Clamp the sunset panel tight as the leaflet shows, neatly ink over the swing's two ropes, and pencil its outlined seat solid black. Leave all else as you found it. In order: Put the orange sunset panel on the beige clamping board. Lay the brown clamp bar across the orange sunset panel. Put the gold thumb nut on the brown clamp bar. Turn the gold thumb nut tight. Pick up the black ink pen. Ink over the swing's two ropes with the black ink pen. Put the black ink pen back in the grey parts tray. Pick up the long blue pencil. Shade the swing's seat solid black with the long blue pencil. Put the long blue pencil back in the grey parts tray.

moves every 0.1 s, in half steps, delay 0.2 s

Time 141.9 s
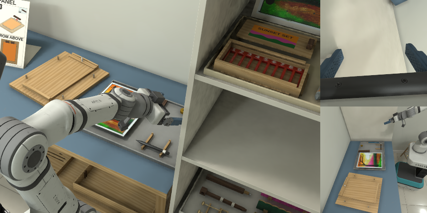C541 R521709477567551555443487581110e439644371

hold
B500500505
B500500518
B500500537
R497500500 B500500556
B500500573
B500500584
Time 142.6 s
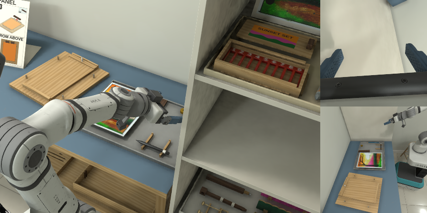C541 R518709479565551557441487579110e440644370

R499500502 B500500591
B501499591
B502500585
B501498572
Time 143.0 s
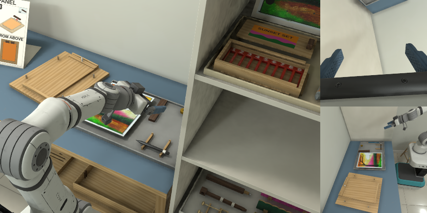C541 R499709491554551567428487568110e442644370

B500497552
hold
R500500503 B500497522
R503500500 B499497516
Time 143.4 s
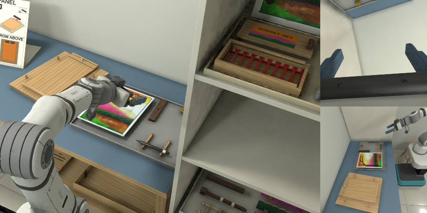C541 R485709498545551574420487558110e443644370

B500497514
R502500501 B500497513
B500497513
R501500498 B500497514
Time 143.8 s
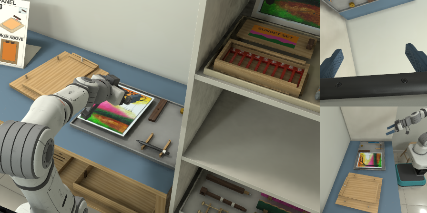C541 R482709499543551575418487556110e444644370

B500497516
B499497518
B499497520
B500497520
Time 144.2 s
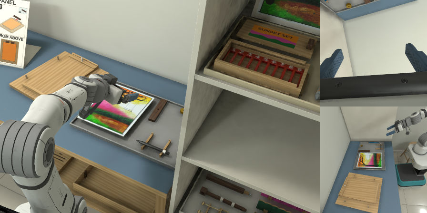C541 R479709500541551576416487553110e444644370

B501497522
B500496524
R498500499 B499496526
B500496527
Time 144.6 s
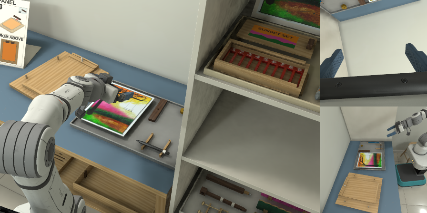C541 R475709502538551577415487551110e444644371

B500496527
B500496529
B500496530
B500496531
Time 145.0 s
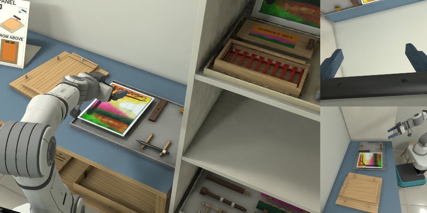C541 R470709503535551579413487547110e445644370

B500496530
B500496529
B499496530
B499496529
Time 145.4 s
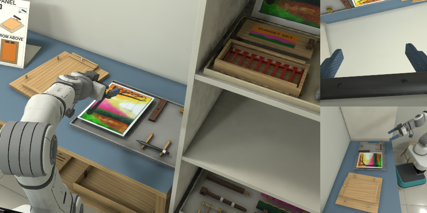C541 R463709504531551580410487542110e445644371

B500496527
B500496526
B499495526
B499496525
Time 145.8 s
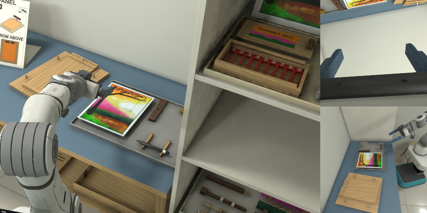C541 R456709505526551582408487537110e446644371

B499496523
B499495521
B499495520
B499495518
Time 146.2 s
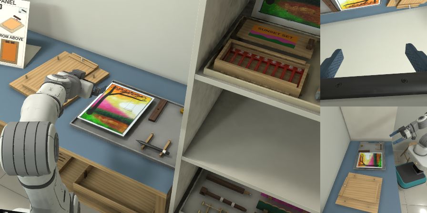C541 R451709505522551583406487533110e447644371

B499495516
R502500501 B499495514
B499495512
hold
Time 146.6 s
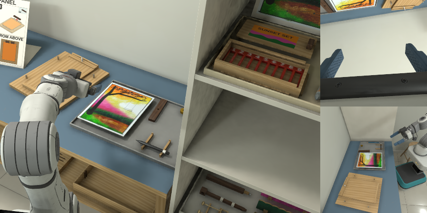C541 R447709506520551584406487530110e447644371

hold
hold
hold
hold
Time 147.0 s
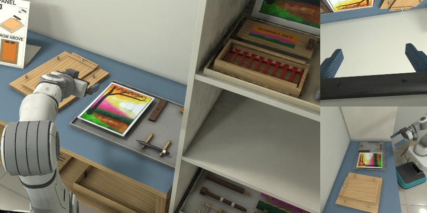C541 R446709506519551584405487529110e447644372

B500500500
hold
hold
hold
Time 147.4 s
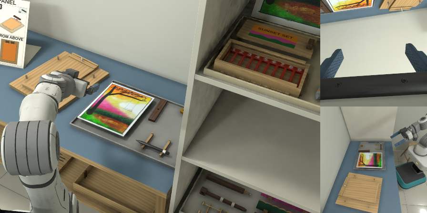C541 R446709506519551584405487529110e447644372

hold
hold
hold
hold
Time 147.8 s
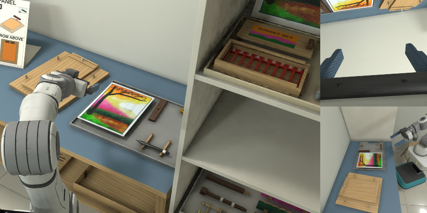C541 R446709506519551584405487529110e447644372

hold
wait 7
B501500502
B503500507
B505500512
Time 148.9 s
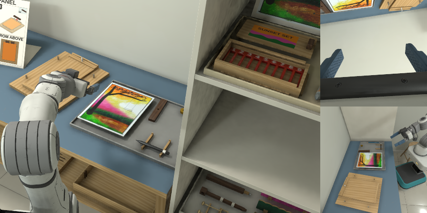C541 R446709506519551584405487529110e447644372

B506500517
B505500518
hold
hold
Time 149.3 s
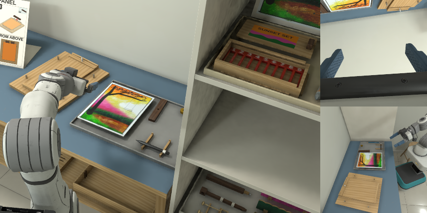C541 R444709509517551584405487527110e447644374

hold
hold
hold
hold
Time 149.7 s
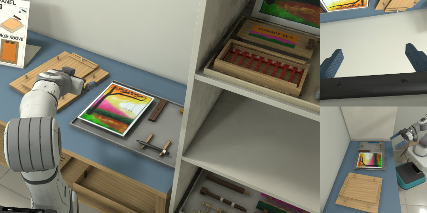C541 R442709508516551585404487526110e447644374

hold
hold
B500500500
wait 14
R524506496497510500500
R551514489493520499500
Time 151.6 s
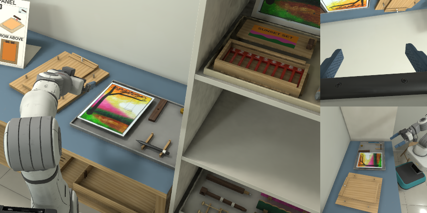C541 R442709509516551585404487526110e447644374

R576522481488530499500
R592530470483538499500
R599534458480542500500
R597538447479544501500
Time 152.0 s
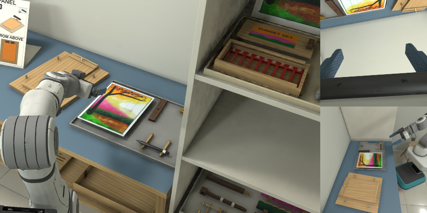C541 R455712505530556577410490543110e446644375

R590540436475544503500
R582542427472544506500
R572544417471544508500
R564544408469544511500
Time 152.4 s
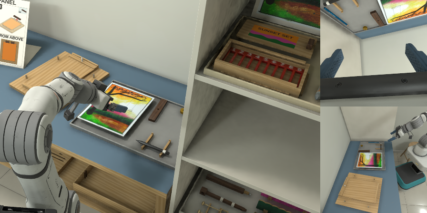C541 R477722491552570549432499573110e441643378

R551544403466544514500
R536542399465544519500
R522538400466542521500
R509532408469536524500
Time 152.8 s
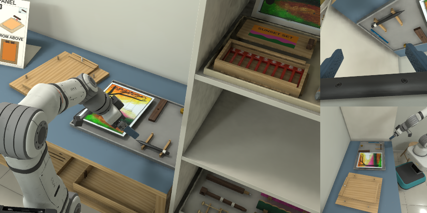C541 R489731471554583513458513590110e438642381

R499524430477526520500
R496514454483518515500
R496506476491510508500
hold
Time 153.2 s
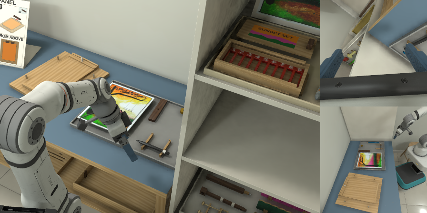C541 R490737456542590490473523593110e436642384

hold
hold
B501500500
B507500499
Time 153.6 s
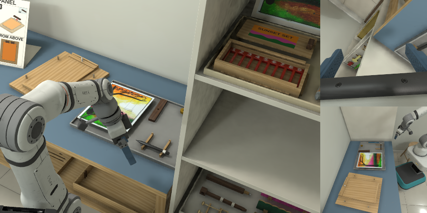C541 R489737454540591486475525594110e436642385

B519500498
B531500496
B537500494
B539500492
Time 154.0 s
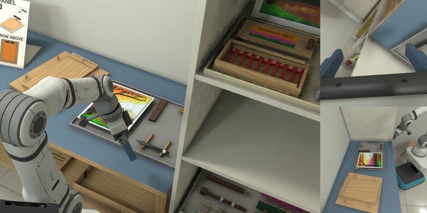C541 R490737462540591487475525594110e436642393

B536500492
B527500493
B515499496
B505499501
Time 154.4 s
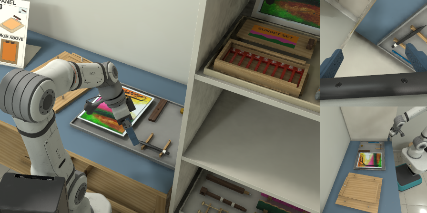C541 R491737477540591485476525594110e437642408

B502499510
B502499522
B501499539
B502499554
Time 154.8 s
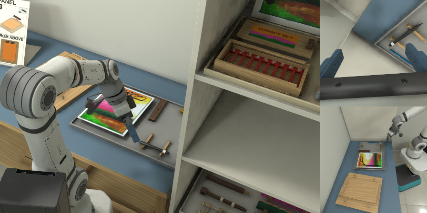C541 R491737478540591486476525594110e437642409

B503499566
R498500503 B503499577
B503498588
B505499597
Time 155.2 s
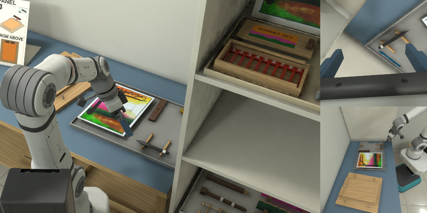C541 R482737485541591491464525590110e437642409

R495502504 B506498605
B505497609
B507499616
B507498620
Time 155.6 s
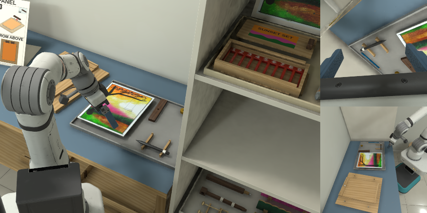C541 R466737492542591500447525581110e437642410

B504494616
B505498613
B506499608
R499500502 B502494595
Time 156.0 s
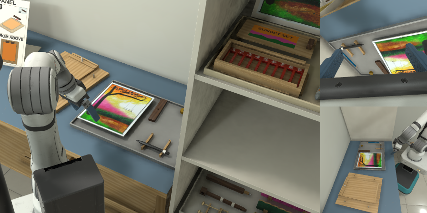C541 R443737497541591510428525565110e436642411

B506498584
B506498576
B504494564
B505496556
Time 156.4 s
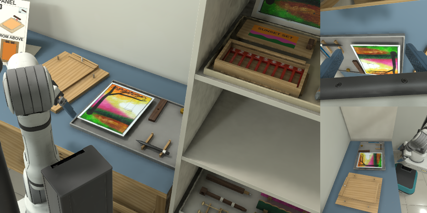C541 R426737497539590518417526550110e437642411

R493500499 B504495546
B503494532
B505495521
B512495513
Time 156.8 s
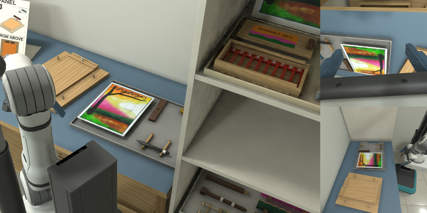C541 R420737496536591521413525542110e437642411

R500502503 B523495511
B533495511
B540496513
B545497514
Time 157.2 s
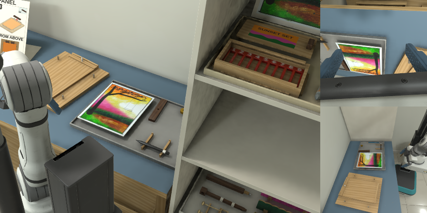C541 R413737501536591522413525542110e431642416

B547497514
B545498514
B540498514
B531498514
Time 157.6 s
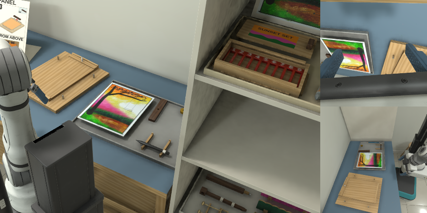C541 R399737515536591521413525542110e417642429

B519498514
hold
hold
hold
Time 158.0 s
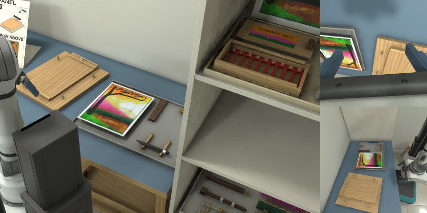C541 R392737521536591521412525541110e411642435

hold
hold
hold
hold
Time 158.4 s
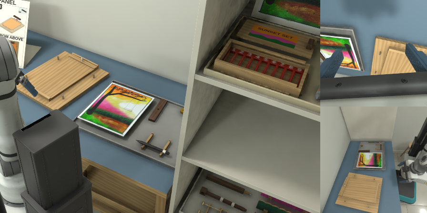C541 R391737520536591522412525540110e411642435

hold
R507504501498512503500 B500500500
R516510499495526506500
R522514502491540511500
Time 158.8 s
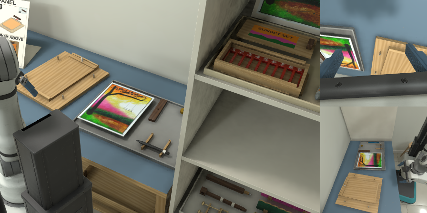C541 R391737520536591522412525541110e411642435

R527516501489550514500
R530520501488558516500
R530520503488560516500
R529518505488562516500
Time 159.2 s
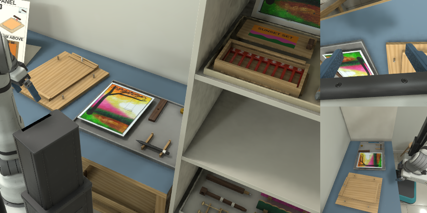C541 R396740520531595504428521566110e406641440

R528516507488562516500
R527516508489562517500
R527514511489560517500
R529512512489560517500
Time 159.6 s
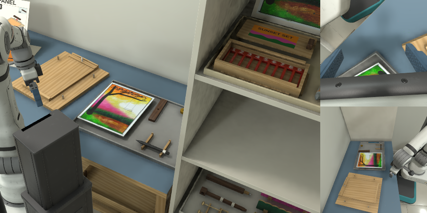C541 R403744521516597483463522590110e402640451

R529514515489562517500
R532512517491562518500
R534510521491560518500
R538508522491560518500
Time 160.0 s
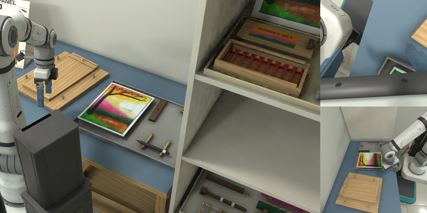C541 R410748525488596473510528595110e404641464

R542508525492560519500
R546508526492560519500
R552506528491560521500
R557504527493560522500
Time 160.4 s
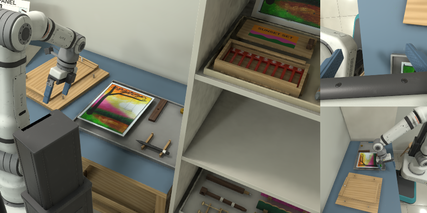C541 R417749530466591477542537583110e409642471

R564504525496560522500
R570504524496560522500
R577502522496560522500
R584502520497560523500
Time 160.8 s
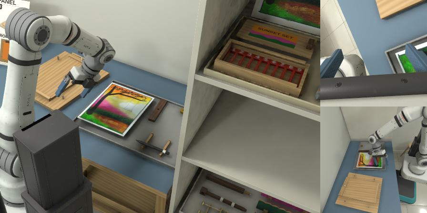C541 R432750536442581497569552550110e423646479

R590500515499560524500
R599500509500560526500
R606500504502560527500
R612500496502560527500
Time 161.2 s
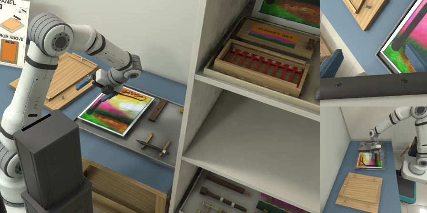C541 R449750540433571521574565520110e433650480

R617500487503558525500
R618500475506556525500
R615500470507552523500
R593508471506542518500
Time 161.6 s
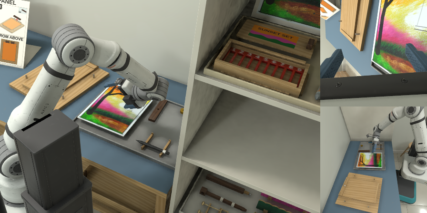C541 R478750537438554556559580488110e452657475

R566518478505530514500
R534528489504518508500
R512532497
R502522501
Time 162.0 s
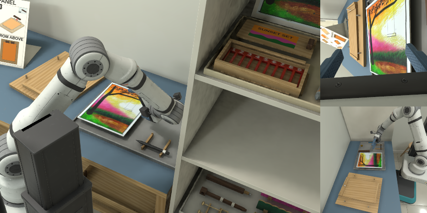C541 R493754532448545572545587478110e461662470

hold
hold
hold
hold
R492516507
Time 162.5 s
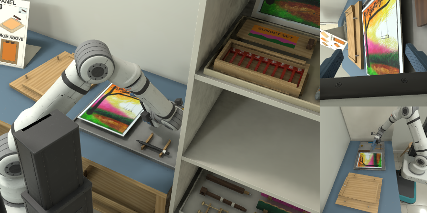C541 R494757532448545573545587478110e463663470

R485532513500502503500
R482536519502502504500
R484530521502500504500
R483518522504500508500
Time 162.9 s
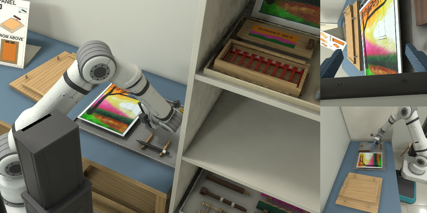C541 R491761534448544573544587478110e464664472

R484506523506500512500
R487500523506500512500
R488498521506500512500
R493498512504500508500
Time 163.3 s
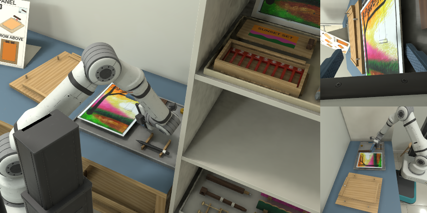C541 R488764540445537574537591481110e467669476

R500498503502500504486
R504498498502500504500
R507500498502500504473
hold
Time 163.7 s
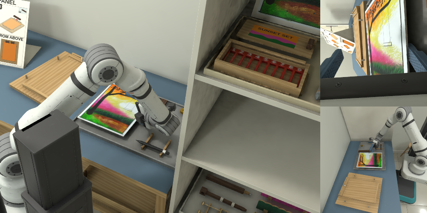C541 R487764541443533575532593484107e469670477

R504498498502500501472
R504498498
R504500498500500503477
R501498498502500504500
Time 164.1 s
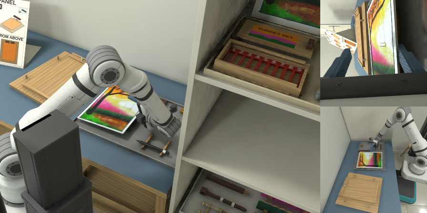C541 R488764541442531575531594484075e470671477

R501498498503500502482
R503500500502500501500
R503500500500500503482
R501500498
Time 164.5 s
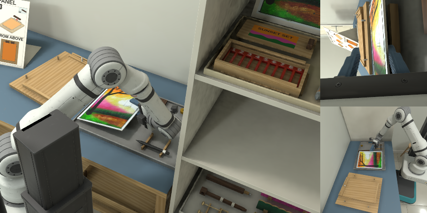C541 R489764541442529576529595486044e471672477

R501500498500500503482
R501500498502500504500
hold
R500500500
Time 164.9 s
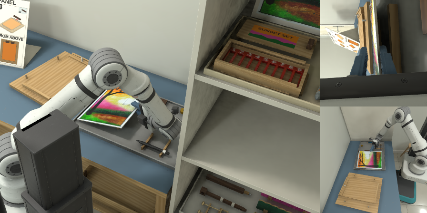C541 R489764540441528576527595486017e472673477

R500500500500500500483
R500500500
hold
hold
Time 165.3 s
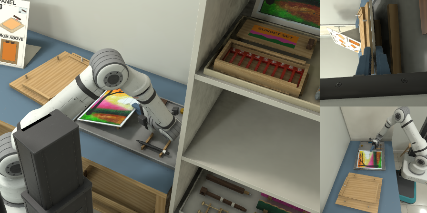C541 R489764540441527576526596487004e472674477

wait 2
R495478504
R488456509500502500500
R470440519
R451436533503504500500
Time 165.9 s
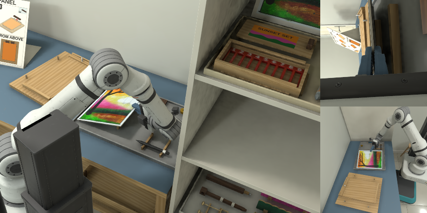C541 R489762541441527576526596486004e471672477

R430442547
R416452556502504501500
R411468562502506501500
R408478563502506501500
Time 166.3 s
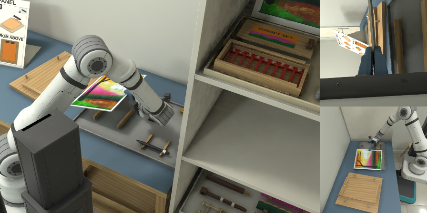C541 R477748549444527578527595486003e455660478

R406488561502504501500
R406494561502504501500
R407502564502506501500
R407508564503506500500
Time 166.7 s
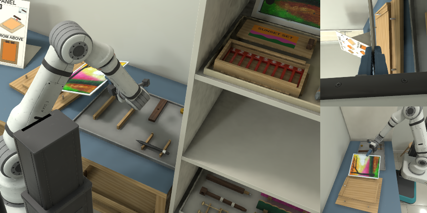C541 R459744561447527580526595486003e445655481

R406516561503504500500
R410524560502504501500
R420534554502504501500
R434540545502504501500
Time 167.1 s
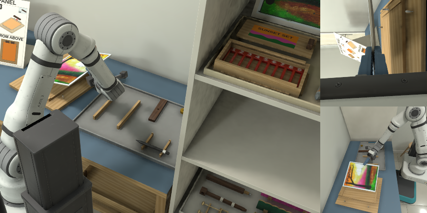C541 R438746575451526583526596486004e434653488

R458538528
R479532514
R494518505
R499506502
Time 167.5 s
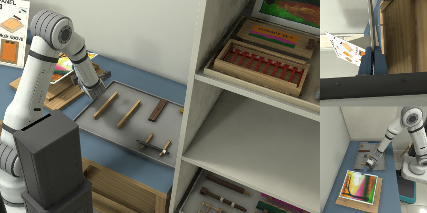C541 R424754584453525585525596485004e430656498

hold
R500500500
R500502500
R500508497
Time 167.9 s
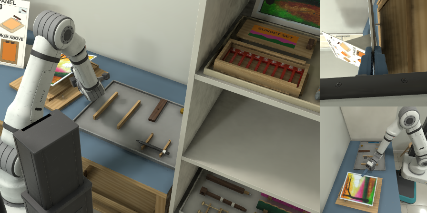C541 R423756585453525585525596485004e431658500

R498514496500500503500
R497516498
R497514500
R497508500
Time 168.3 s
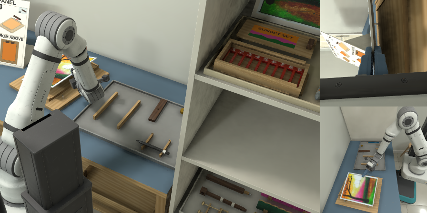C541 R423759584453525584524596485004e431659502

R497502498
R495500496
hold
R499504502498500503500
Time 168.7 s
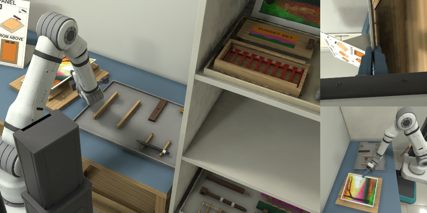C541 R422760584453525585524596485004e432660503

R499506502
R499504502498500503500
R500500500499500502512
hold
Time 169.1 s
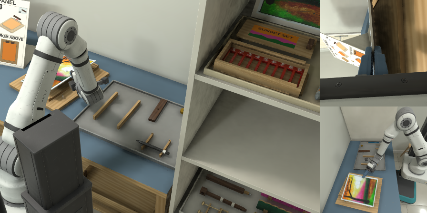C541 R422761584452526584523596484004e432661504

hold
hold
R500500500500500500515
hold
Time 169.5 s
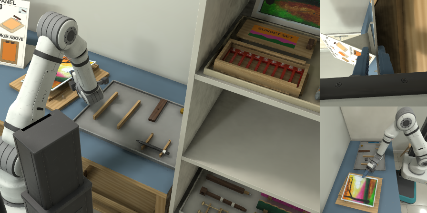C541 R422761584452526584523596483016e432661504

hold
hold
R500498500500500500514
R499498502
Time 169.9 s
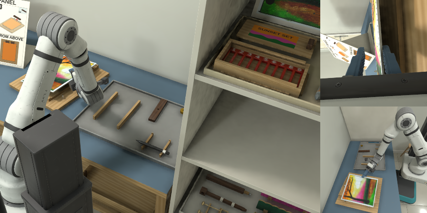C541 R422761584452526584523596483031e432661504

hold
hold
R500500500500500500515
hold
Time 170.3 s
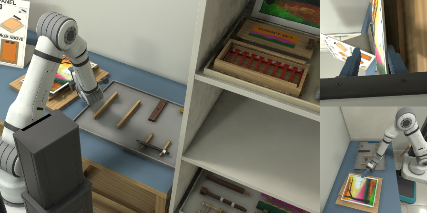C541 R422761584452526584523596483045e432661504

hold
hold
R497500500500500500515
hold
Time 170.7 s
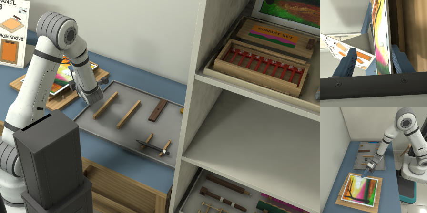C541 R422761584452526584523596483060e432661504

hold
R500498500
R499498502500500500515
hold
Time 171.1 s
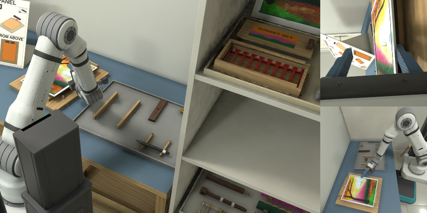C541 R421761585452526584523596483075e432661504

R499500502500500500520
R499500502
hold
hold
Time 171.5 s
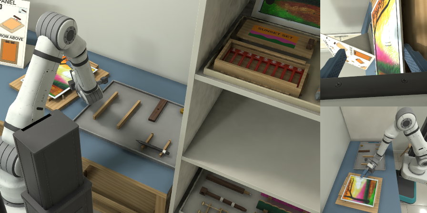C541 R421761585452526584523596483104e431661504

R505498491
R509498482
R510498477
R512498479
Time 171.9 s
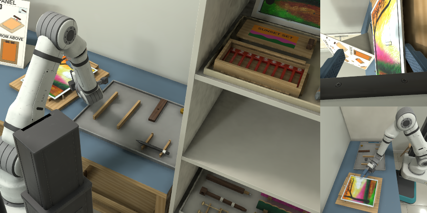C541 R422761584452526584523596483104e432660504

R512494479
R512488479
R510482480
R509482482
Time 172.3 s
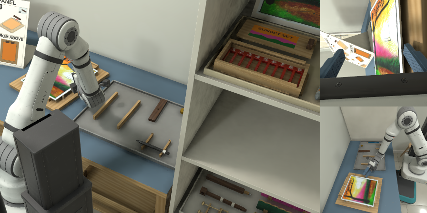C541 R424760579452526584523596483104e433659501

R506488489
hold
hold
hold
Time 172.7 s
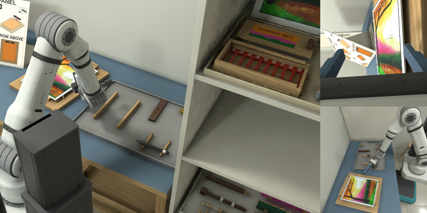C541 R426757576453526584523596483104e433657497

R508480499498502503500
R521460496491506508491
R541454489477516520500
R562462485463526532482
R579474483456532540500
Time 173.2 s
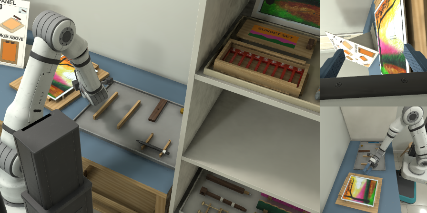C541 R428753576453527584520596480104e431654493

R589484480455538541487
R593494479455542541500
R591498477456546540490
R593504479459550536500
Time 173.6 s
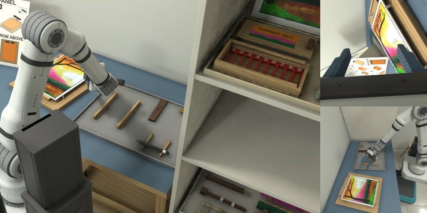C541 R444747572464542583486586451077e429649481

R593508479460552535491
R591512477463554535500
R591514477466558534491
R591518477468560531500
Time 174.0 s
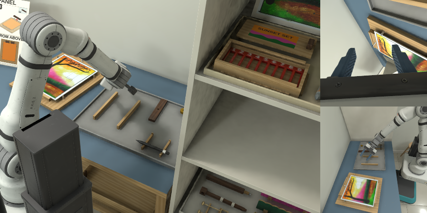C541 R467748566481561577440554441059e430647476

R590520476472562529496
R587522476476562527500
R587526476478564526500
R586530478482566524500
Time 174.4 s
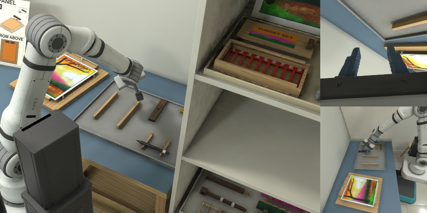C541 R485751562495574568412528463046e433649477

R583532478486566522500
R574538479488562521500
R565542482491556518500
R544542489494540511500
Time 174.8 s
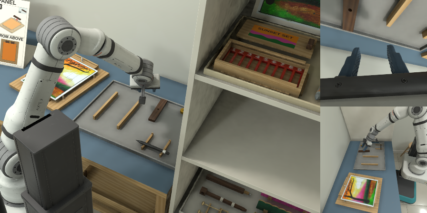C541 R504757557511583555401508507046e439652480

R523536493496524505500
R508520496
R501506498500504500500
hold
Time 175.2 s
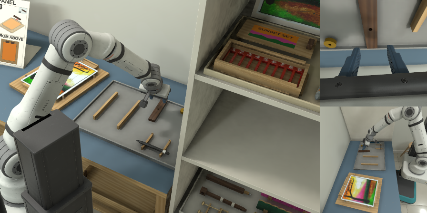C541 R514766554519587546407500538046e446657484

hold
R500518500500500500495
R502536501500500500494
R502542501
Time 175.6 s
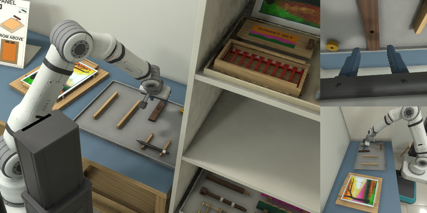C541 R514767554519587546408500539046e446657485

R500536500
R498532499
R500526500
R500516500
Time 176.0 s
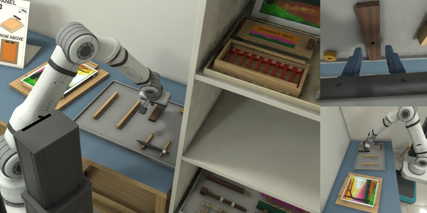C541 R515774554519587546408500539040e449660487

hold
hold
R500500500500500500460
hold
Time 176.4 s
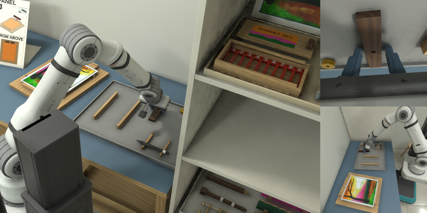C541 R515778554519587546408500539040e451661488

hold
R500498500
hold
hold
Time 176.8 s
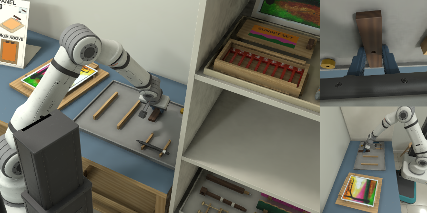C541 R515778554519587546408500539028e451661488

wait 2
R500482500
R499460502
R488444509498494499500
R474440518497488500500
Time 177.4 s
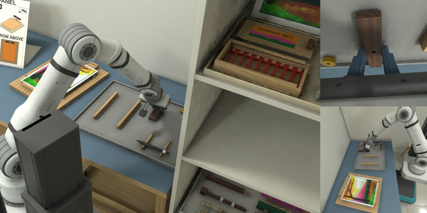C541 R515774554519587546408500539027e449659487

R450440537496478499500
R428444553494466498500
R414456565495460496500
R409466568498460496500
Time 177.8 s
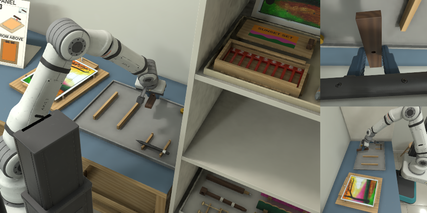C541 R507763560514588546404502526027e443656485

R407474570501460496500
R405480570501458496500
R403488572502458497500
R402492571503458500500
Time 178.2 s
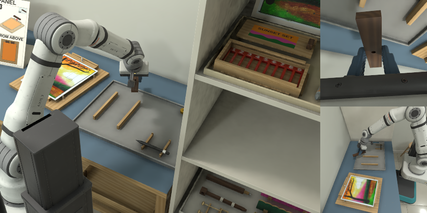C541 R487756575504588547400506496027e435653488

R402494571500456503500
R403498569499454504500
R403502569499454504500
R401504568498454506500
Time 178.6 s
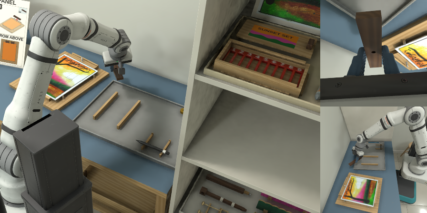C541 R462754592486588545409506460027e429655497

R401508568497452508500
R404514567497454508500
R413518559499458507500
R425522551502464507500
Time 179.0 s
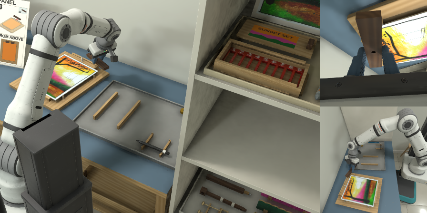C541 R441756606468588534428501431027e427663510

R449524536504476505500
R470522522
R487512507502496501500
R496504502
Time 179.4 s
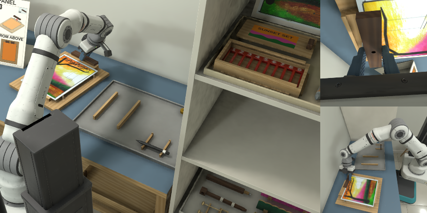C541 R429761615459587528442500418027e425670519

hold
hold
R496500515
R492502529
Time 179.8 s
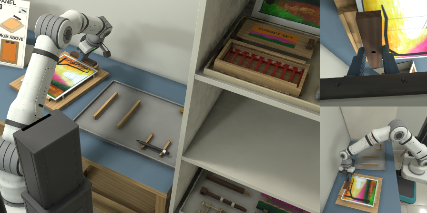C541 R428761615459587528443500418027e425671519

R488504539
R486504540
R490504533
R494508521
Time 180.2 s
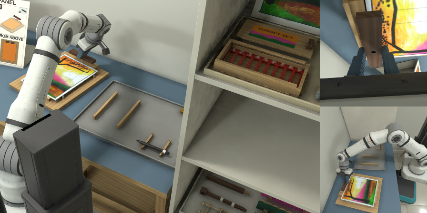C541 R426762621459587528443500418027e425674523

R497510510
R498512506
R500508503
hold
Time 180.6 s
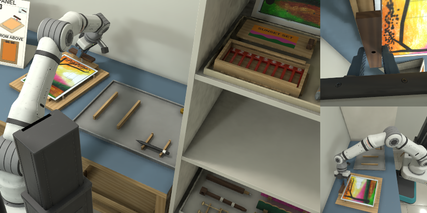C541 R425764626459587528443500418027e424678526

hold
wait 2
R500504500
R500508500
R500512500
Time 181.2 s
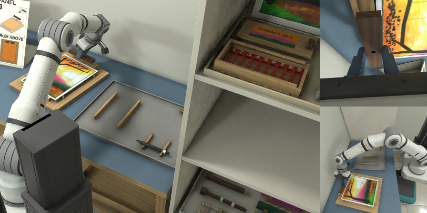C541 R425765626459587528443500418027e425679527

R500512500
R500510500
R500510500
R500512500
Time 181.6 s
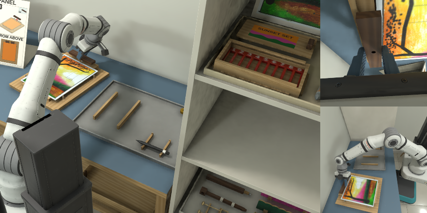C541 R425767626459587528443500418027e425680528

R500512500
R498510499
R498510499500500500513
R500506500
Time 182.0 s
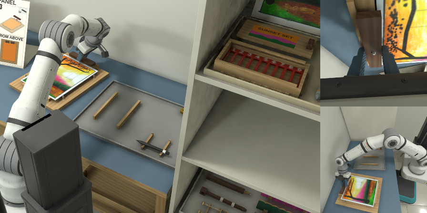C541 R425770626459587528443500418027e425681528

hold
hold
hold
hold
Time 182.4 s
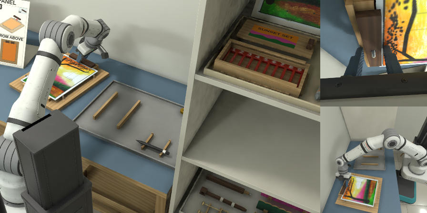C541 R425771626459587528443500418040e425681528

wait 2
R506478495500498497500
R517456488502494494500
R544440473510480487500
R570440459516466479500
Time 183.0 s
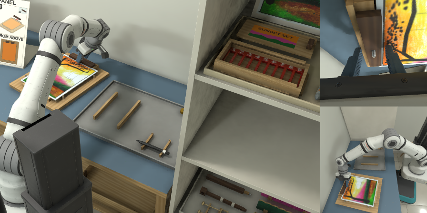C541 R426769626459587528443500418040e425680528

R590448446522460472500
R601460439526460467500
R608472437527460462500
R609482438526462460503
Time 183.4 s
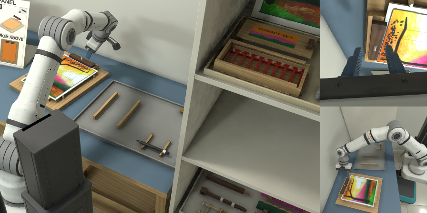C541 R442756616467589532468521408040e429669515

R610488436524464456500
R612492435520464452500
R613496436514462450500
R612500435507462452500
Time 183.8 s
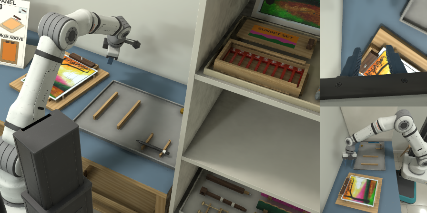C541 R466752602485589543505544410043e433660503

R611504432498462453500
R610506431492460455500
R608510432484458462500
R608514430477458467500
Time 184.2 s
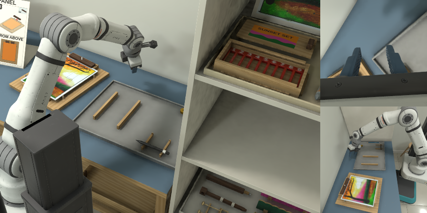C541 R488752589502589545541540418043e437658497

R605520427470454474500
R603520426465452480500
R602528428462450490500
R599532428461448498500
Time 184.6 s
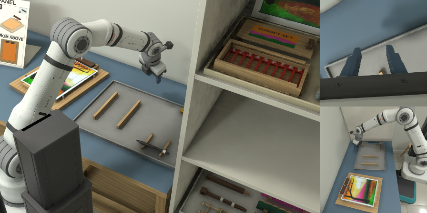C541 R511755573511594533574515434043e445661495

R590538433464450505500
R576540442469456511500
R552540459478470508500
R528534477489484504500
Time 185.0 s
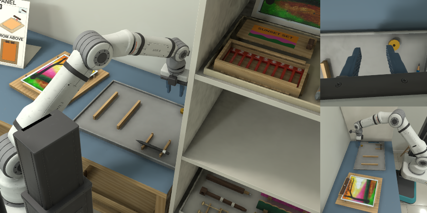C541 R533761558506599510594498465043e461674498

R509518492496494502500
hold
R500502500
hold
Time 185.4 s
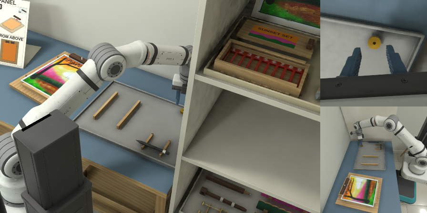C541 R540769552500600500598500480043e469684500

R500502500500500500496
R502516501
R502532501500500500495
R502536501
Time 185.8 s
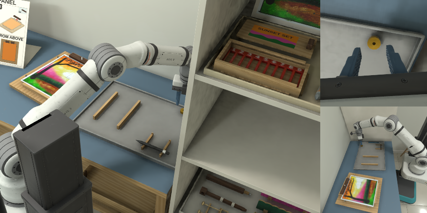C541 R541769552500600500598500480043e469684500

R502532501
R499528502
R499524502
R500514500
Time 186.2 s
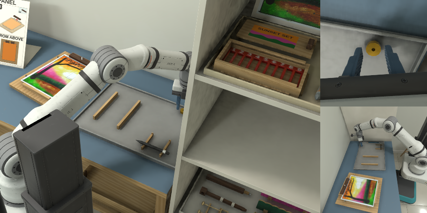C541 R541777552500600500598500480038e470687501

hold
hold
R498500499500500500462
hold
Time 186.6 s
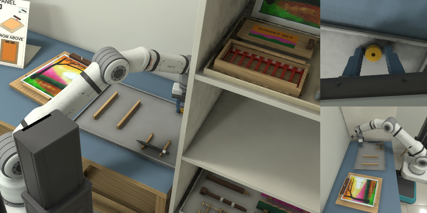C541 R541779552500600500598500480038e471688501

hold
hold
hold
hold
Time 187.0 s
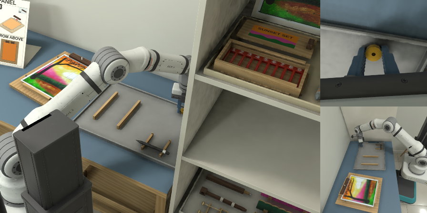C541 R541779552500600500598500480027e471688501

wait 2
R500480500
R498458503501498498500
R485442513503488492500
R466436524507476488500
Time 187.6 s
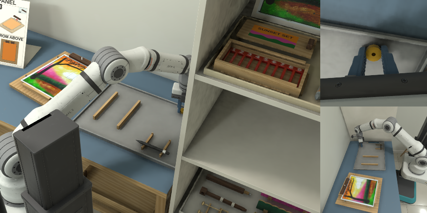C541 R541777552500600500598500481025e470686501

R444438540510458480500
R427448552515442474500
R415458560515434471500
R410466564513432470500
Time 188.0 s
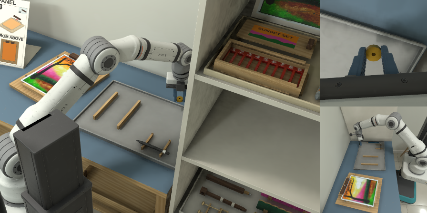C541 R532764559511599508599489505025e456671498

R404472567511432470500
R400476567507432472500
R397482567502432474500
R394486567498432476500
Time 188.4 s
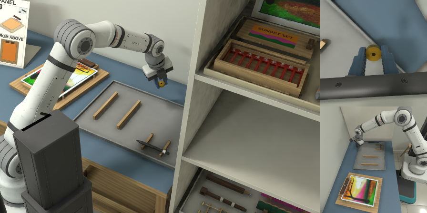C541 R511757573524593526579466550025e440659496

R392488568494430478500
R392490568490430480500
R391496565488430483500
R390498564484430485500
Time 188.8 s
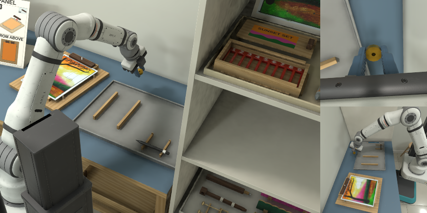C541 R491754586525590536542456580025e432656497

R390500564481430488500
R391504562479432488500
R392506560476432492500
R393508556471432495500
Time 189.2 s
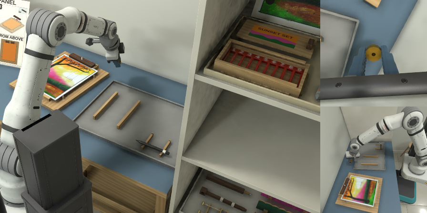C541 R467753600516592536490465593025e424657503

R397512554468432498500
R399514551467434500500
R407518544469438501500
R419522538472446501500
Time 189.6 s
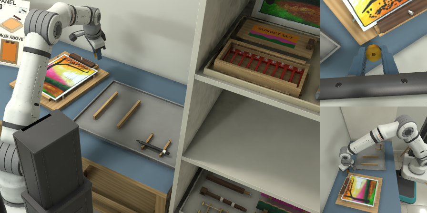C541 R443755612505598521442486580025e418666516

R442524529480464502500
R465522519490480503500
R484512508496492502500
hold
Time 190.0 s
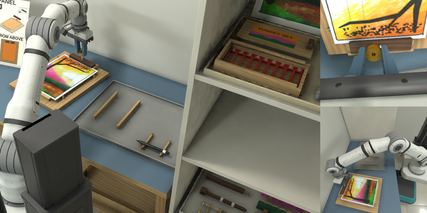C541 R425761621500600501415500552025e413682531

R500500500
hold
hold
hold
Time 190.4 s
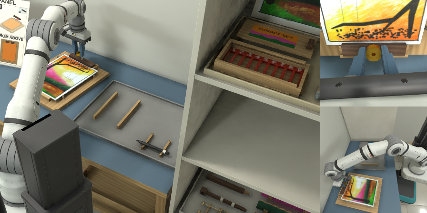C541 R424762622500600500414500550025e412682532

R502500501
R503502502
R504506505
R505506506
R505504506
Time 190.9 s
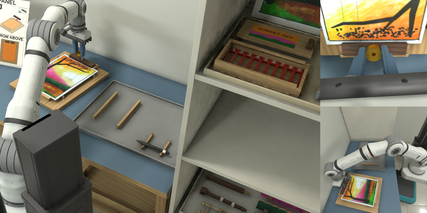C541 R424762622500600500414500551025e412683532

R505504506
R504504508
R504506508
R504506505
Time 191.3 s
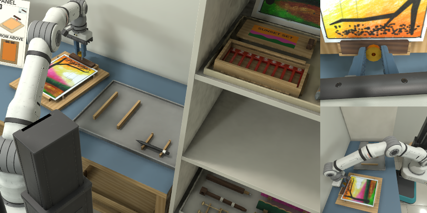C541 R425763624500600500414500551025e413686534

R504506505
R502506504
R502508501
R500508500
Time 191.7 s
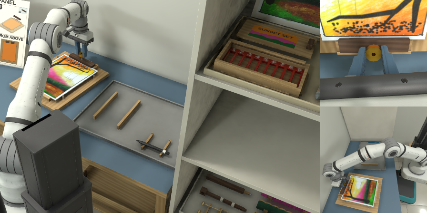C541 R426765625500600500414500551025e413687535

R500508500
R500510500
R500510500
R500508500
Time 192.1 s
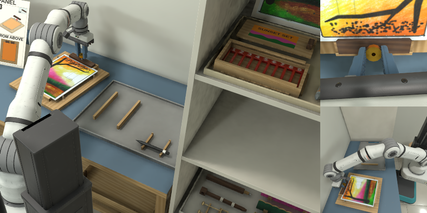C541 R426767625500600500414500551025e414688536

R500508500
R503506500
hold
hold
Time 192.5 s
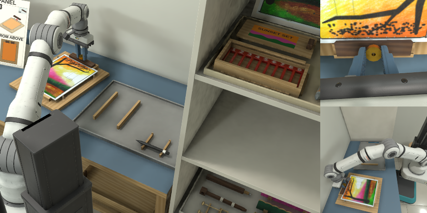C541 R426769625499600500414500551025e414689536

R500504500501504498500
R500504500501516498500
R500504500500554500500
R500504500500594500500
R500504500500612500500
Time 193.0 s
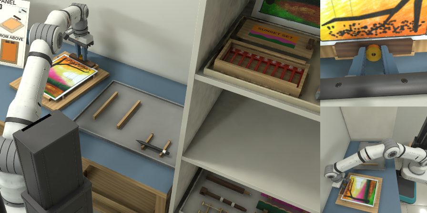C541 R426769625500600500425500566025e414688536

R500504500500616500500
R500504500500616500500
R500504500500616500500
R500504500500616500500
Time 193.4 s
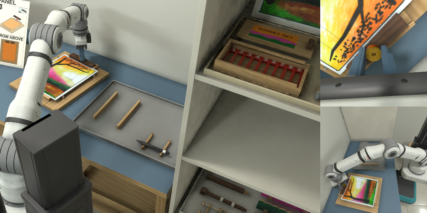C541 R426769625500600500489500599025e413688536

R500502500500616500500
R500502500500616500500
R502502501500616500500
R502502501500616500500
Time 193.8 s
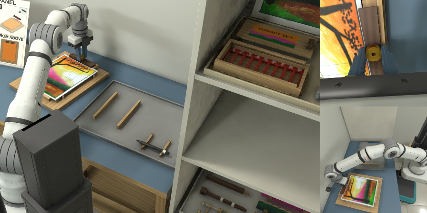C541 R426769625500600500577500564025e413688536

R502502501500616500500
R502502501500614500500
R502502501500614500500
R502502501500616500500
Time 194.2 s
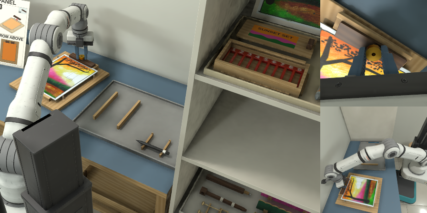C541 R426769625500600500600500493025e413688536

R502502501500616500500
R502502501500614500500
R502502501500614500500
R502500501500616500500
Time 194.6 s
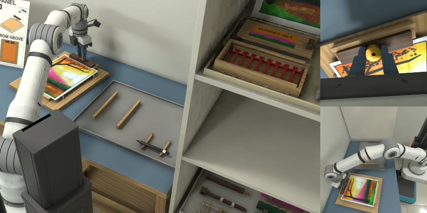C541 R426769625500600500559500419025e413689536

R502500501500616500500
R502500501500614500500
R503500500500614500500
R503500500500614500500
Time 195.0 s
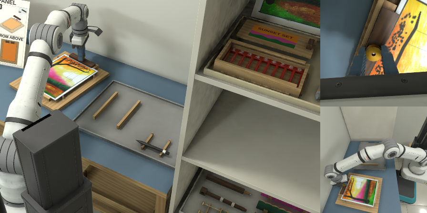C541 R426769625500600500477500403025e414689536

R503500500500616500500
R503500500500616500500
R503500500500606500500
R503500500500566500500
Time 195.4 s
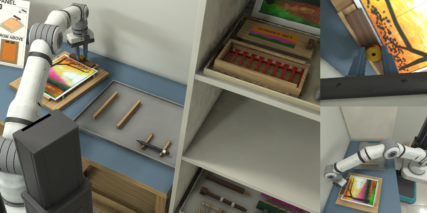C541 R426769625500600500411500455025e414688536

R501500498500524500500
hold
hold
R501500498500494500510
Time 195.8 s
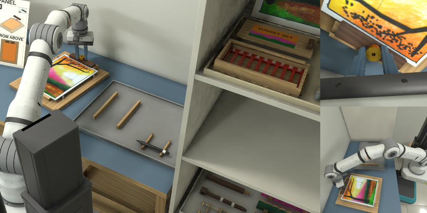C541 R426769625500600500400500494025e414688536

R501500498500484500508
R500500500500444500500
R500500500500404500500
R500500500500388500500
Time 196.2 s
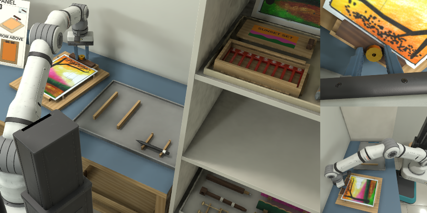C541 R426769625500600500401500484035e414688536

R500498500500384500500
R500498500500384500500
R500500500500384500500
R500500500500384500500
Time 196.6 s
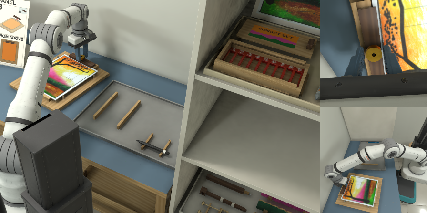C541 R426769625500600500447500415033e414688536

R500500500500384500500
R500500500500384500500
R500500500500384500500
R500500500500384500500
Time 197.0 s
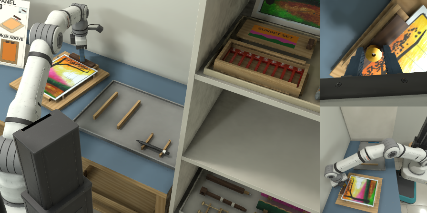C541 R426769625500600500531500405033e414688536

R500500500500384500500
R500500500500384500500
R500500500500384500500
R500498500500384500500
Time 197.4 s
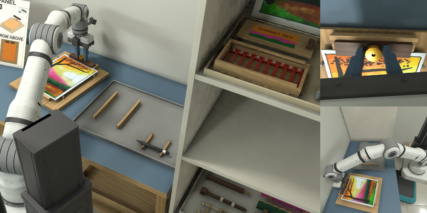C541 R426769625500600500593500464033e414688536

R501498498500384500500
R501500498500384500500
R500500500500384500500
R500500500501384498500
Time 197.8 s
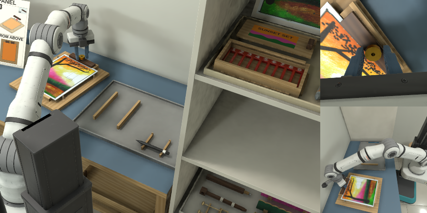C541 R426769625499600500587501549033e414688536

R500500500501384498500
R500498500500384500500
R500500500500384500500
R500500500500384500500
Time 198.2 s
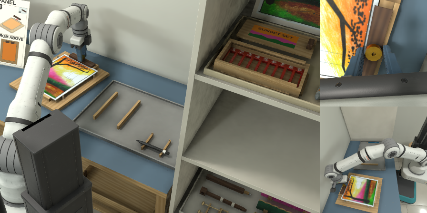C541 R426769625500600500518500598033e414688536

R500498500500384500500
R500500500500384500500
R500500500500392500500
R500498500500432500500
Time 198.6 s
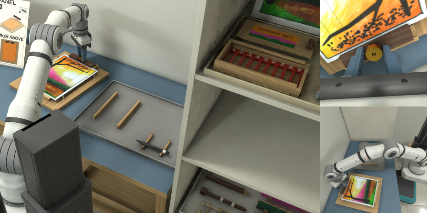C541 R426769625500600500436500577033e414689536

R500500500500476500500
R500500500
hold
R500500500500502500467
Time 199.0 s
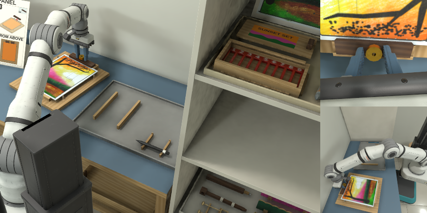C541 R426769625500600499410500545033e414689536

R500500500500504500500
R500500500500516500500
R500498500500556500500
R500498500500594500500
R500498500500612500500
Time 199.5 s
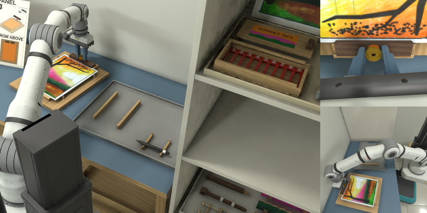C541 R426769625500600499421500561027e414689536

R500498500500616500500
R500498500500616500500
R500498500500616500500
R500500500500616500500
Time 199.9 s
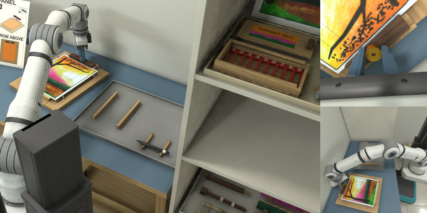C541 R426769625500600499484500599027e414689536

R500500500500616500500
R500500500500616500500
R500500500500616500500
R502500501498616499500
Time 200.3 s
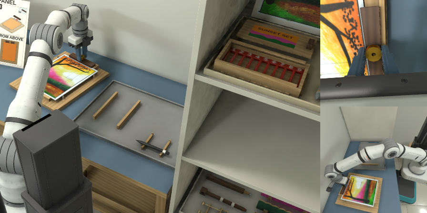C541 R426769625500600500574500568027e414688536

R502500501498616499500
R502500501500618500500
R502500501501618498500
R502500501501616498500
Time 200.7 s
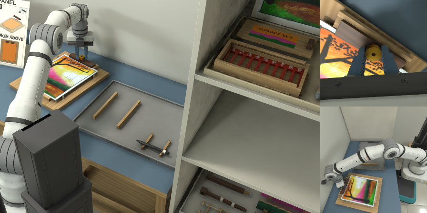C541 R426769625500600499599500486027e414689536

R502500501500616500500
R502500501500616500500
R500500500500616500500
R500500500500616500500
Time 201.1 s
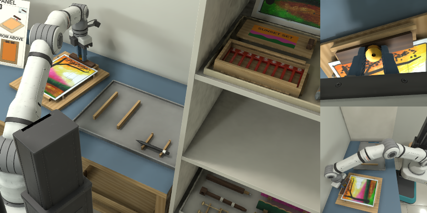C541 R426769625500600499561500421026e414689536

R500500500500616500500
R500500500500616500500
R500500500500616500500
R500500500500616500500
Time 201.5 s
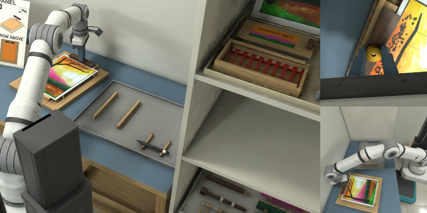C541 R426769625500600500468500405025e414689536

R500500500500616500500
R500500500500616500500
R502500501500608500500
R502500501500568500500
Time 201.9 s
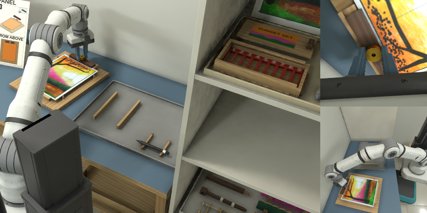C541 R426769625500600500407500464025e414688536

R502500501500524500500
hold
hold
R502500501500496500510
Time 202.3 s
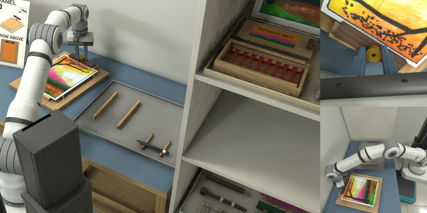C541 R426769625500600500400500494025e414688536

R502500501500484500508
R502500501500444500500
R500500500498404499500
R500500500500386500500
R500500500500384500500
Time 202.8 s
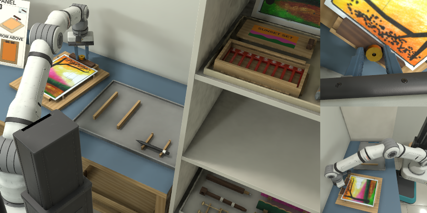C541 R426769625500600500406500466033e414689536

R500498500500384500500
R498498499500384500500
R500500500500384500500
R500500500500384500500
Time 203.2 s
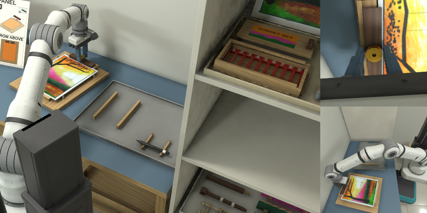C541 R426769625500600500467500406033e413688536

R500500500500384500500
R500500500500384500500
R501500498500384500500
R501500498500384500500
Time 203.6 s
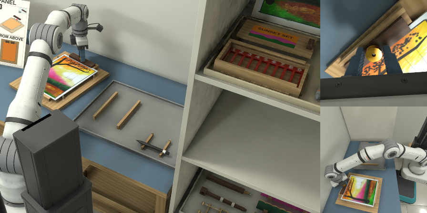C541 R426769625500600500542500409033e414688536

R500498500500384500500
R500500500498384499500
R500500500498384499500
R500500500500384500500
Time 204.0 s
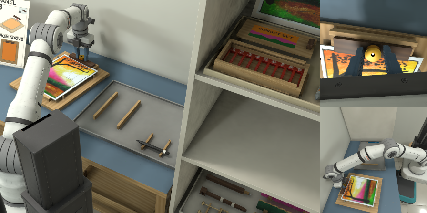C541 R426769625500600500599500485033e414689536

R500498500500384500500
R500498500500384500500
R500500500500384500500
R500500500500384500500
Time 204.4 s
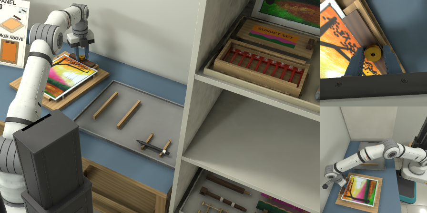C541 R426769625500600500575500567033e414689536

R500500500500384500500
R500500500500384500500
R500500500500384500500
R500500500500384500500
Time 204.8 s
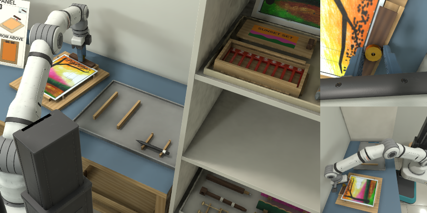C541 R426769625500600500507500600033e414689536

R500500500500384500500
R500498500500392500500
R500498500500432500500
hold
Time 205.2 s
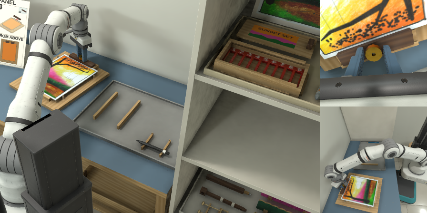C541 R426769625500600500421501561033e413689536

hold
hold
R500500500500504500467
R500500500500516500500
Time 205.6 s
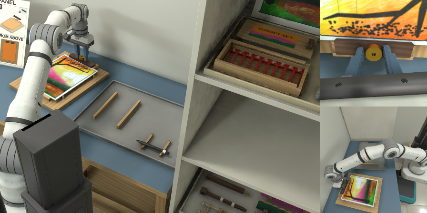C541 R426769625500600500411501545033e413689536

R500500500500556500500
R501500498500594500500
R501500498500612500500
R500500500500616500500
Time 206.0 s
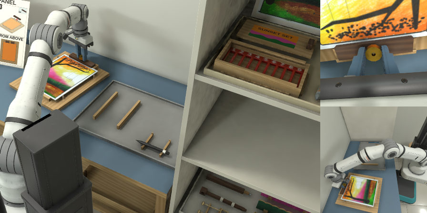C541 R426769625500600500435501576027e413689536

R500500500500616500500
R500500500500616500500
R500500500500616500500
R500500500500616500500
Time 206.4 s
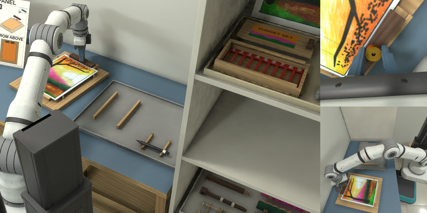C541 R426769625500600499517501599027e414689536

R500500500500616500500
R500500500500616500500
R502500501500616500500
R502500501500616500500
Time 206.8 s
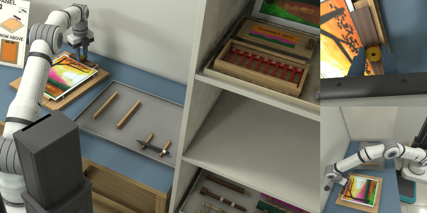C541 R426769625500600500587500550027e414689536

R502500501500616500500
R502500501500616500500
R502500501500616500500
R502500501500616500500
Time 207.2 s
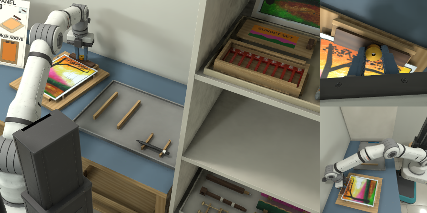C541 R426769625500600500594500465027e414688536

R502500501500616500500
R502500501500618500500
R502500501500618500500
R500500500500616500500
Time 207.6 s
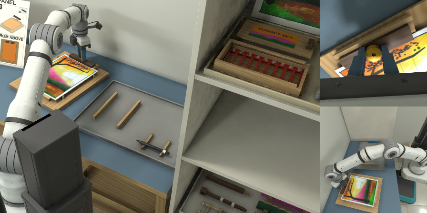C541 R426769625500600500543500410026e414689536

R500500500500616500500
R500500500500616500500
R500500500500616500500
R500500500500616500500
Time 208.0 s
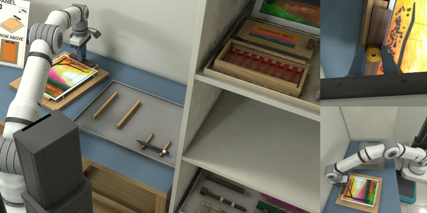C541 R426769625500600500458500409025e414688536

R500500500500616500500
R502500501500608500500
R502500501500568500500
hold
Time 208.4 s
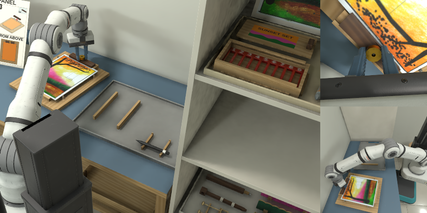C541 R426769625500600500403500474025e413688536

hold
hold
R502500501500496500510
R502500501500484500508
R502500501500446500500
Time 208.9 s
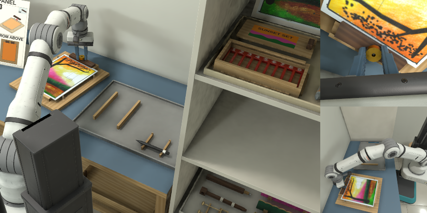C541 R426769625500600500400500494025e413688536

R500500500499410502500
R498500499500394500500
R500500500500390500500
R500498500500390500500
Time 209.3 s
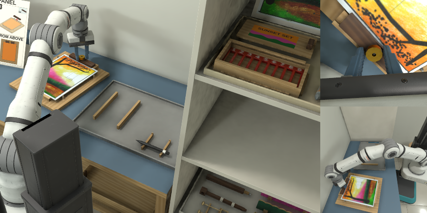C541 R426769625500600500415500448033e414689536

R500500500500390500500
R500500500500390500500
R500500500500392500500
R500500500500392500500
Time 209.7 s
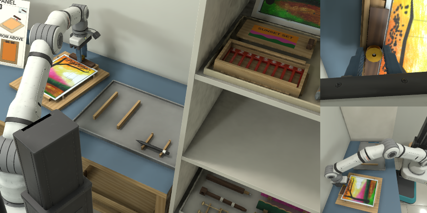C541 R426770625500600500471500404033e414689536

R501500498500390500500
R501498498500390500500
R500500500500390500500
R500500500500390500500
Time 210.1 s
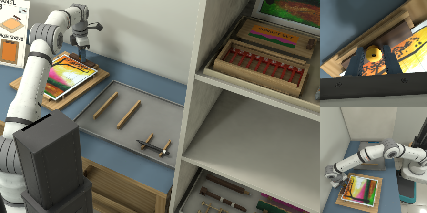C541 R426770625500600500560500420033e414688536

R500500500500392500500
R500500500500392500500
R500500500500390500500
R500498500500390500500
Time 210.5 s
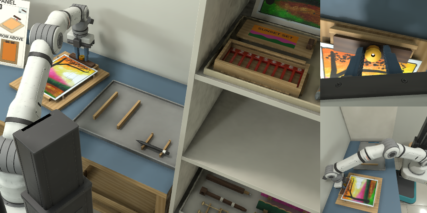C541 R426769625500600500599500489033e414689536

R500498500500390500500
R500500500500390500500
R500500500501398498500
R500500500501438498500
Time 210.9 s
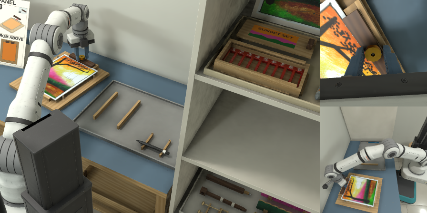C541 R426769625499600500581501558033e414689536

R498498499500478500500
hold
R500500500
R500500500500502500467
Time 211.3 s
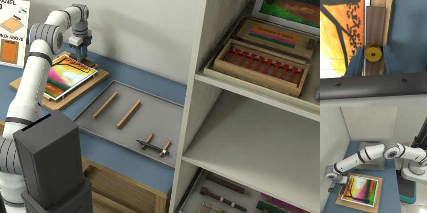C541 R426769625500600500544500590033e414689536

R500500500500506500500
R500500500500516500500
R500500500500552500500
R500500500500588500500
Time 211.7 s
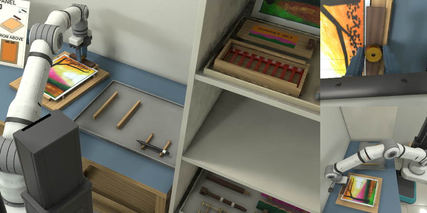C541 R426770625500600500546500589028e414689536

R502500501500604500500
R502500501500608500500
R502498501500608500500
R502498501500608500500
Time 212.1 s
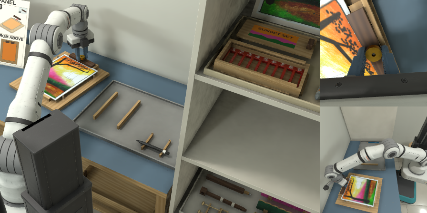C541 R426770625500600500591500542027e414689536

R502498501500608500500
R502498501500608500500
R502498501500608500500
R502498501500604500500
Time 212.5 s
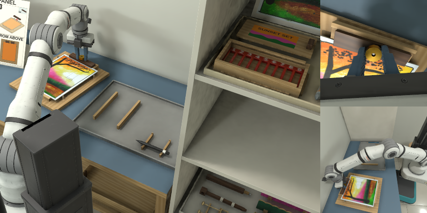C541 R426770625500600500596500472027e414689536

R502498501500582500500
R502498501500560500500
R500498500500550500500
R500498500500546500500
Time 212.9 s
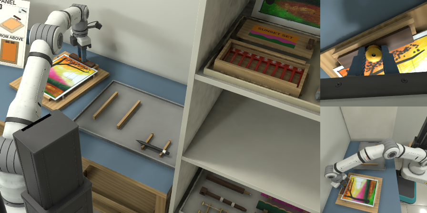C541 R426770625500600500552500415027e414689536

R500498500500546500500
R500498500500546500500
R500498500500546500500
R500498500500546500500
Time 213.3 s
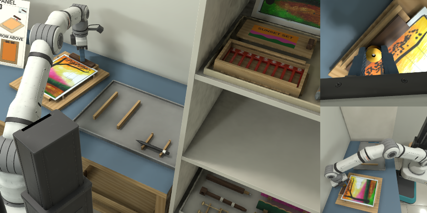C541 R426770625500600500518500402025e414689536

R500498500500548500500
R500498500500546500500
R500498500500536500500
R500500500500492500500
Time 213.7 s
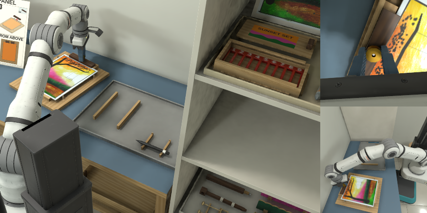C541 R426770625500600500480500402025e414689536

hold
hold
hold
hold
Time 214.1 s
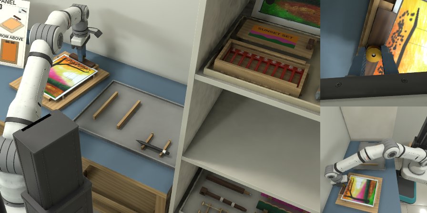C541 R426770625500600500479500402025e414689536

R500500500500510500500
R500500500500524500500
R500500500500532500500
R500500500500534500515
R500500500500522500500
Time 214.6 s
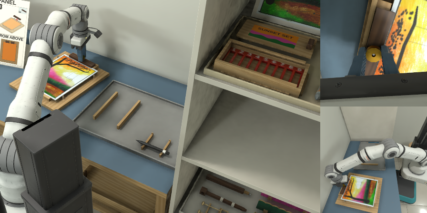C541 R426770625500600500470500405026e414689536

R500500500500510500500
hold
hold
hold
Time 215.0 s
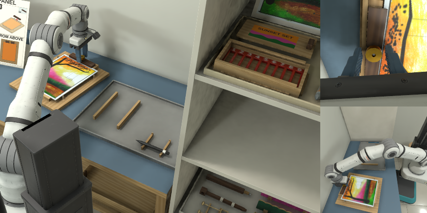C541 R426770625500600500458500409041e414689536

R505476494503500500500
R514452483507500501500
R532440459519500502500
R549442437529502502497
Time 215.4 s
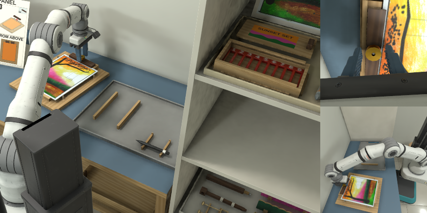C541 R427766624500600501458501409041e414687535

R560448417533502500500
R565460406532502497500
R569474404528502497500
R570480400522502497500
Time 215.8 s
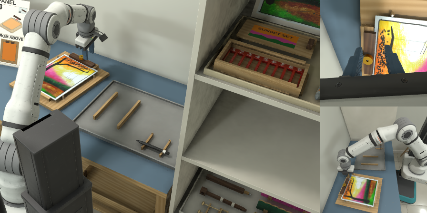C541 R438755610499597523457520412038e417666516

R572486399520502498500
R572490399515504497496
R572494399511504496500
R570498397508502496500
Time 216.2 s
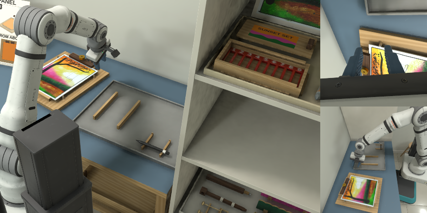C541 R456751585502591541455538419034e420649489

R570502394504502495500
R572504394500504497500
R570508394496502499500
R569512392493502502497
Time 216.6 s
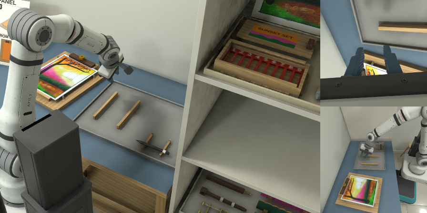C541 R471751562506589545455543422034e421645476

R569512392489500504500
R568516393487498507500
R568520393483496512500
R566522392479496517500
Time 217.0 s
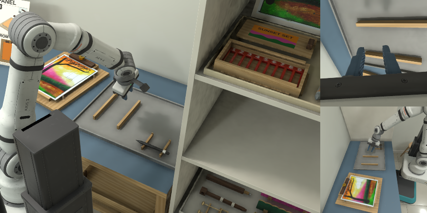C541 R486753538503592540453536419031e425645469

R565526391479494524500
R561532393478490528500
R555538401480490532500
R545540413481490534500
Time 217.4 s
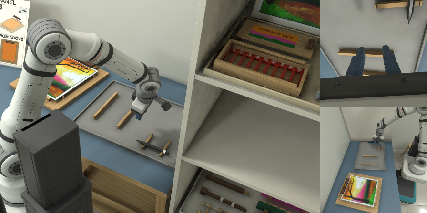C541 R500759515485595526453517413031e440649468

R532540439488492526500
R519536466492496514500
R507520485495498506500
R501506496
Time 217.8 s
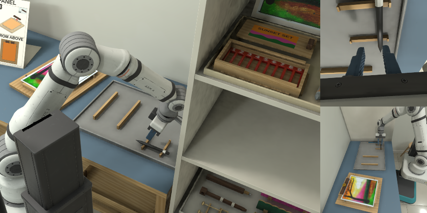C541 R507766502467593518456502410031e453656468

hold
hold
hold
R492516497500500500497
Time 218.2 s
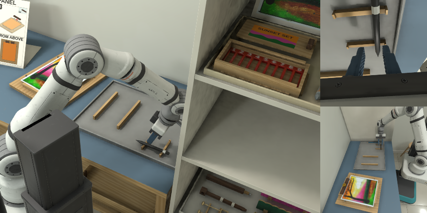C541 R507768501466593516457500410031e456658469

R485534496500502500496
R485536496
R492530497
R497528498
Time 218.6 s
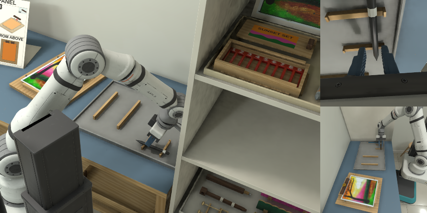C541 R505772500466593516456500410027e457659469

R498524499
R499514502
hold
hold
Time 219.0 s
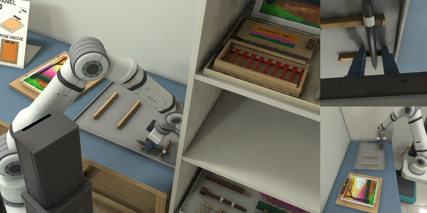C541 R505778500466593516456500410027e460660469

R500500500501500498474
hold
hold
R500498500
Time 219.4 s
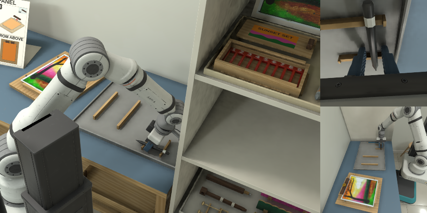C541 R505778500466593517456500410021e460661470

hold
hold
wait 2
R500480500
R498458503
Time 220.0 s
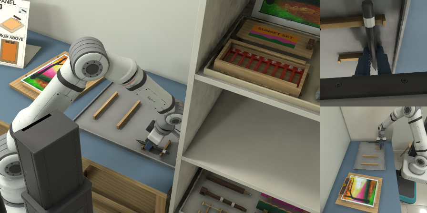C541 R505778500466593517456500410010e460660469

R489440514509492492500
R479434530519480482500
R465434549531466473500
R452442564540456468500
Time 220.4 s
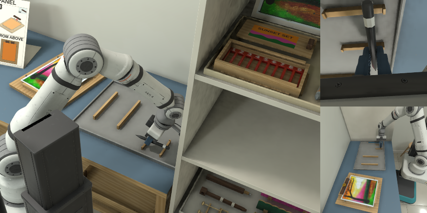C541 R503768502470593520460507409010e450654467

R441450576542448469500
R432458581538440474500
R428466583534434483500
R423472582527430491500
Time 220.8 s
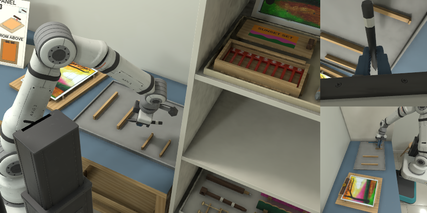C541 R492756516481591537498538407010e434647466

R422476581524428496500
R420480580522428497500
R420484580524428498500
R420488580526430495500
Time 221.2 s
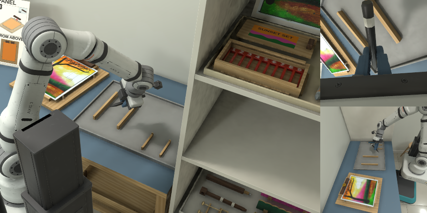C541 R475750534466585541546553429010e432647471

R420490583533434490500
R421492585542440485500
R421496588549444483500
R420498590550446481500
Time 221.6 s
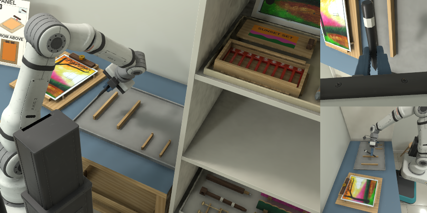C541 R460748549452579537573560467010e431648477

R420502590550446478500
R423506589551448477500
R423510589551450477500
R422516587552452475500
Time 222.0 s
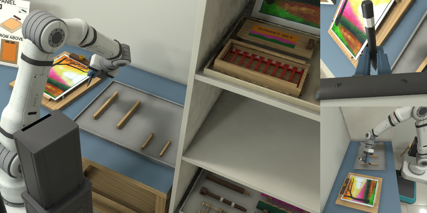C541 R440748571446571544584546529010e427650487

R428524579550456475500
R439532569546462477500
R459536549532474485500
R476534527517486491500
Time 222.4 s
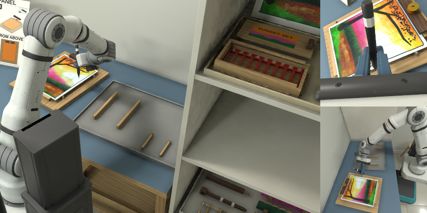C541 R426751587442565549574517565010e426653495

R491520511
R499508502
hold
hold
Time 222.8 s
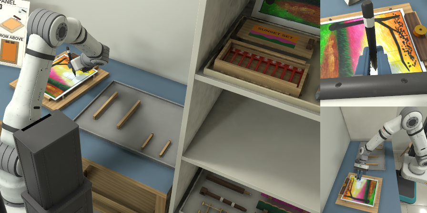C541 R419757594440562551565500576010e426657502

R488504506
R476506512
R471506515
R471504515502500501500
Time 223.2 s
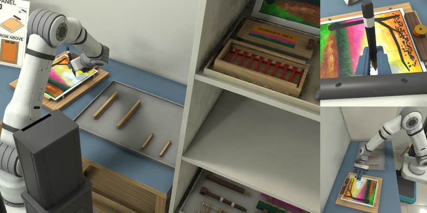C541 R419758594440562551565500576010e425658503

R472506513
R473506512
R481508508
R489508504
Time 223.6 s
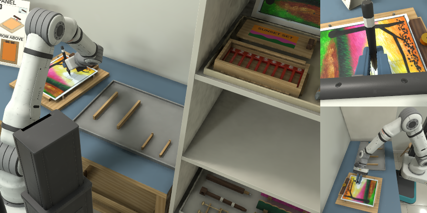C541 R411759597440561552565500576010e422659505

R496506502
hold
hold
hold
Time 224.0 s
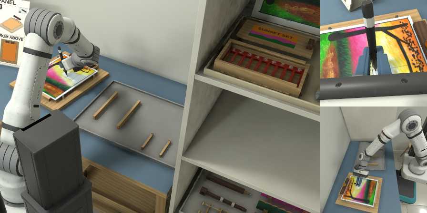C541 R409761598440561552565500576010e422659506

R500500500
R500502500
hold
R500502500
R500502500
R500502500
R500500500
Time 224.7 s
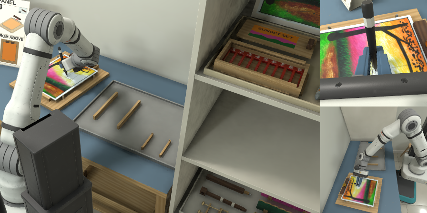C541 R409761598440561552566500576010e422659507

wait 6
R500502500
R500504500
R502504501
R504504505
R507504511
R511506516
R511506516
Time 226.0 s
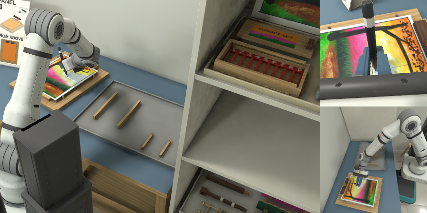C541 R410761599440561551565501576010e422660507

R511504516
R511504519
R511504519
R511504516
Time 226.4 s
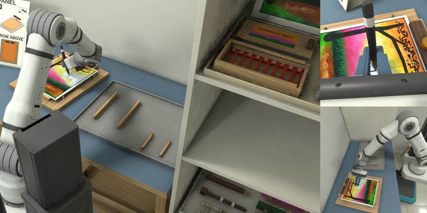C541 R411761601440561551565501576010e423661509

R511504516
R511504516
R512504517
R512504517
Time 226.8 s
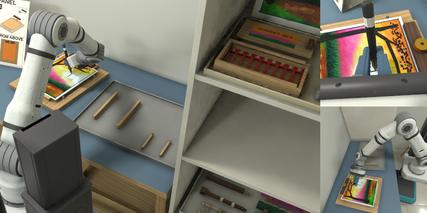C541 R413761604440561551565501576010e424663510

R511504516
R511504516
R511504516
R512504517
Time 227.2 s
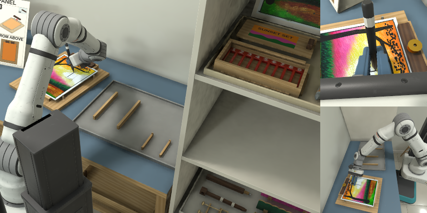C541 R416761607440561551565501576010e425664512

R512504517
R511504516
R511504516
R511504516
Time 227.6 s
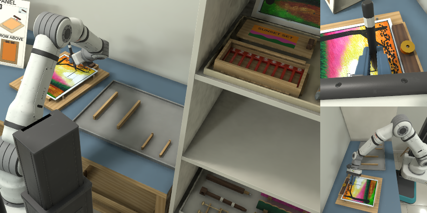C541 R418761611440561551565501576010e427667514

R511504516
hold
hold
R500504503
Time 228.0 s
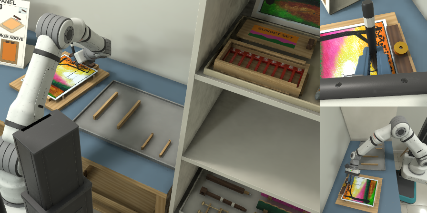C541 R420761613440561551565501576010e428668515

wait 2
R498494499
R496486492
R491486473
R488492453
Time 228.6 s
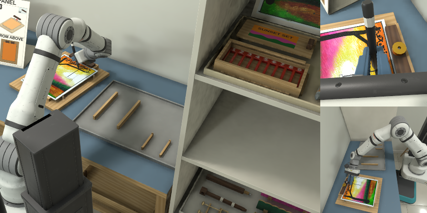C541 R420761613440561552566500575010e428668515

R486498441
R485500435
R487500442
R490502454
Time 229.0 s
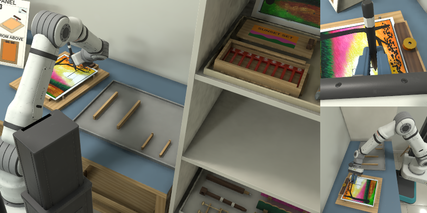C541 R418759604440561552566500575010e426662509

R494508475
R497512490
R500512500
R502508501
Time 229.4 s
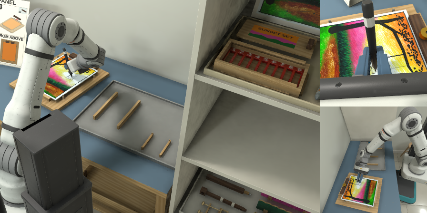C541 R415760594440561552566500575010e424658504

R502504504
R504504508
R506504512
R509506515
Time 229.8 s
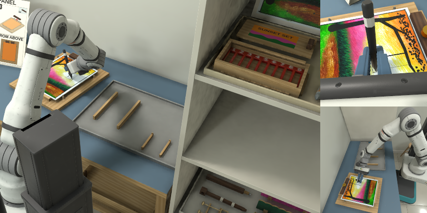C541 R415761594440561552565501576010e425659505

R511506516
R511506516
R511506516
R511506516
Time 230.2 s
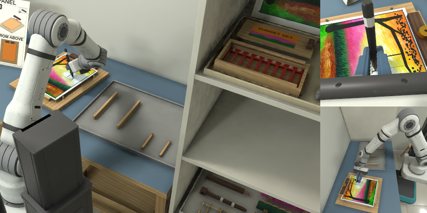C541 R417761597440561551565501576010e426660507

R511506519
R511506519
R511506516
R511506516
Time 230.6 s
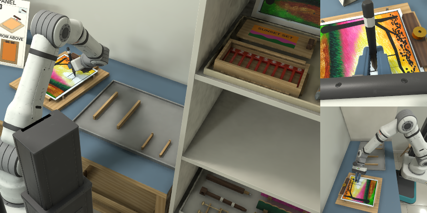C541 R419761599440561551565501576010e427662508

R511506516
R509506517
R509506517
R509506517
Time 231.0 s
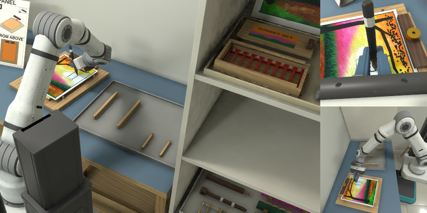C541 R420761602440561551565501576010e428663509

R511506516501500498500
R511506516
R511506516
R511506516
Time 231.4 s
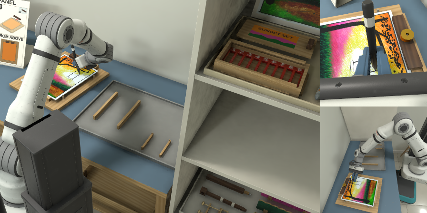C541 R422761605440561551565501576010e429665511

R509506517
R509506517
R511506516
R509506515
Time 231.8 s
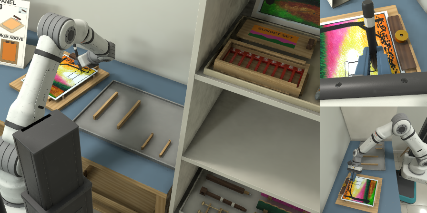C541 R424761607440561551565501576010e430666512

R507506511
hold
hold
R506490499
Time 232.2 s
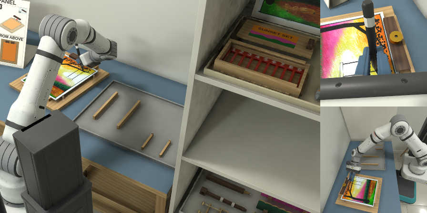C541 R426761610440561551565501576010e431668514

R512472491498502499500
R525462464487512507500
R544466438472524516500
R558474419460534522500
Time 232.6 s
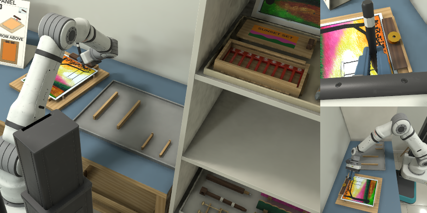C541 R429756606441562551568505573010e431664510

R565482406450542525500
R570488400448546525500
R572492399448548525500
R570496400448550525500
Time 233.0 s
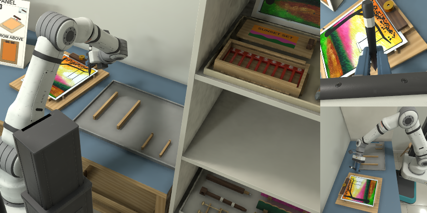C541 R443752587444569547582538542010e433657497

R570498400449552523500
R572502399450552522500
R572504399451554520500
R572506401455556516500
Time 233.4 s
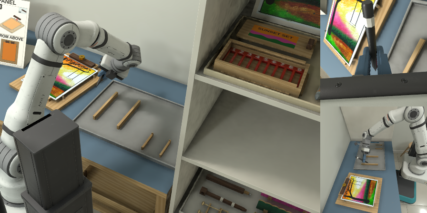C541 R456751568448575541581558497010e435654489

R572508404460560512500
R571510406468566508500
R573512410476572504500
R572516411476572504500
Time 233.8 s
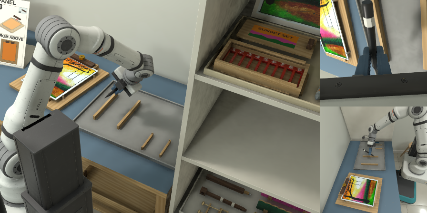C541 R474753544459582539557557441010e437650477

R571520409475570506500
R571524406473570509500
R569528404471568511500
R565536406464562517500
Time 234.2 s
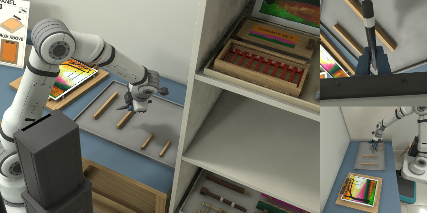C541 R487756527475587542520547414010e437648470

R560544410459556526500
R549554424460548532500
R535558439463540532500
R520552462473526522500
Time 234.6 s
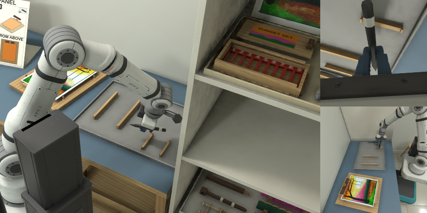C541 R501765507476593528473522406010e444651466

R509540482483514512500
R503522492
hold
hold
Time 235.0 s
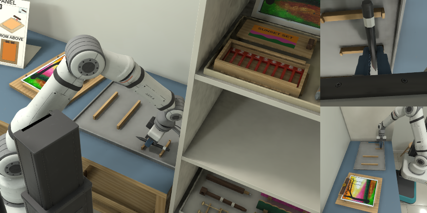C541 R505774500466593517456500410010e457659469

hold
R499508502
R499514502
R499514502500502500500
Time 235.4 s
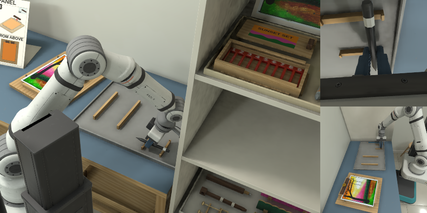C541 R505775500467593517456500410010e458659469

R500510500500502500516
R500506500
hold
hold
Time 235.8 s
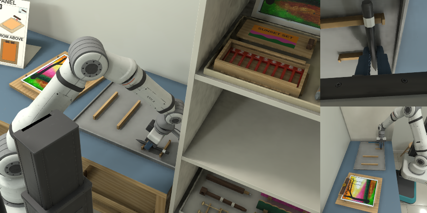C541 R504778500467593517455500411010e459660469

hold
hold
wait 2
R500482500
R500464500
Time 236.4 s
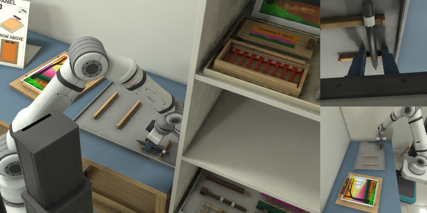C541 R505778500467593517455500411026e459660469

R509452502500500490500
R521450506500502477500
R536458513499504459500
R552468515496506444500
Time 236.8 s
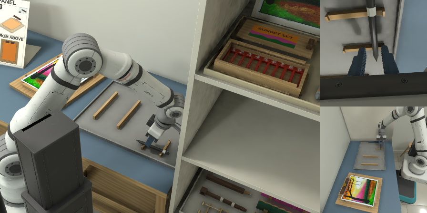C541 R507769501475595517455504411026e452655468

R563478516488506437500
R570484517483504441500
R572492521477502452500
R568500520471504462500
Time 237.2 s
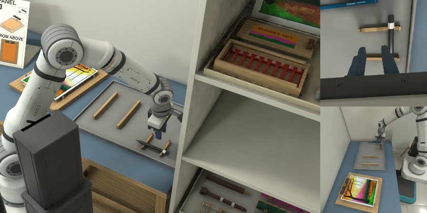C541 R518764503512599512456516412026e443650468

R571510520465506467500
R574516519459506471500
R572524518463504466500
R562528515470502464500
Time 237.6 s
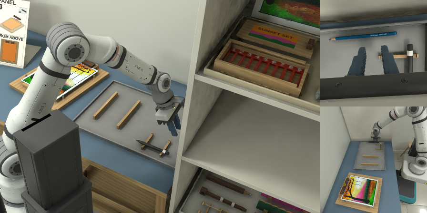C541 R535765508541590485457505410026e448656479

R541528512481498472500
R524528508491498483500
R510518503
hold
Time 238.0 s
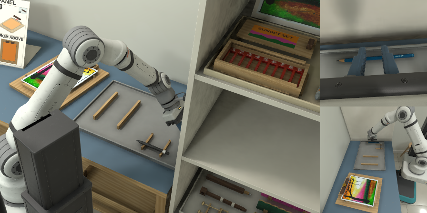C541 R545771511557577473457500410026e454663488

hold
hold
R502516497
R504530495
R504530498
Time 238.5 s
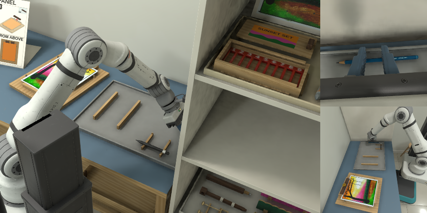C541 R545772511558577473457500410026e456664489

R501520498
R497510500
R496504502
R491502505
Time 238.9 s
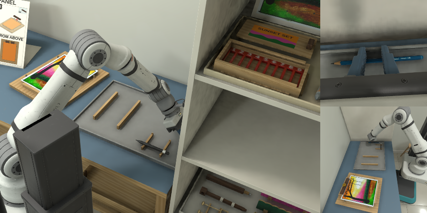C541 R546777511558577472457500410026e458667490

R481500508
R475500513
R473500512
R476500512
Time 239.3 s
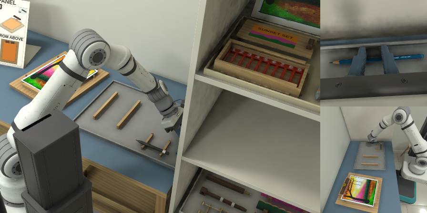C541 R543778512558577472457500410026e457666490

R480500510
R484502508
R492498504
R498484503
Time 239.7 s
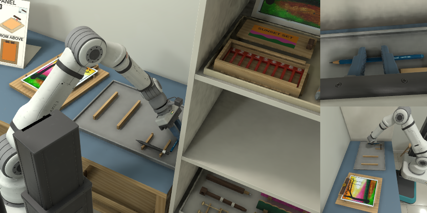C541 R538778514558576472457500410026e454665492

R500470503502502501500
R502472504513512503500
R502482507526526502500
R504488511536538505500
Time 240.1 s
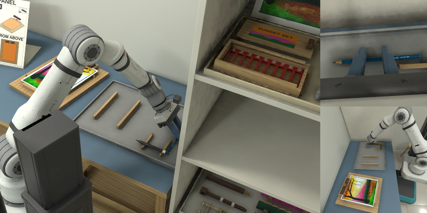C541 R537774515557577473456501410026e452663490

R503492515541548509500
R502494517540552511500
R502496517539554512500
R502498517537554514500
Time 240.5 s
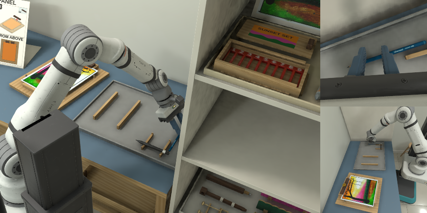C541 R538771518546587479430520432026e453662488

R503498515535556517500
R504498518532556517500
R504500518529558518500
R504502518525558520500
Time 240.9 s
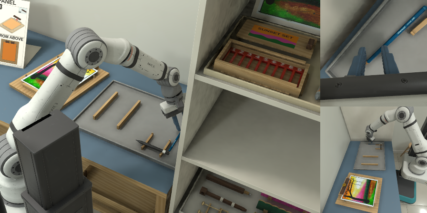C541 R538771521530594487409525468026e456664486

R504502518524558521500
R502502517520554520500
R502502514514548518500
R503506512509534515500
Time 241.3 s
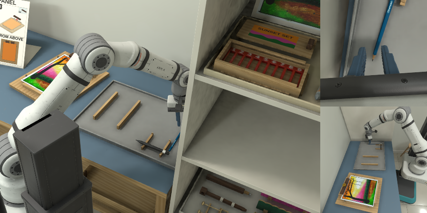C541 R539771525512599497402513515026e462668486

R504508508507520508500
R502506504503510502500
hold
hold
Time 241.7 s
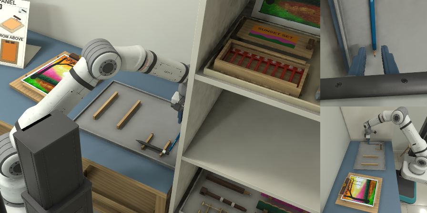C541 R540772528502600503409500542026e466672486

hold
R498516499500500500496
R498532499
R498534499
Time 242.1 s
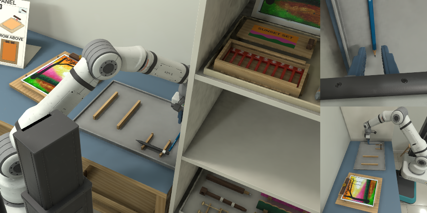C541 R540774528502600503410500543026e466672486

R500528500
R500516500
hold
hold
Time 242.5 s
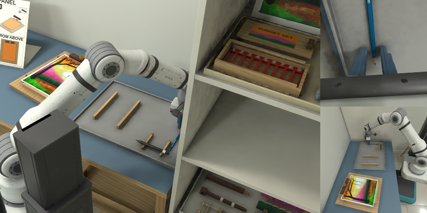C541 R540780528501600503410500543022e468674487

hold
hold
hold
R499502502
hold
R500500500
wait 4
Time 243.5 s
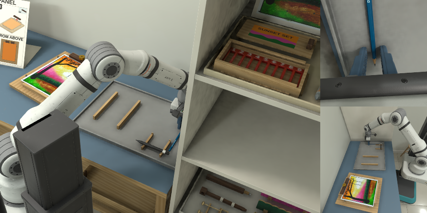C541 R540780528502600503410500543022e468675487

hold
R500500500500500500478
hold
hold
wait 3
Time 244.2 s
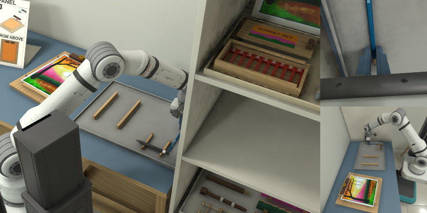C541 R540780528502600503410500543008e468675487

hold
R499500502508500496500
R499498502521500489500
R500496500532500485500
R502496501535500484500
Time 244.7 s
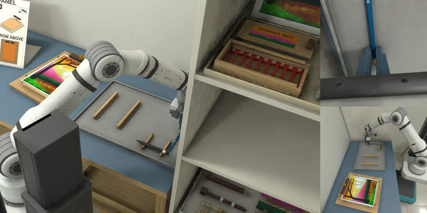C541 R539780528505599510410500543008e467672485

R503496500524500488500
R500498500511500493500
hold
hold
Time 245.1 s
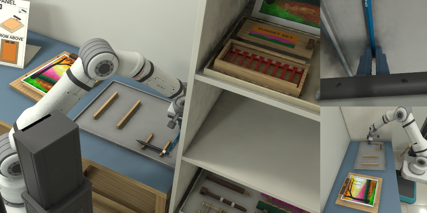C541 R540779528513595527410501543007e464668480

R500496500
R500480500
R499462502501498498500
R488444509503492492500
R472434516507482485500
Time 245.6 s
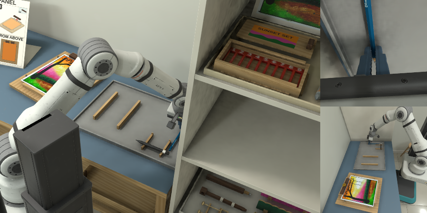C541 R540777528514595528410501543007e464667480

R445430531508464473500
R422436545509450466500
R405448553504446462500
R400458554500446462500
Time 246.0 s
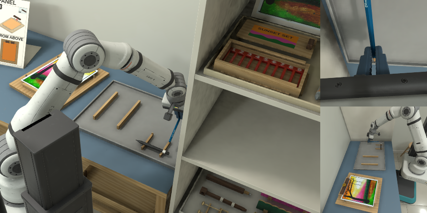C541 R531762533522591536404513524007e448655476

R397468554495444461500
R397474554492444461500
R395480553489444459500
R394484554488444457500
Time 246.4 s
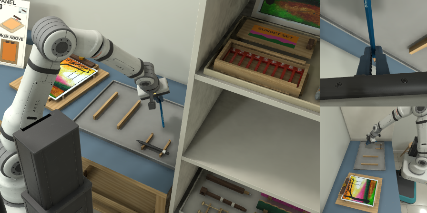C541 R512754543530584545408538489007e434648474

R394488554485444458500
R395490553485444458500
R394492554485446458500
R394494554486446456500
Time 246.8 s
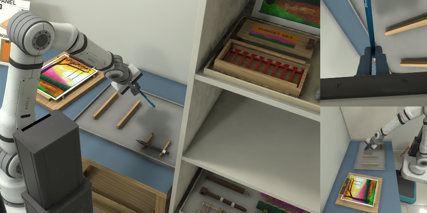C541 R489751555536578551438561451007e421644472

R394496554486446456500
R394496554484448455500
R394500554483448454500
R394506554483448454500
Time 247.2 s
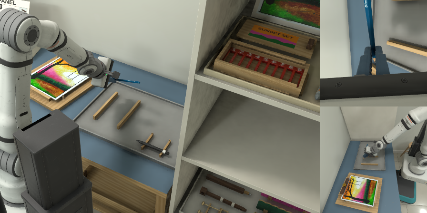C541 R463750567539570559492567426007e411643474

R397508554483450454500
R398512552480452451500
R399518551478454450500
R402524548477456449500
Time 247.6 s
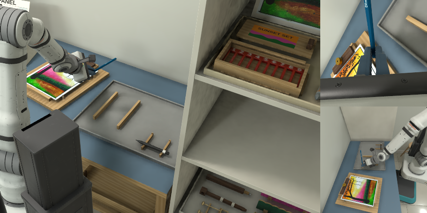C541 R443751577540565565537553424007e407644479

R411530542474462452500
R426536536475470458500
R452536523482480471500
R474532510488488486500
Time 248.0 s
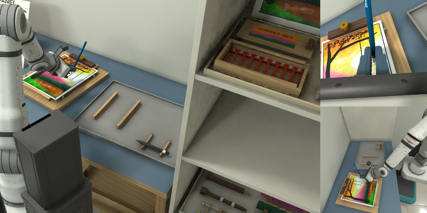C541 R422756588543561566574518435007e400648490

R490518503494494495500
hold
hold
hold
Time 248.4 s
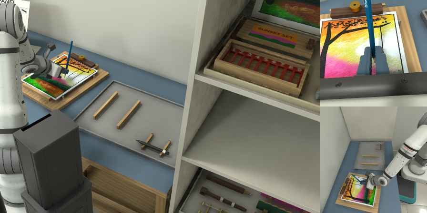C541 R415763591545562565582500443007e395652498

hold
R503504512
R506506522
R506506528
R504506524501500498500
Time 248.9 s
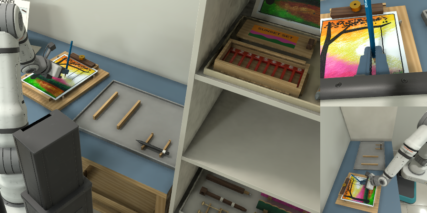C541 R415763592545562565582500443007e396653499

R503508515
R501508506
R500504500
hold
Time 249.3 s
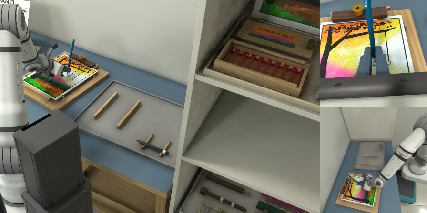C541 R416765597545561565582500443007e396655503

R500500500
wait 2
R500500500
R500502500
hold
R500502500
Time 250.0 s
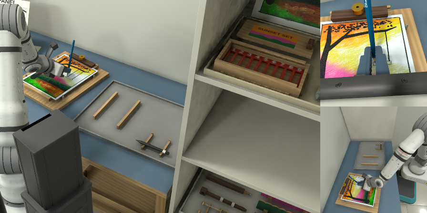C541 R416766597545561565582500443007e396655504

R500500500
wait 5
R497500500
R496500502
hold
R500504500
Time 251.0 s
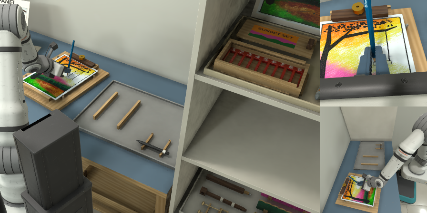C541 R416766597545561565582500443007e395655504

R505504496
R511504493
R515504491
R516504489
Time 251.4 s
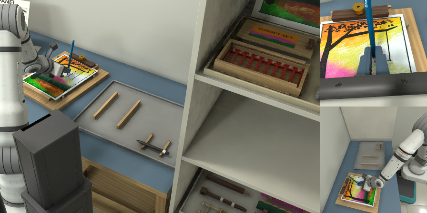C541 R416766597545561565582500443007e396655504

R516504489
R516504489
R516504489
R517504488
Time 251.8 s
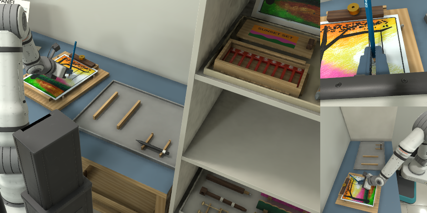C541 R419766595545561565582500443007e397655503

R517504488
R516504489
R513504493
R509504495
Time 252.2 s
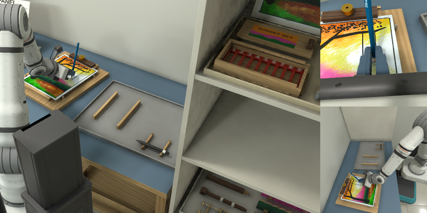C541 R421766593545561565582500443007e398654502

R502504501
R494504505
R487504510
R483504515
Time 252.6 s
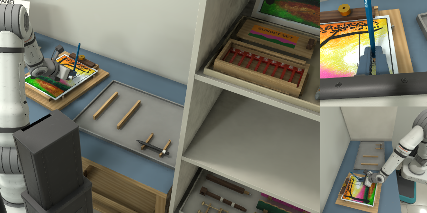C541 R422766592545561565582500443007e399654501

R483504515
R483504512
R483504512
R482504514
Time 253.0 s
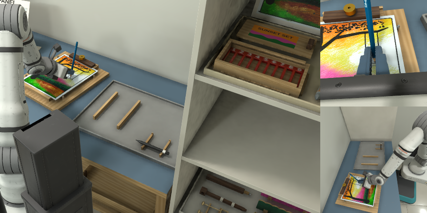C541 R419766594546561565582499443007e397655503

R482504514
R483504512
R487504510
R491504508
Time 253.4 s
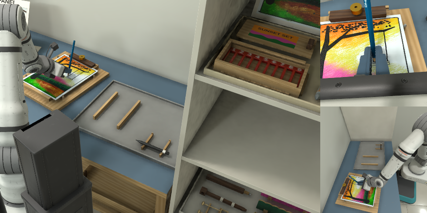C541 R416766597546561565582499443007e396655504

R498504503
R507504498
R513504493
R517504491
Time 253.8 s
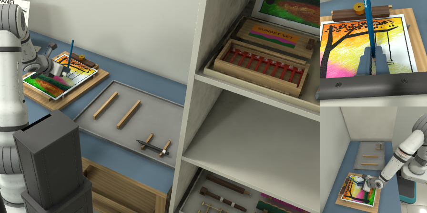C541 R415766597545561565582500443007e395656504

R517504488
R517504488
R519504489
R519504489
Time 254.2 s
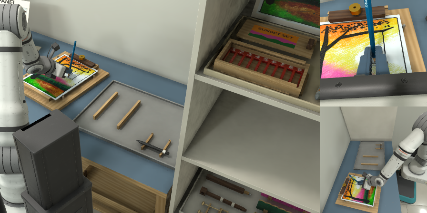C541 R418766596545561565582500443007e396655503

R517504488
R517504488
R515504491
R512504494
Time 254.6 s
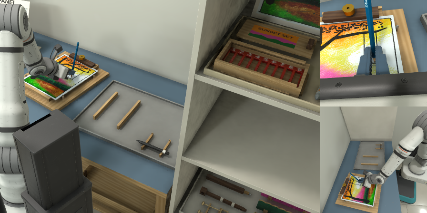C541 R421766593545561565582500443007e398654502

R508502496
hold
hold
hold
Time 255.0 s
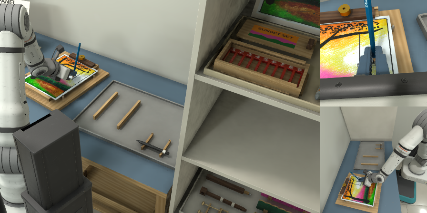C541 R423766592545561565582500443007e399654501

R495504504
R491504508
R486504512
R482504514
R482504514
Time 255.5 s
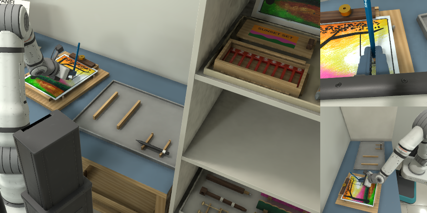C541 R422766593546561565582499443007e398654502

R482504514
R483504512
R483504512
R485504513
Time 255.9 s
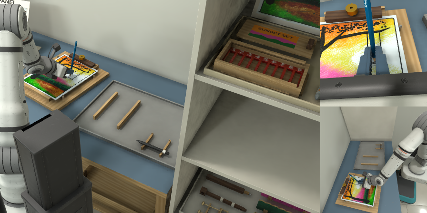C541 R418766595546561565582499443007e396655503

R485504513
R486504512
R488504509
R498504503
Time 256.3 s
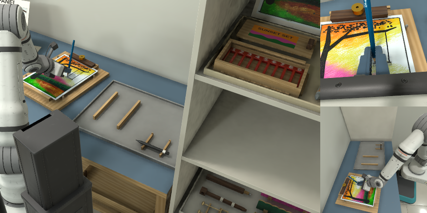C541 R416766597546561565582499443007e395656504

R508504496
R515504491
R519504489
R519504489
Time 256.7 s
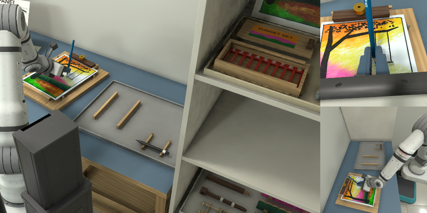C541 R416766597545561565582500443007e396655504

R519504489
R519504489
R517504488
R517504488
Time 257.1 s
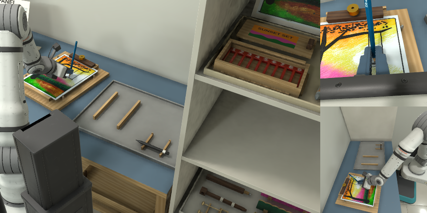C541 R419766595545561565582501443007e397655503

R517504488
R516504489
R512504494
R503504500
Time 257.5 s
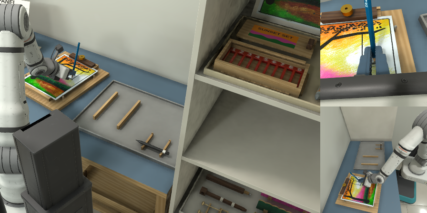C541 R422766593545561565582500443007e399654502

R494504508
R487504510
R482504514
R482504514
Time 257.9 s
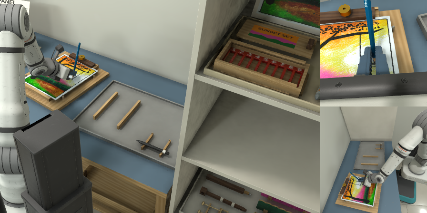C541 R422766593546561565582499443007e399654502

R483504515
R483504512
R482504514
R482504514
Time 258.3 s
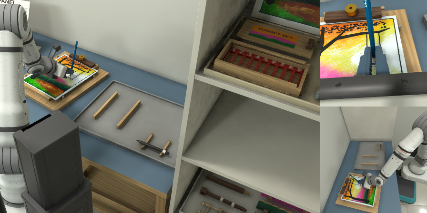C541 R419766596546561565582499443007e397655504

R485504513
R486504512
R488504509
R498504503
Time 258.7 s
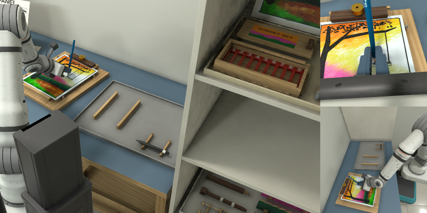C541 R416766597546561565582499443007e396656504

R505504496
R513504493
R517504488
R519504489
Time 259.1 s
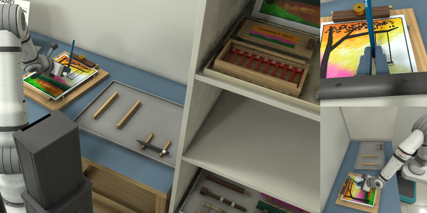C541 R416766598545561565582500443007e395656504

R519504489
R519504489
R517504488
R516504489
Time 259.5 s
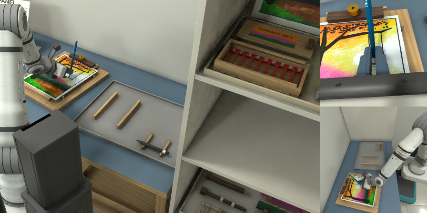C541 R419766595545561565582500443007e397655503

R516504489
R515504491
R513504493
hold
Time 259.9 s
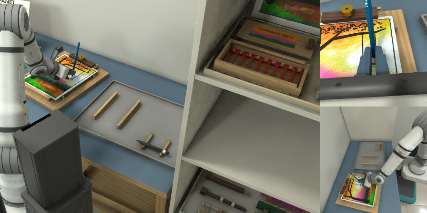C541 R422766593545561565582500443007e398654502

hold
hold
R496502502
R489502504
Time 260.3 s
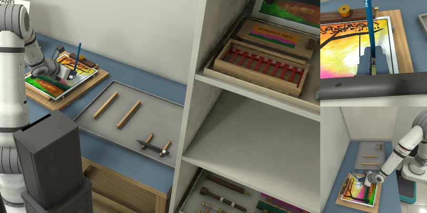C541 R423766593545561565582500443007e399654502

R483502509
R483504512
R483504512
R483502512
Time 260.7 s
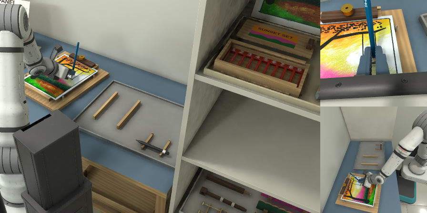C541 R421766594546561565582499443007e398654502

R483504512
R483504512
R483504512
R483504512
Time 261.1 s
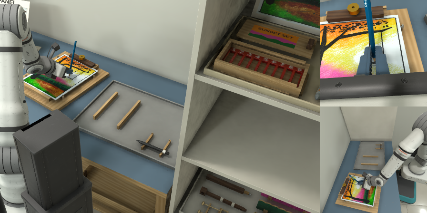C541 R418766596546561565582499443007e396655503

R486504512
R488504509
R498504503
R506504495
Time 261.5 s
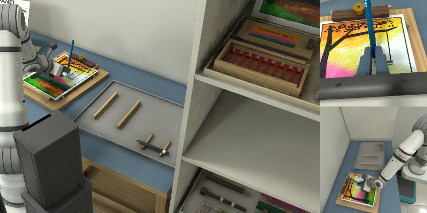C541 R415766598546561565582499443007e395656505

R515502491
R520502488
R519504489
R517502488
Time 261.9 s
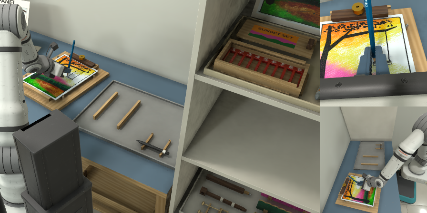C541 R416766597545561565582500443007e396655504

R517502488
R519502489
R517502491
R517502491
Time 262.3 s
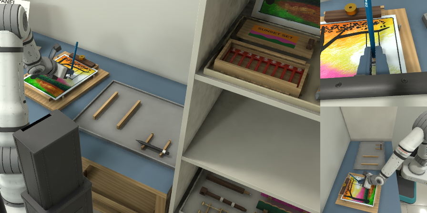C541 R420766594545561565582500443007e397654503

R515502491
R511502493
R500502500
R491502505
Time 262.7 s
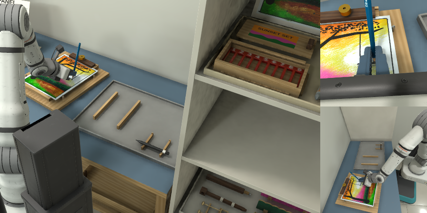C541 R423766592545561565582500443007e399654501

R484502511
R483502512
R483502512
R482504514
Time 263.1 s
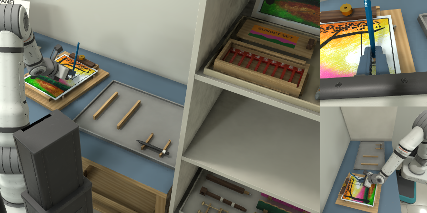C541 R421766593546561565582499443007e398654502

R482504514
R482502514
R482504514
R483504512
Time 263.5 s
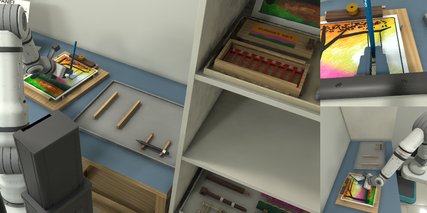C541 R418766595546561565582499443007e397655503

R484502511
R488504509
R492504507
hold
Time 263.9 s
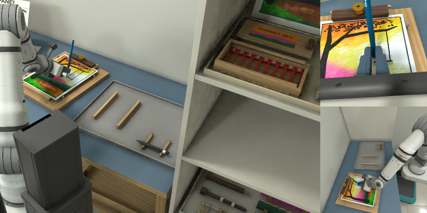C541 R415766597546561565582499443007e395656504

hold
hold
R504502498
R509502495
R515502491
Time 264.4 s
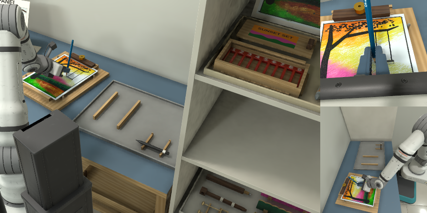C541 R415766597546561565582499443007e395656504

R517502488
R517502488
R516502489
R517502491
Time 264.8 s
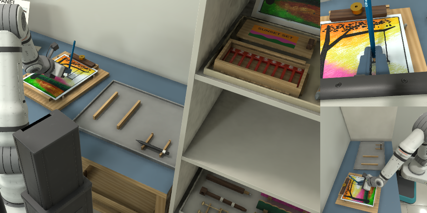C541 R417766596545561565582500443007e396655503

R517502491
R516502489
R516502489
R515502491
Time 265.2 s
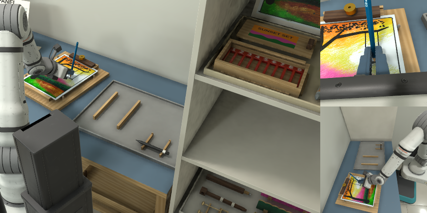C541 R420766593545561565582500443007e398654502

R511502496
R500502500
R491502505
R484502511
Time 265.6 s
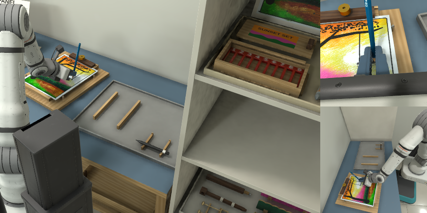C541 R423766592545561565582500443007e399654501

R480502512
R482502514
R482502514
R482502514
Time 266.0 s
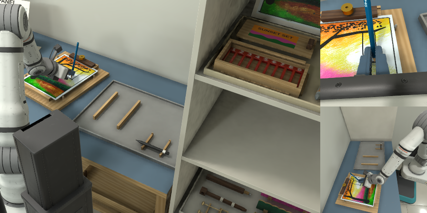C541 R420766594546561565582499442007e397655503

R483502512
R483502512
R483502512
R484502511
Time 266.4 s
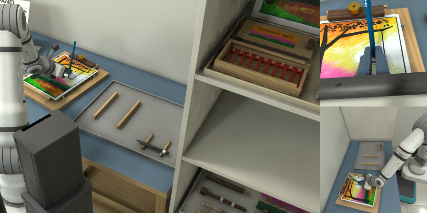C541 R417766596546561565582499443007e396655504

R488502509
R499502502
R508502496
R515502491
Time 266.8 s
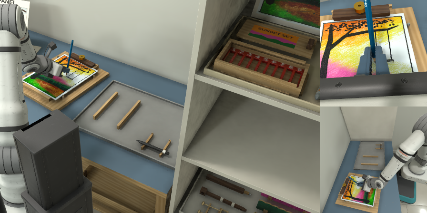C541 R414766597546561565582499443007e395656504

R517502488
R516502489
R517502491
R517502491
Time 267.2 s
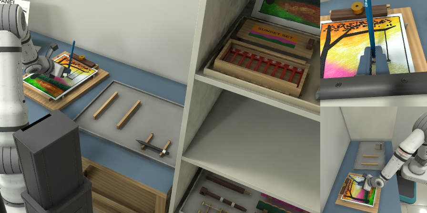C541 R416766596545561565582500443007e396655503

R519502489
R517502488
R516502489
R513502493
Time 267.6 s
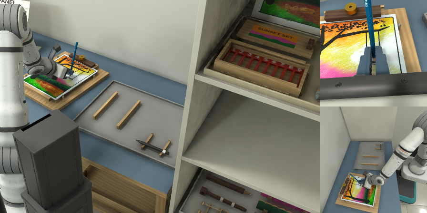C541 R420766593545561565582500443007e398654502

R512502494
hold
hold
hold
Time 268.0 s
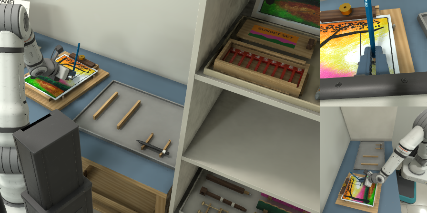C541 R422766592545561565582500443007e399654501

R495502504
R489502507
R484502511
R482502514
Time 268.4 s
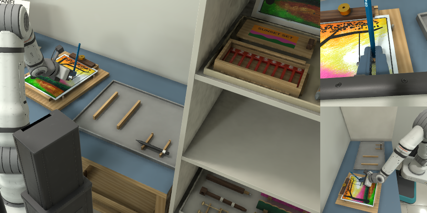C541 R422766592545561565582500443007e399654501

R482502514
R483502512
R483502512
R483502512
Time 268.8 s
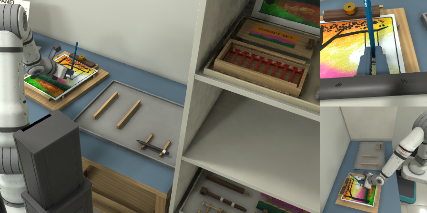C541 R419766594546561565582500443007e397654503

R483502512
R483502512
R486502512
R491502508
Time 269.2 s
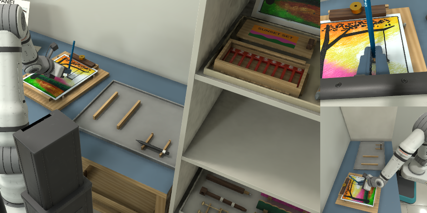C541 R415766596546561565582500443007e395656504

R500502500
R508502493
R513502490
R517502488
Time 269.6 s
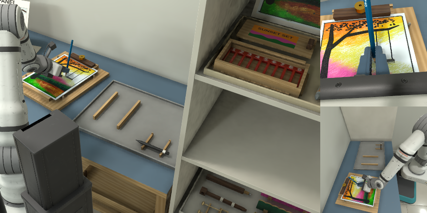C541 R414766597545561565582500443007e395656504

R519502489
R519502489
R519502489
R519502489
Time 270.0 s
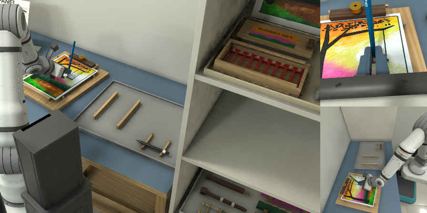C541 R417766595545561565582500443007e397655503

R517502488
R516502489
R515502491
R512502494
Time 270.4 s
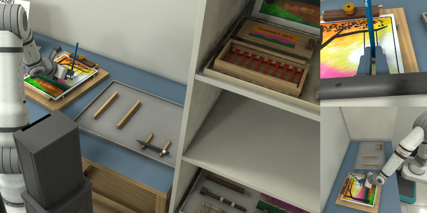C541 R421766592545561565582500443007e398654501

R501502498
R491502505
R484502511
R483502512
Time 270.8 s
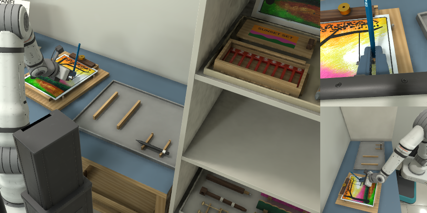C541 R422766592546561565582500443007e398654501

R483502512
R482502514
R485502513
R485502513
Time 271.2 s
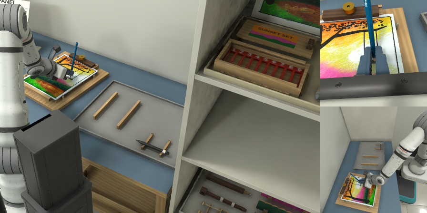C541 R419766594546561565582499443007e397655503

R483502512
R483502512
R487502510
R490502510
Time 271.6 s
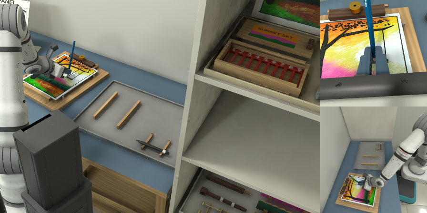C541 R416766596546561565582499443007e395655504

hold
hold
hold
R503484500502500501500
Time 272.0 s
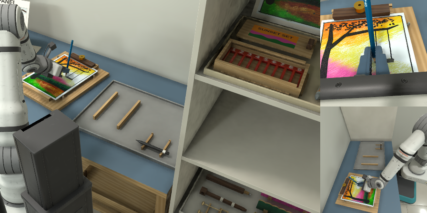C541 R414766597546561565582499443007e395656504

R512468494505504504500
R540458481512514517500
R568462464518524532500
R591468452524532544500
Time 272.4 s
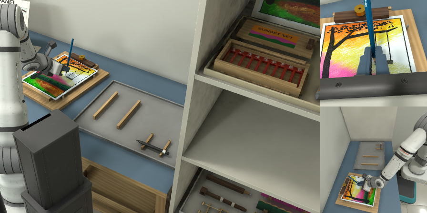C541 R415763596546561565581501442007e395654502

R601476445525540552500
R607482441524546554500
R608486442522550553500
R608490442521552552500
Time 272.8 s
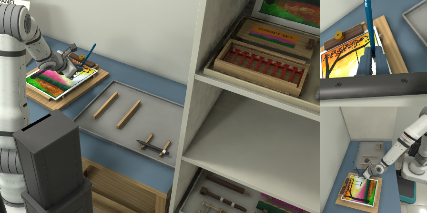C541 R433756587541564565560535428007e405648489

R608494440519554550500
R609496438517556549500
R611498439516558548500
R611502439516558548500
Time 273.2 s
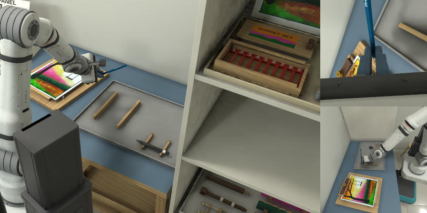C541 R457754574538570560510562422007e412645479

R610504441517558546500
R608508440517558544500
R608510440517558544500
R611512439516558545500
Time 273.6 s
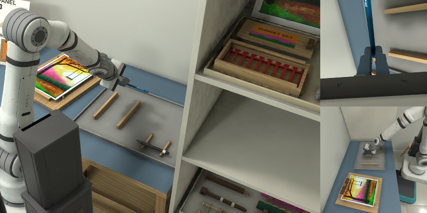C541 R481753561536577553455564438007e420645475

R612514438514558544500
R609518438511558544500
R606524438508560542500
R606532438504560541500
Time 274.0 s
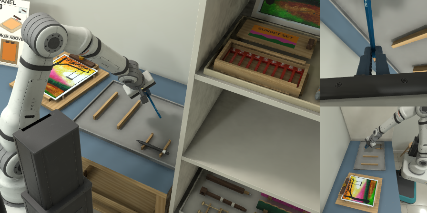C541 R505756548531582548415547474007e432648475

R602540440499558540500
R590552446495556536500
R573562455491550531500
R544558473492534524500
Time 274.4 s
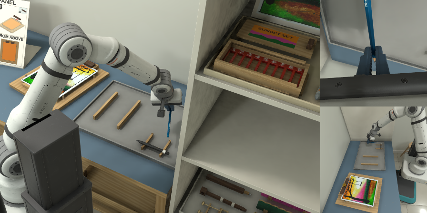C541 R528762534522589539403517517007e449656476

R520546488493518515500
R505524496496508505500
hold
R497500500500500500500
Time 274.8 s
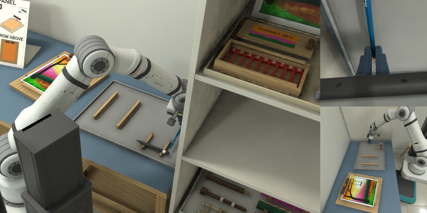C541 R539775528513595528409500542007e462666479

hold
hold
R502508501
R502516501
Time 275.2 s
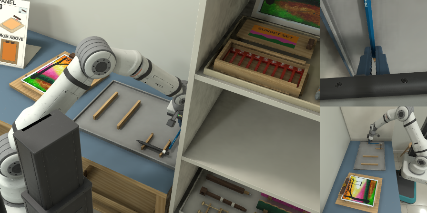C541 R539776528514595528410500543007e463666479

R502516501
R500510500500500500516
hold
hold
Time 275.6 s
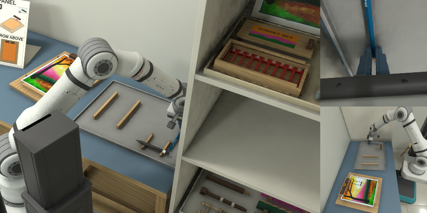C541 R540779528513595528410500543007e464667480

hold
hold
hold
hold
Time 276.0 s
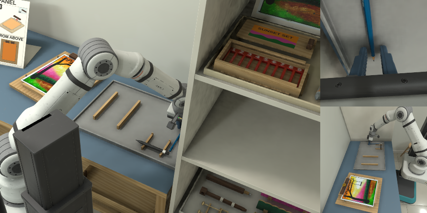C541 R540779528513595528410500543023e464667480

hold
R500476500
R500450500
R494424498
R485412493500500500512
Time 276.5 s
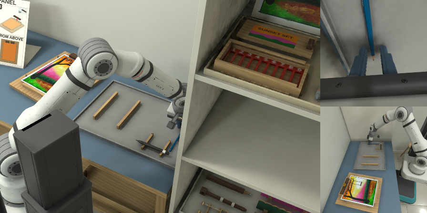C541 R540775528514595528410500543023e462665479

R471408485
R459414478499500502523
R451420472
R448428472500498500518
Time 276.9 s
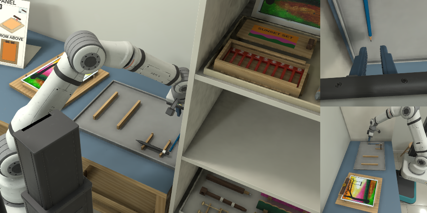C541 R535757525514595528410501543028e451656474

R457444477
R471464485
R485484493
hold
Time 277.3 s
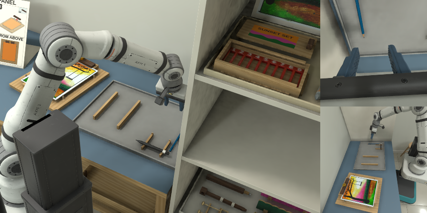C541 R526743520514595528409501542050e441650469

hold
hold
hold
hold
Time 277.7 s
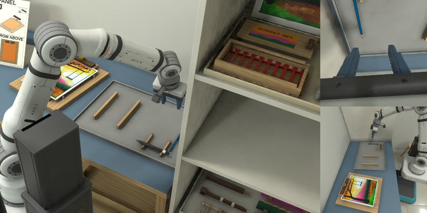C541 R524741519513595528409501542050e439649468

hold
hold
hold
hold
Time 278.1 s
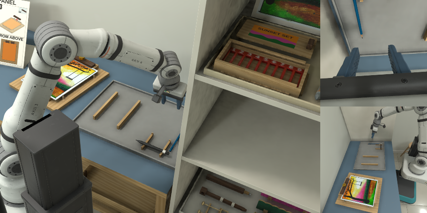C541 R524741519513595528409500542050e439649468

hold
hold
hold
hold
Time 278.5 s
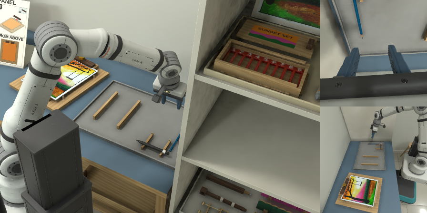C541 R524741519513595528409500542050e439649468

done
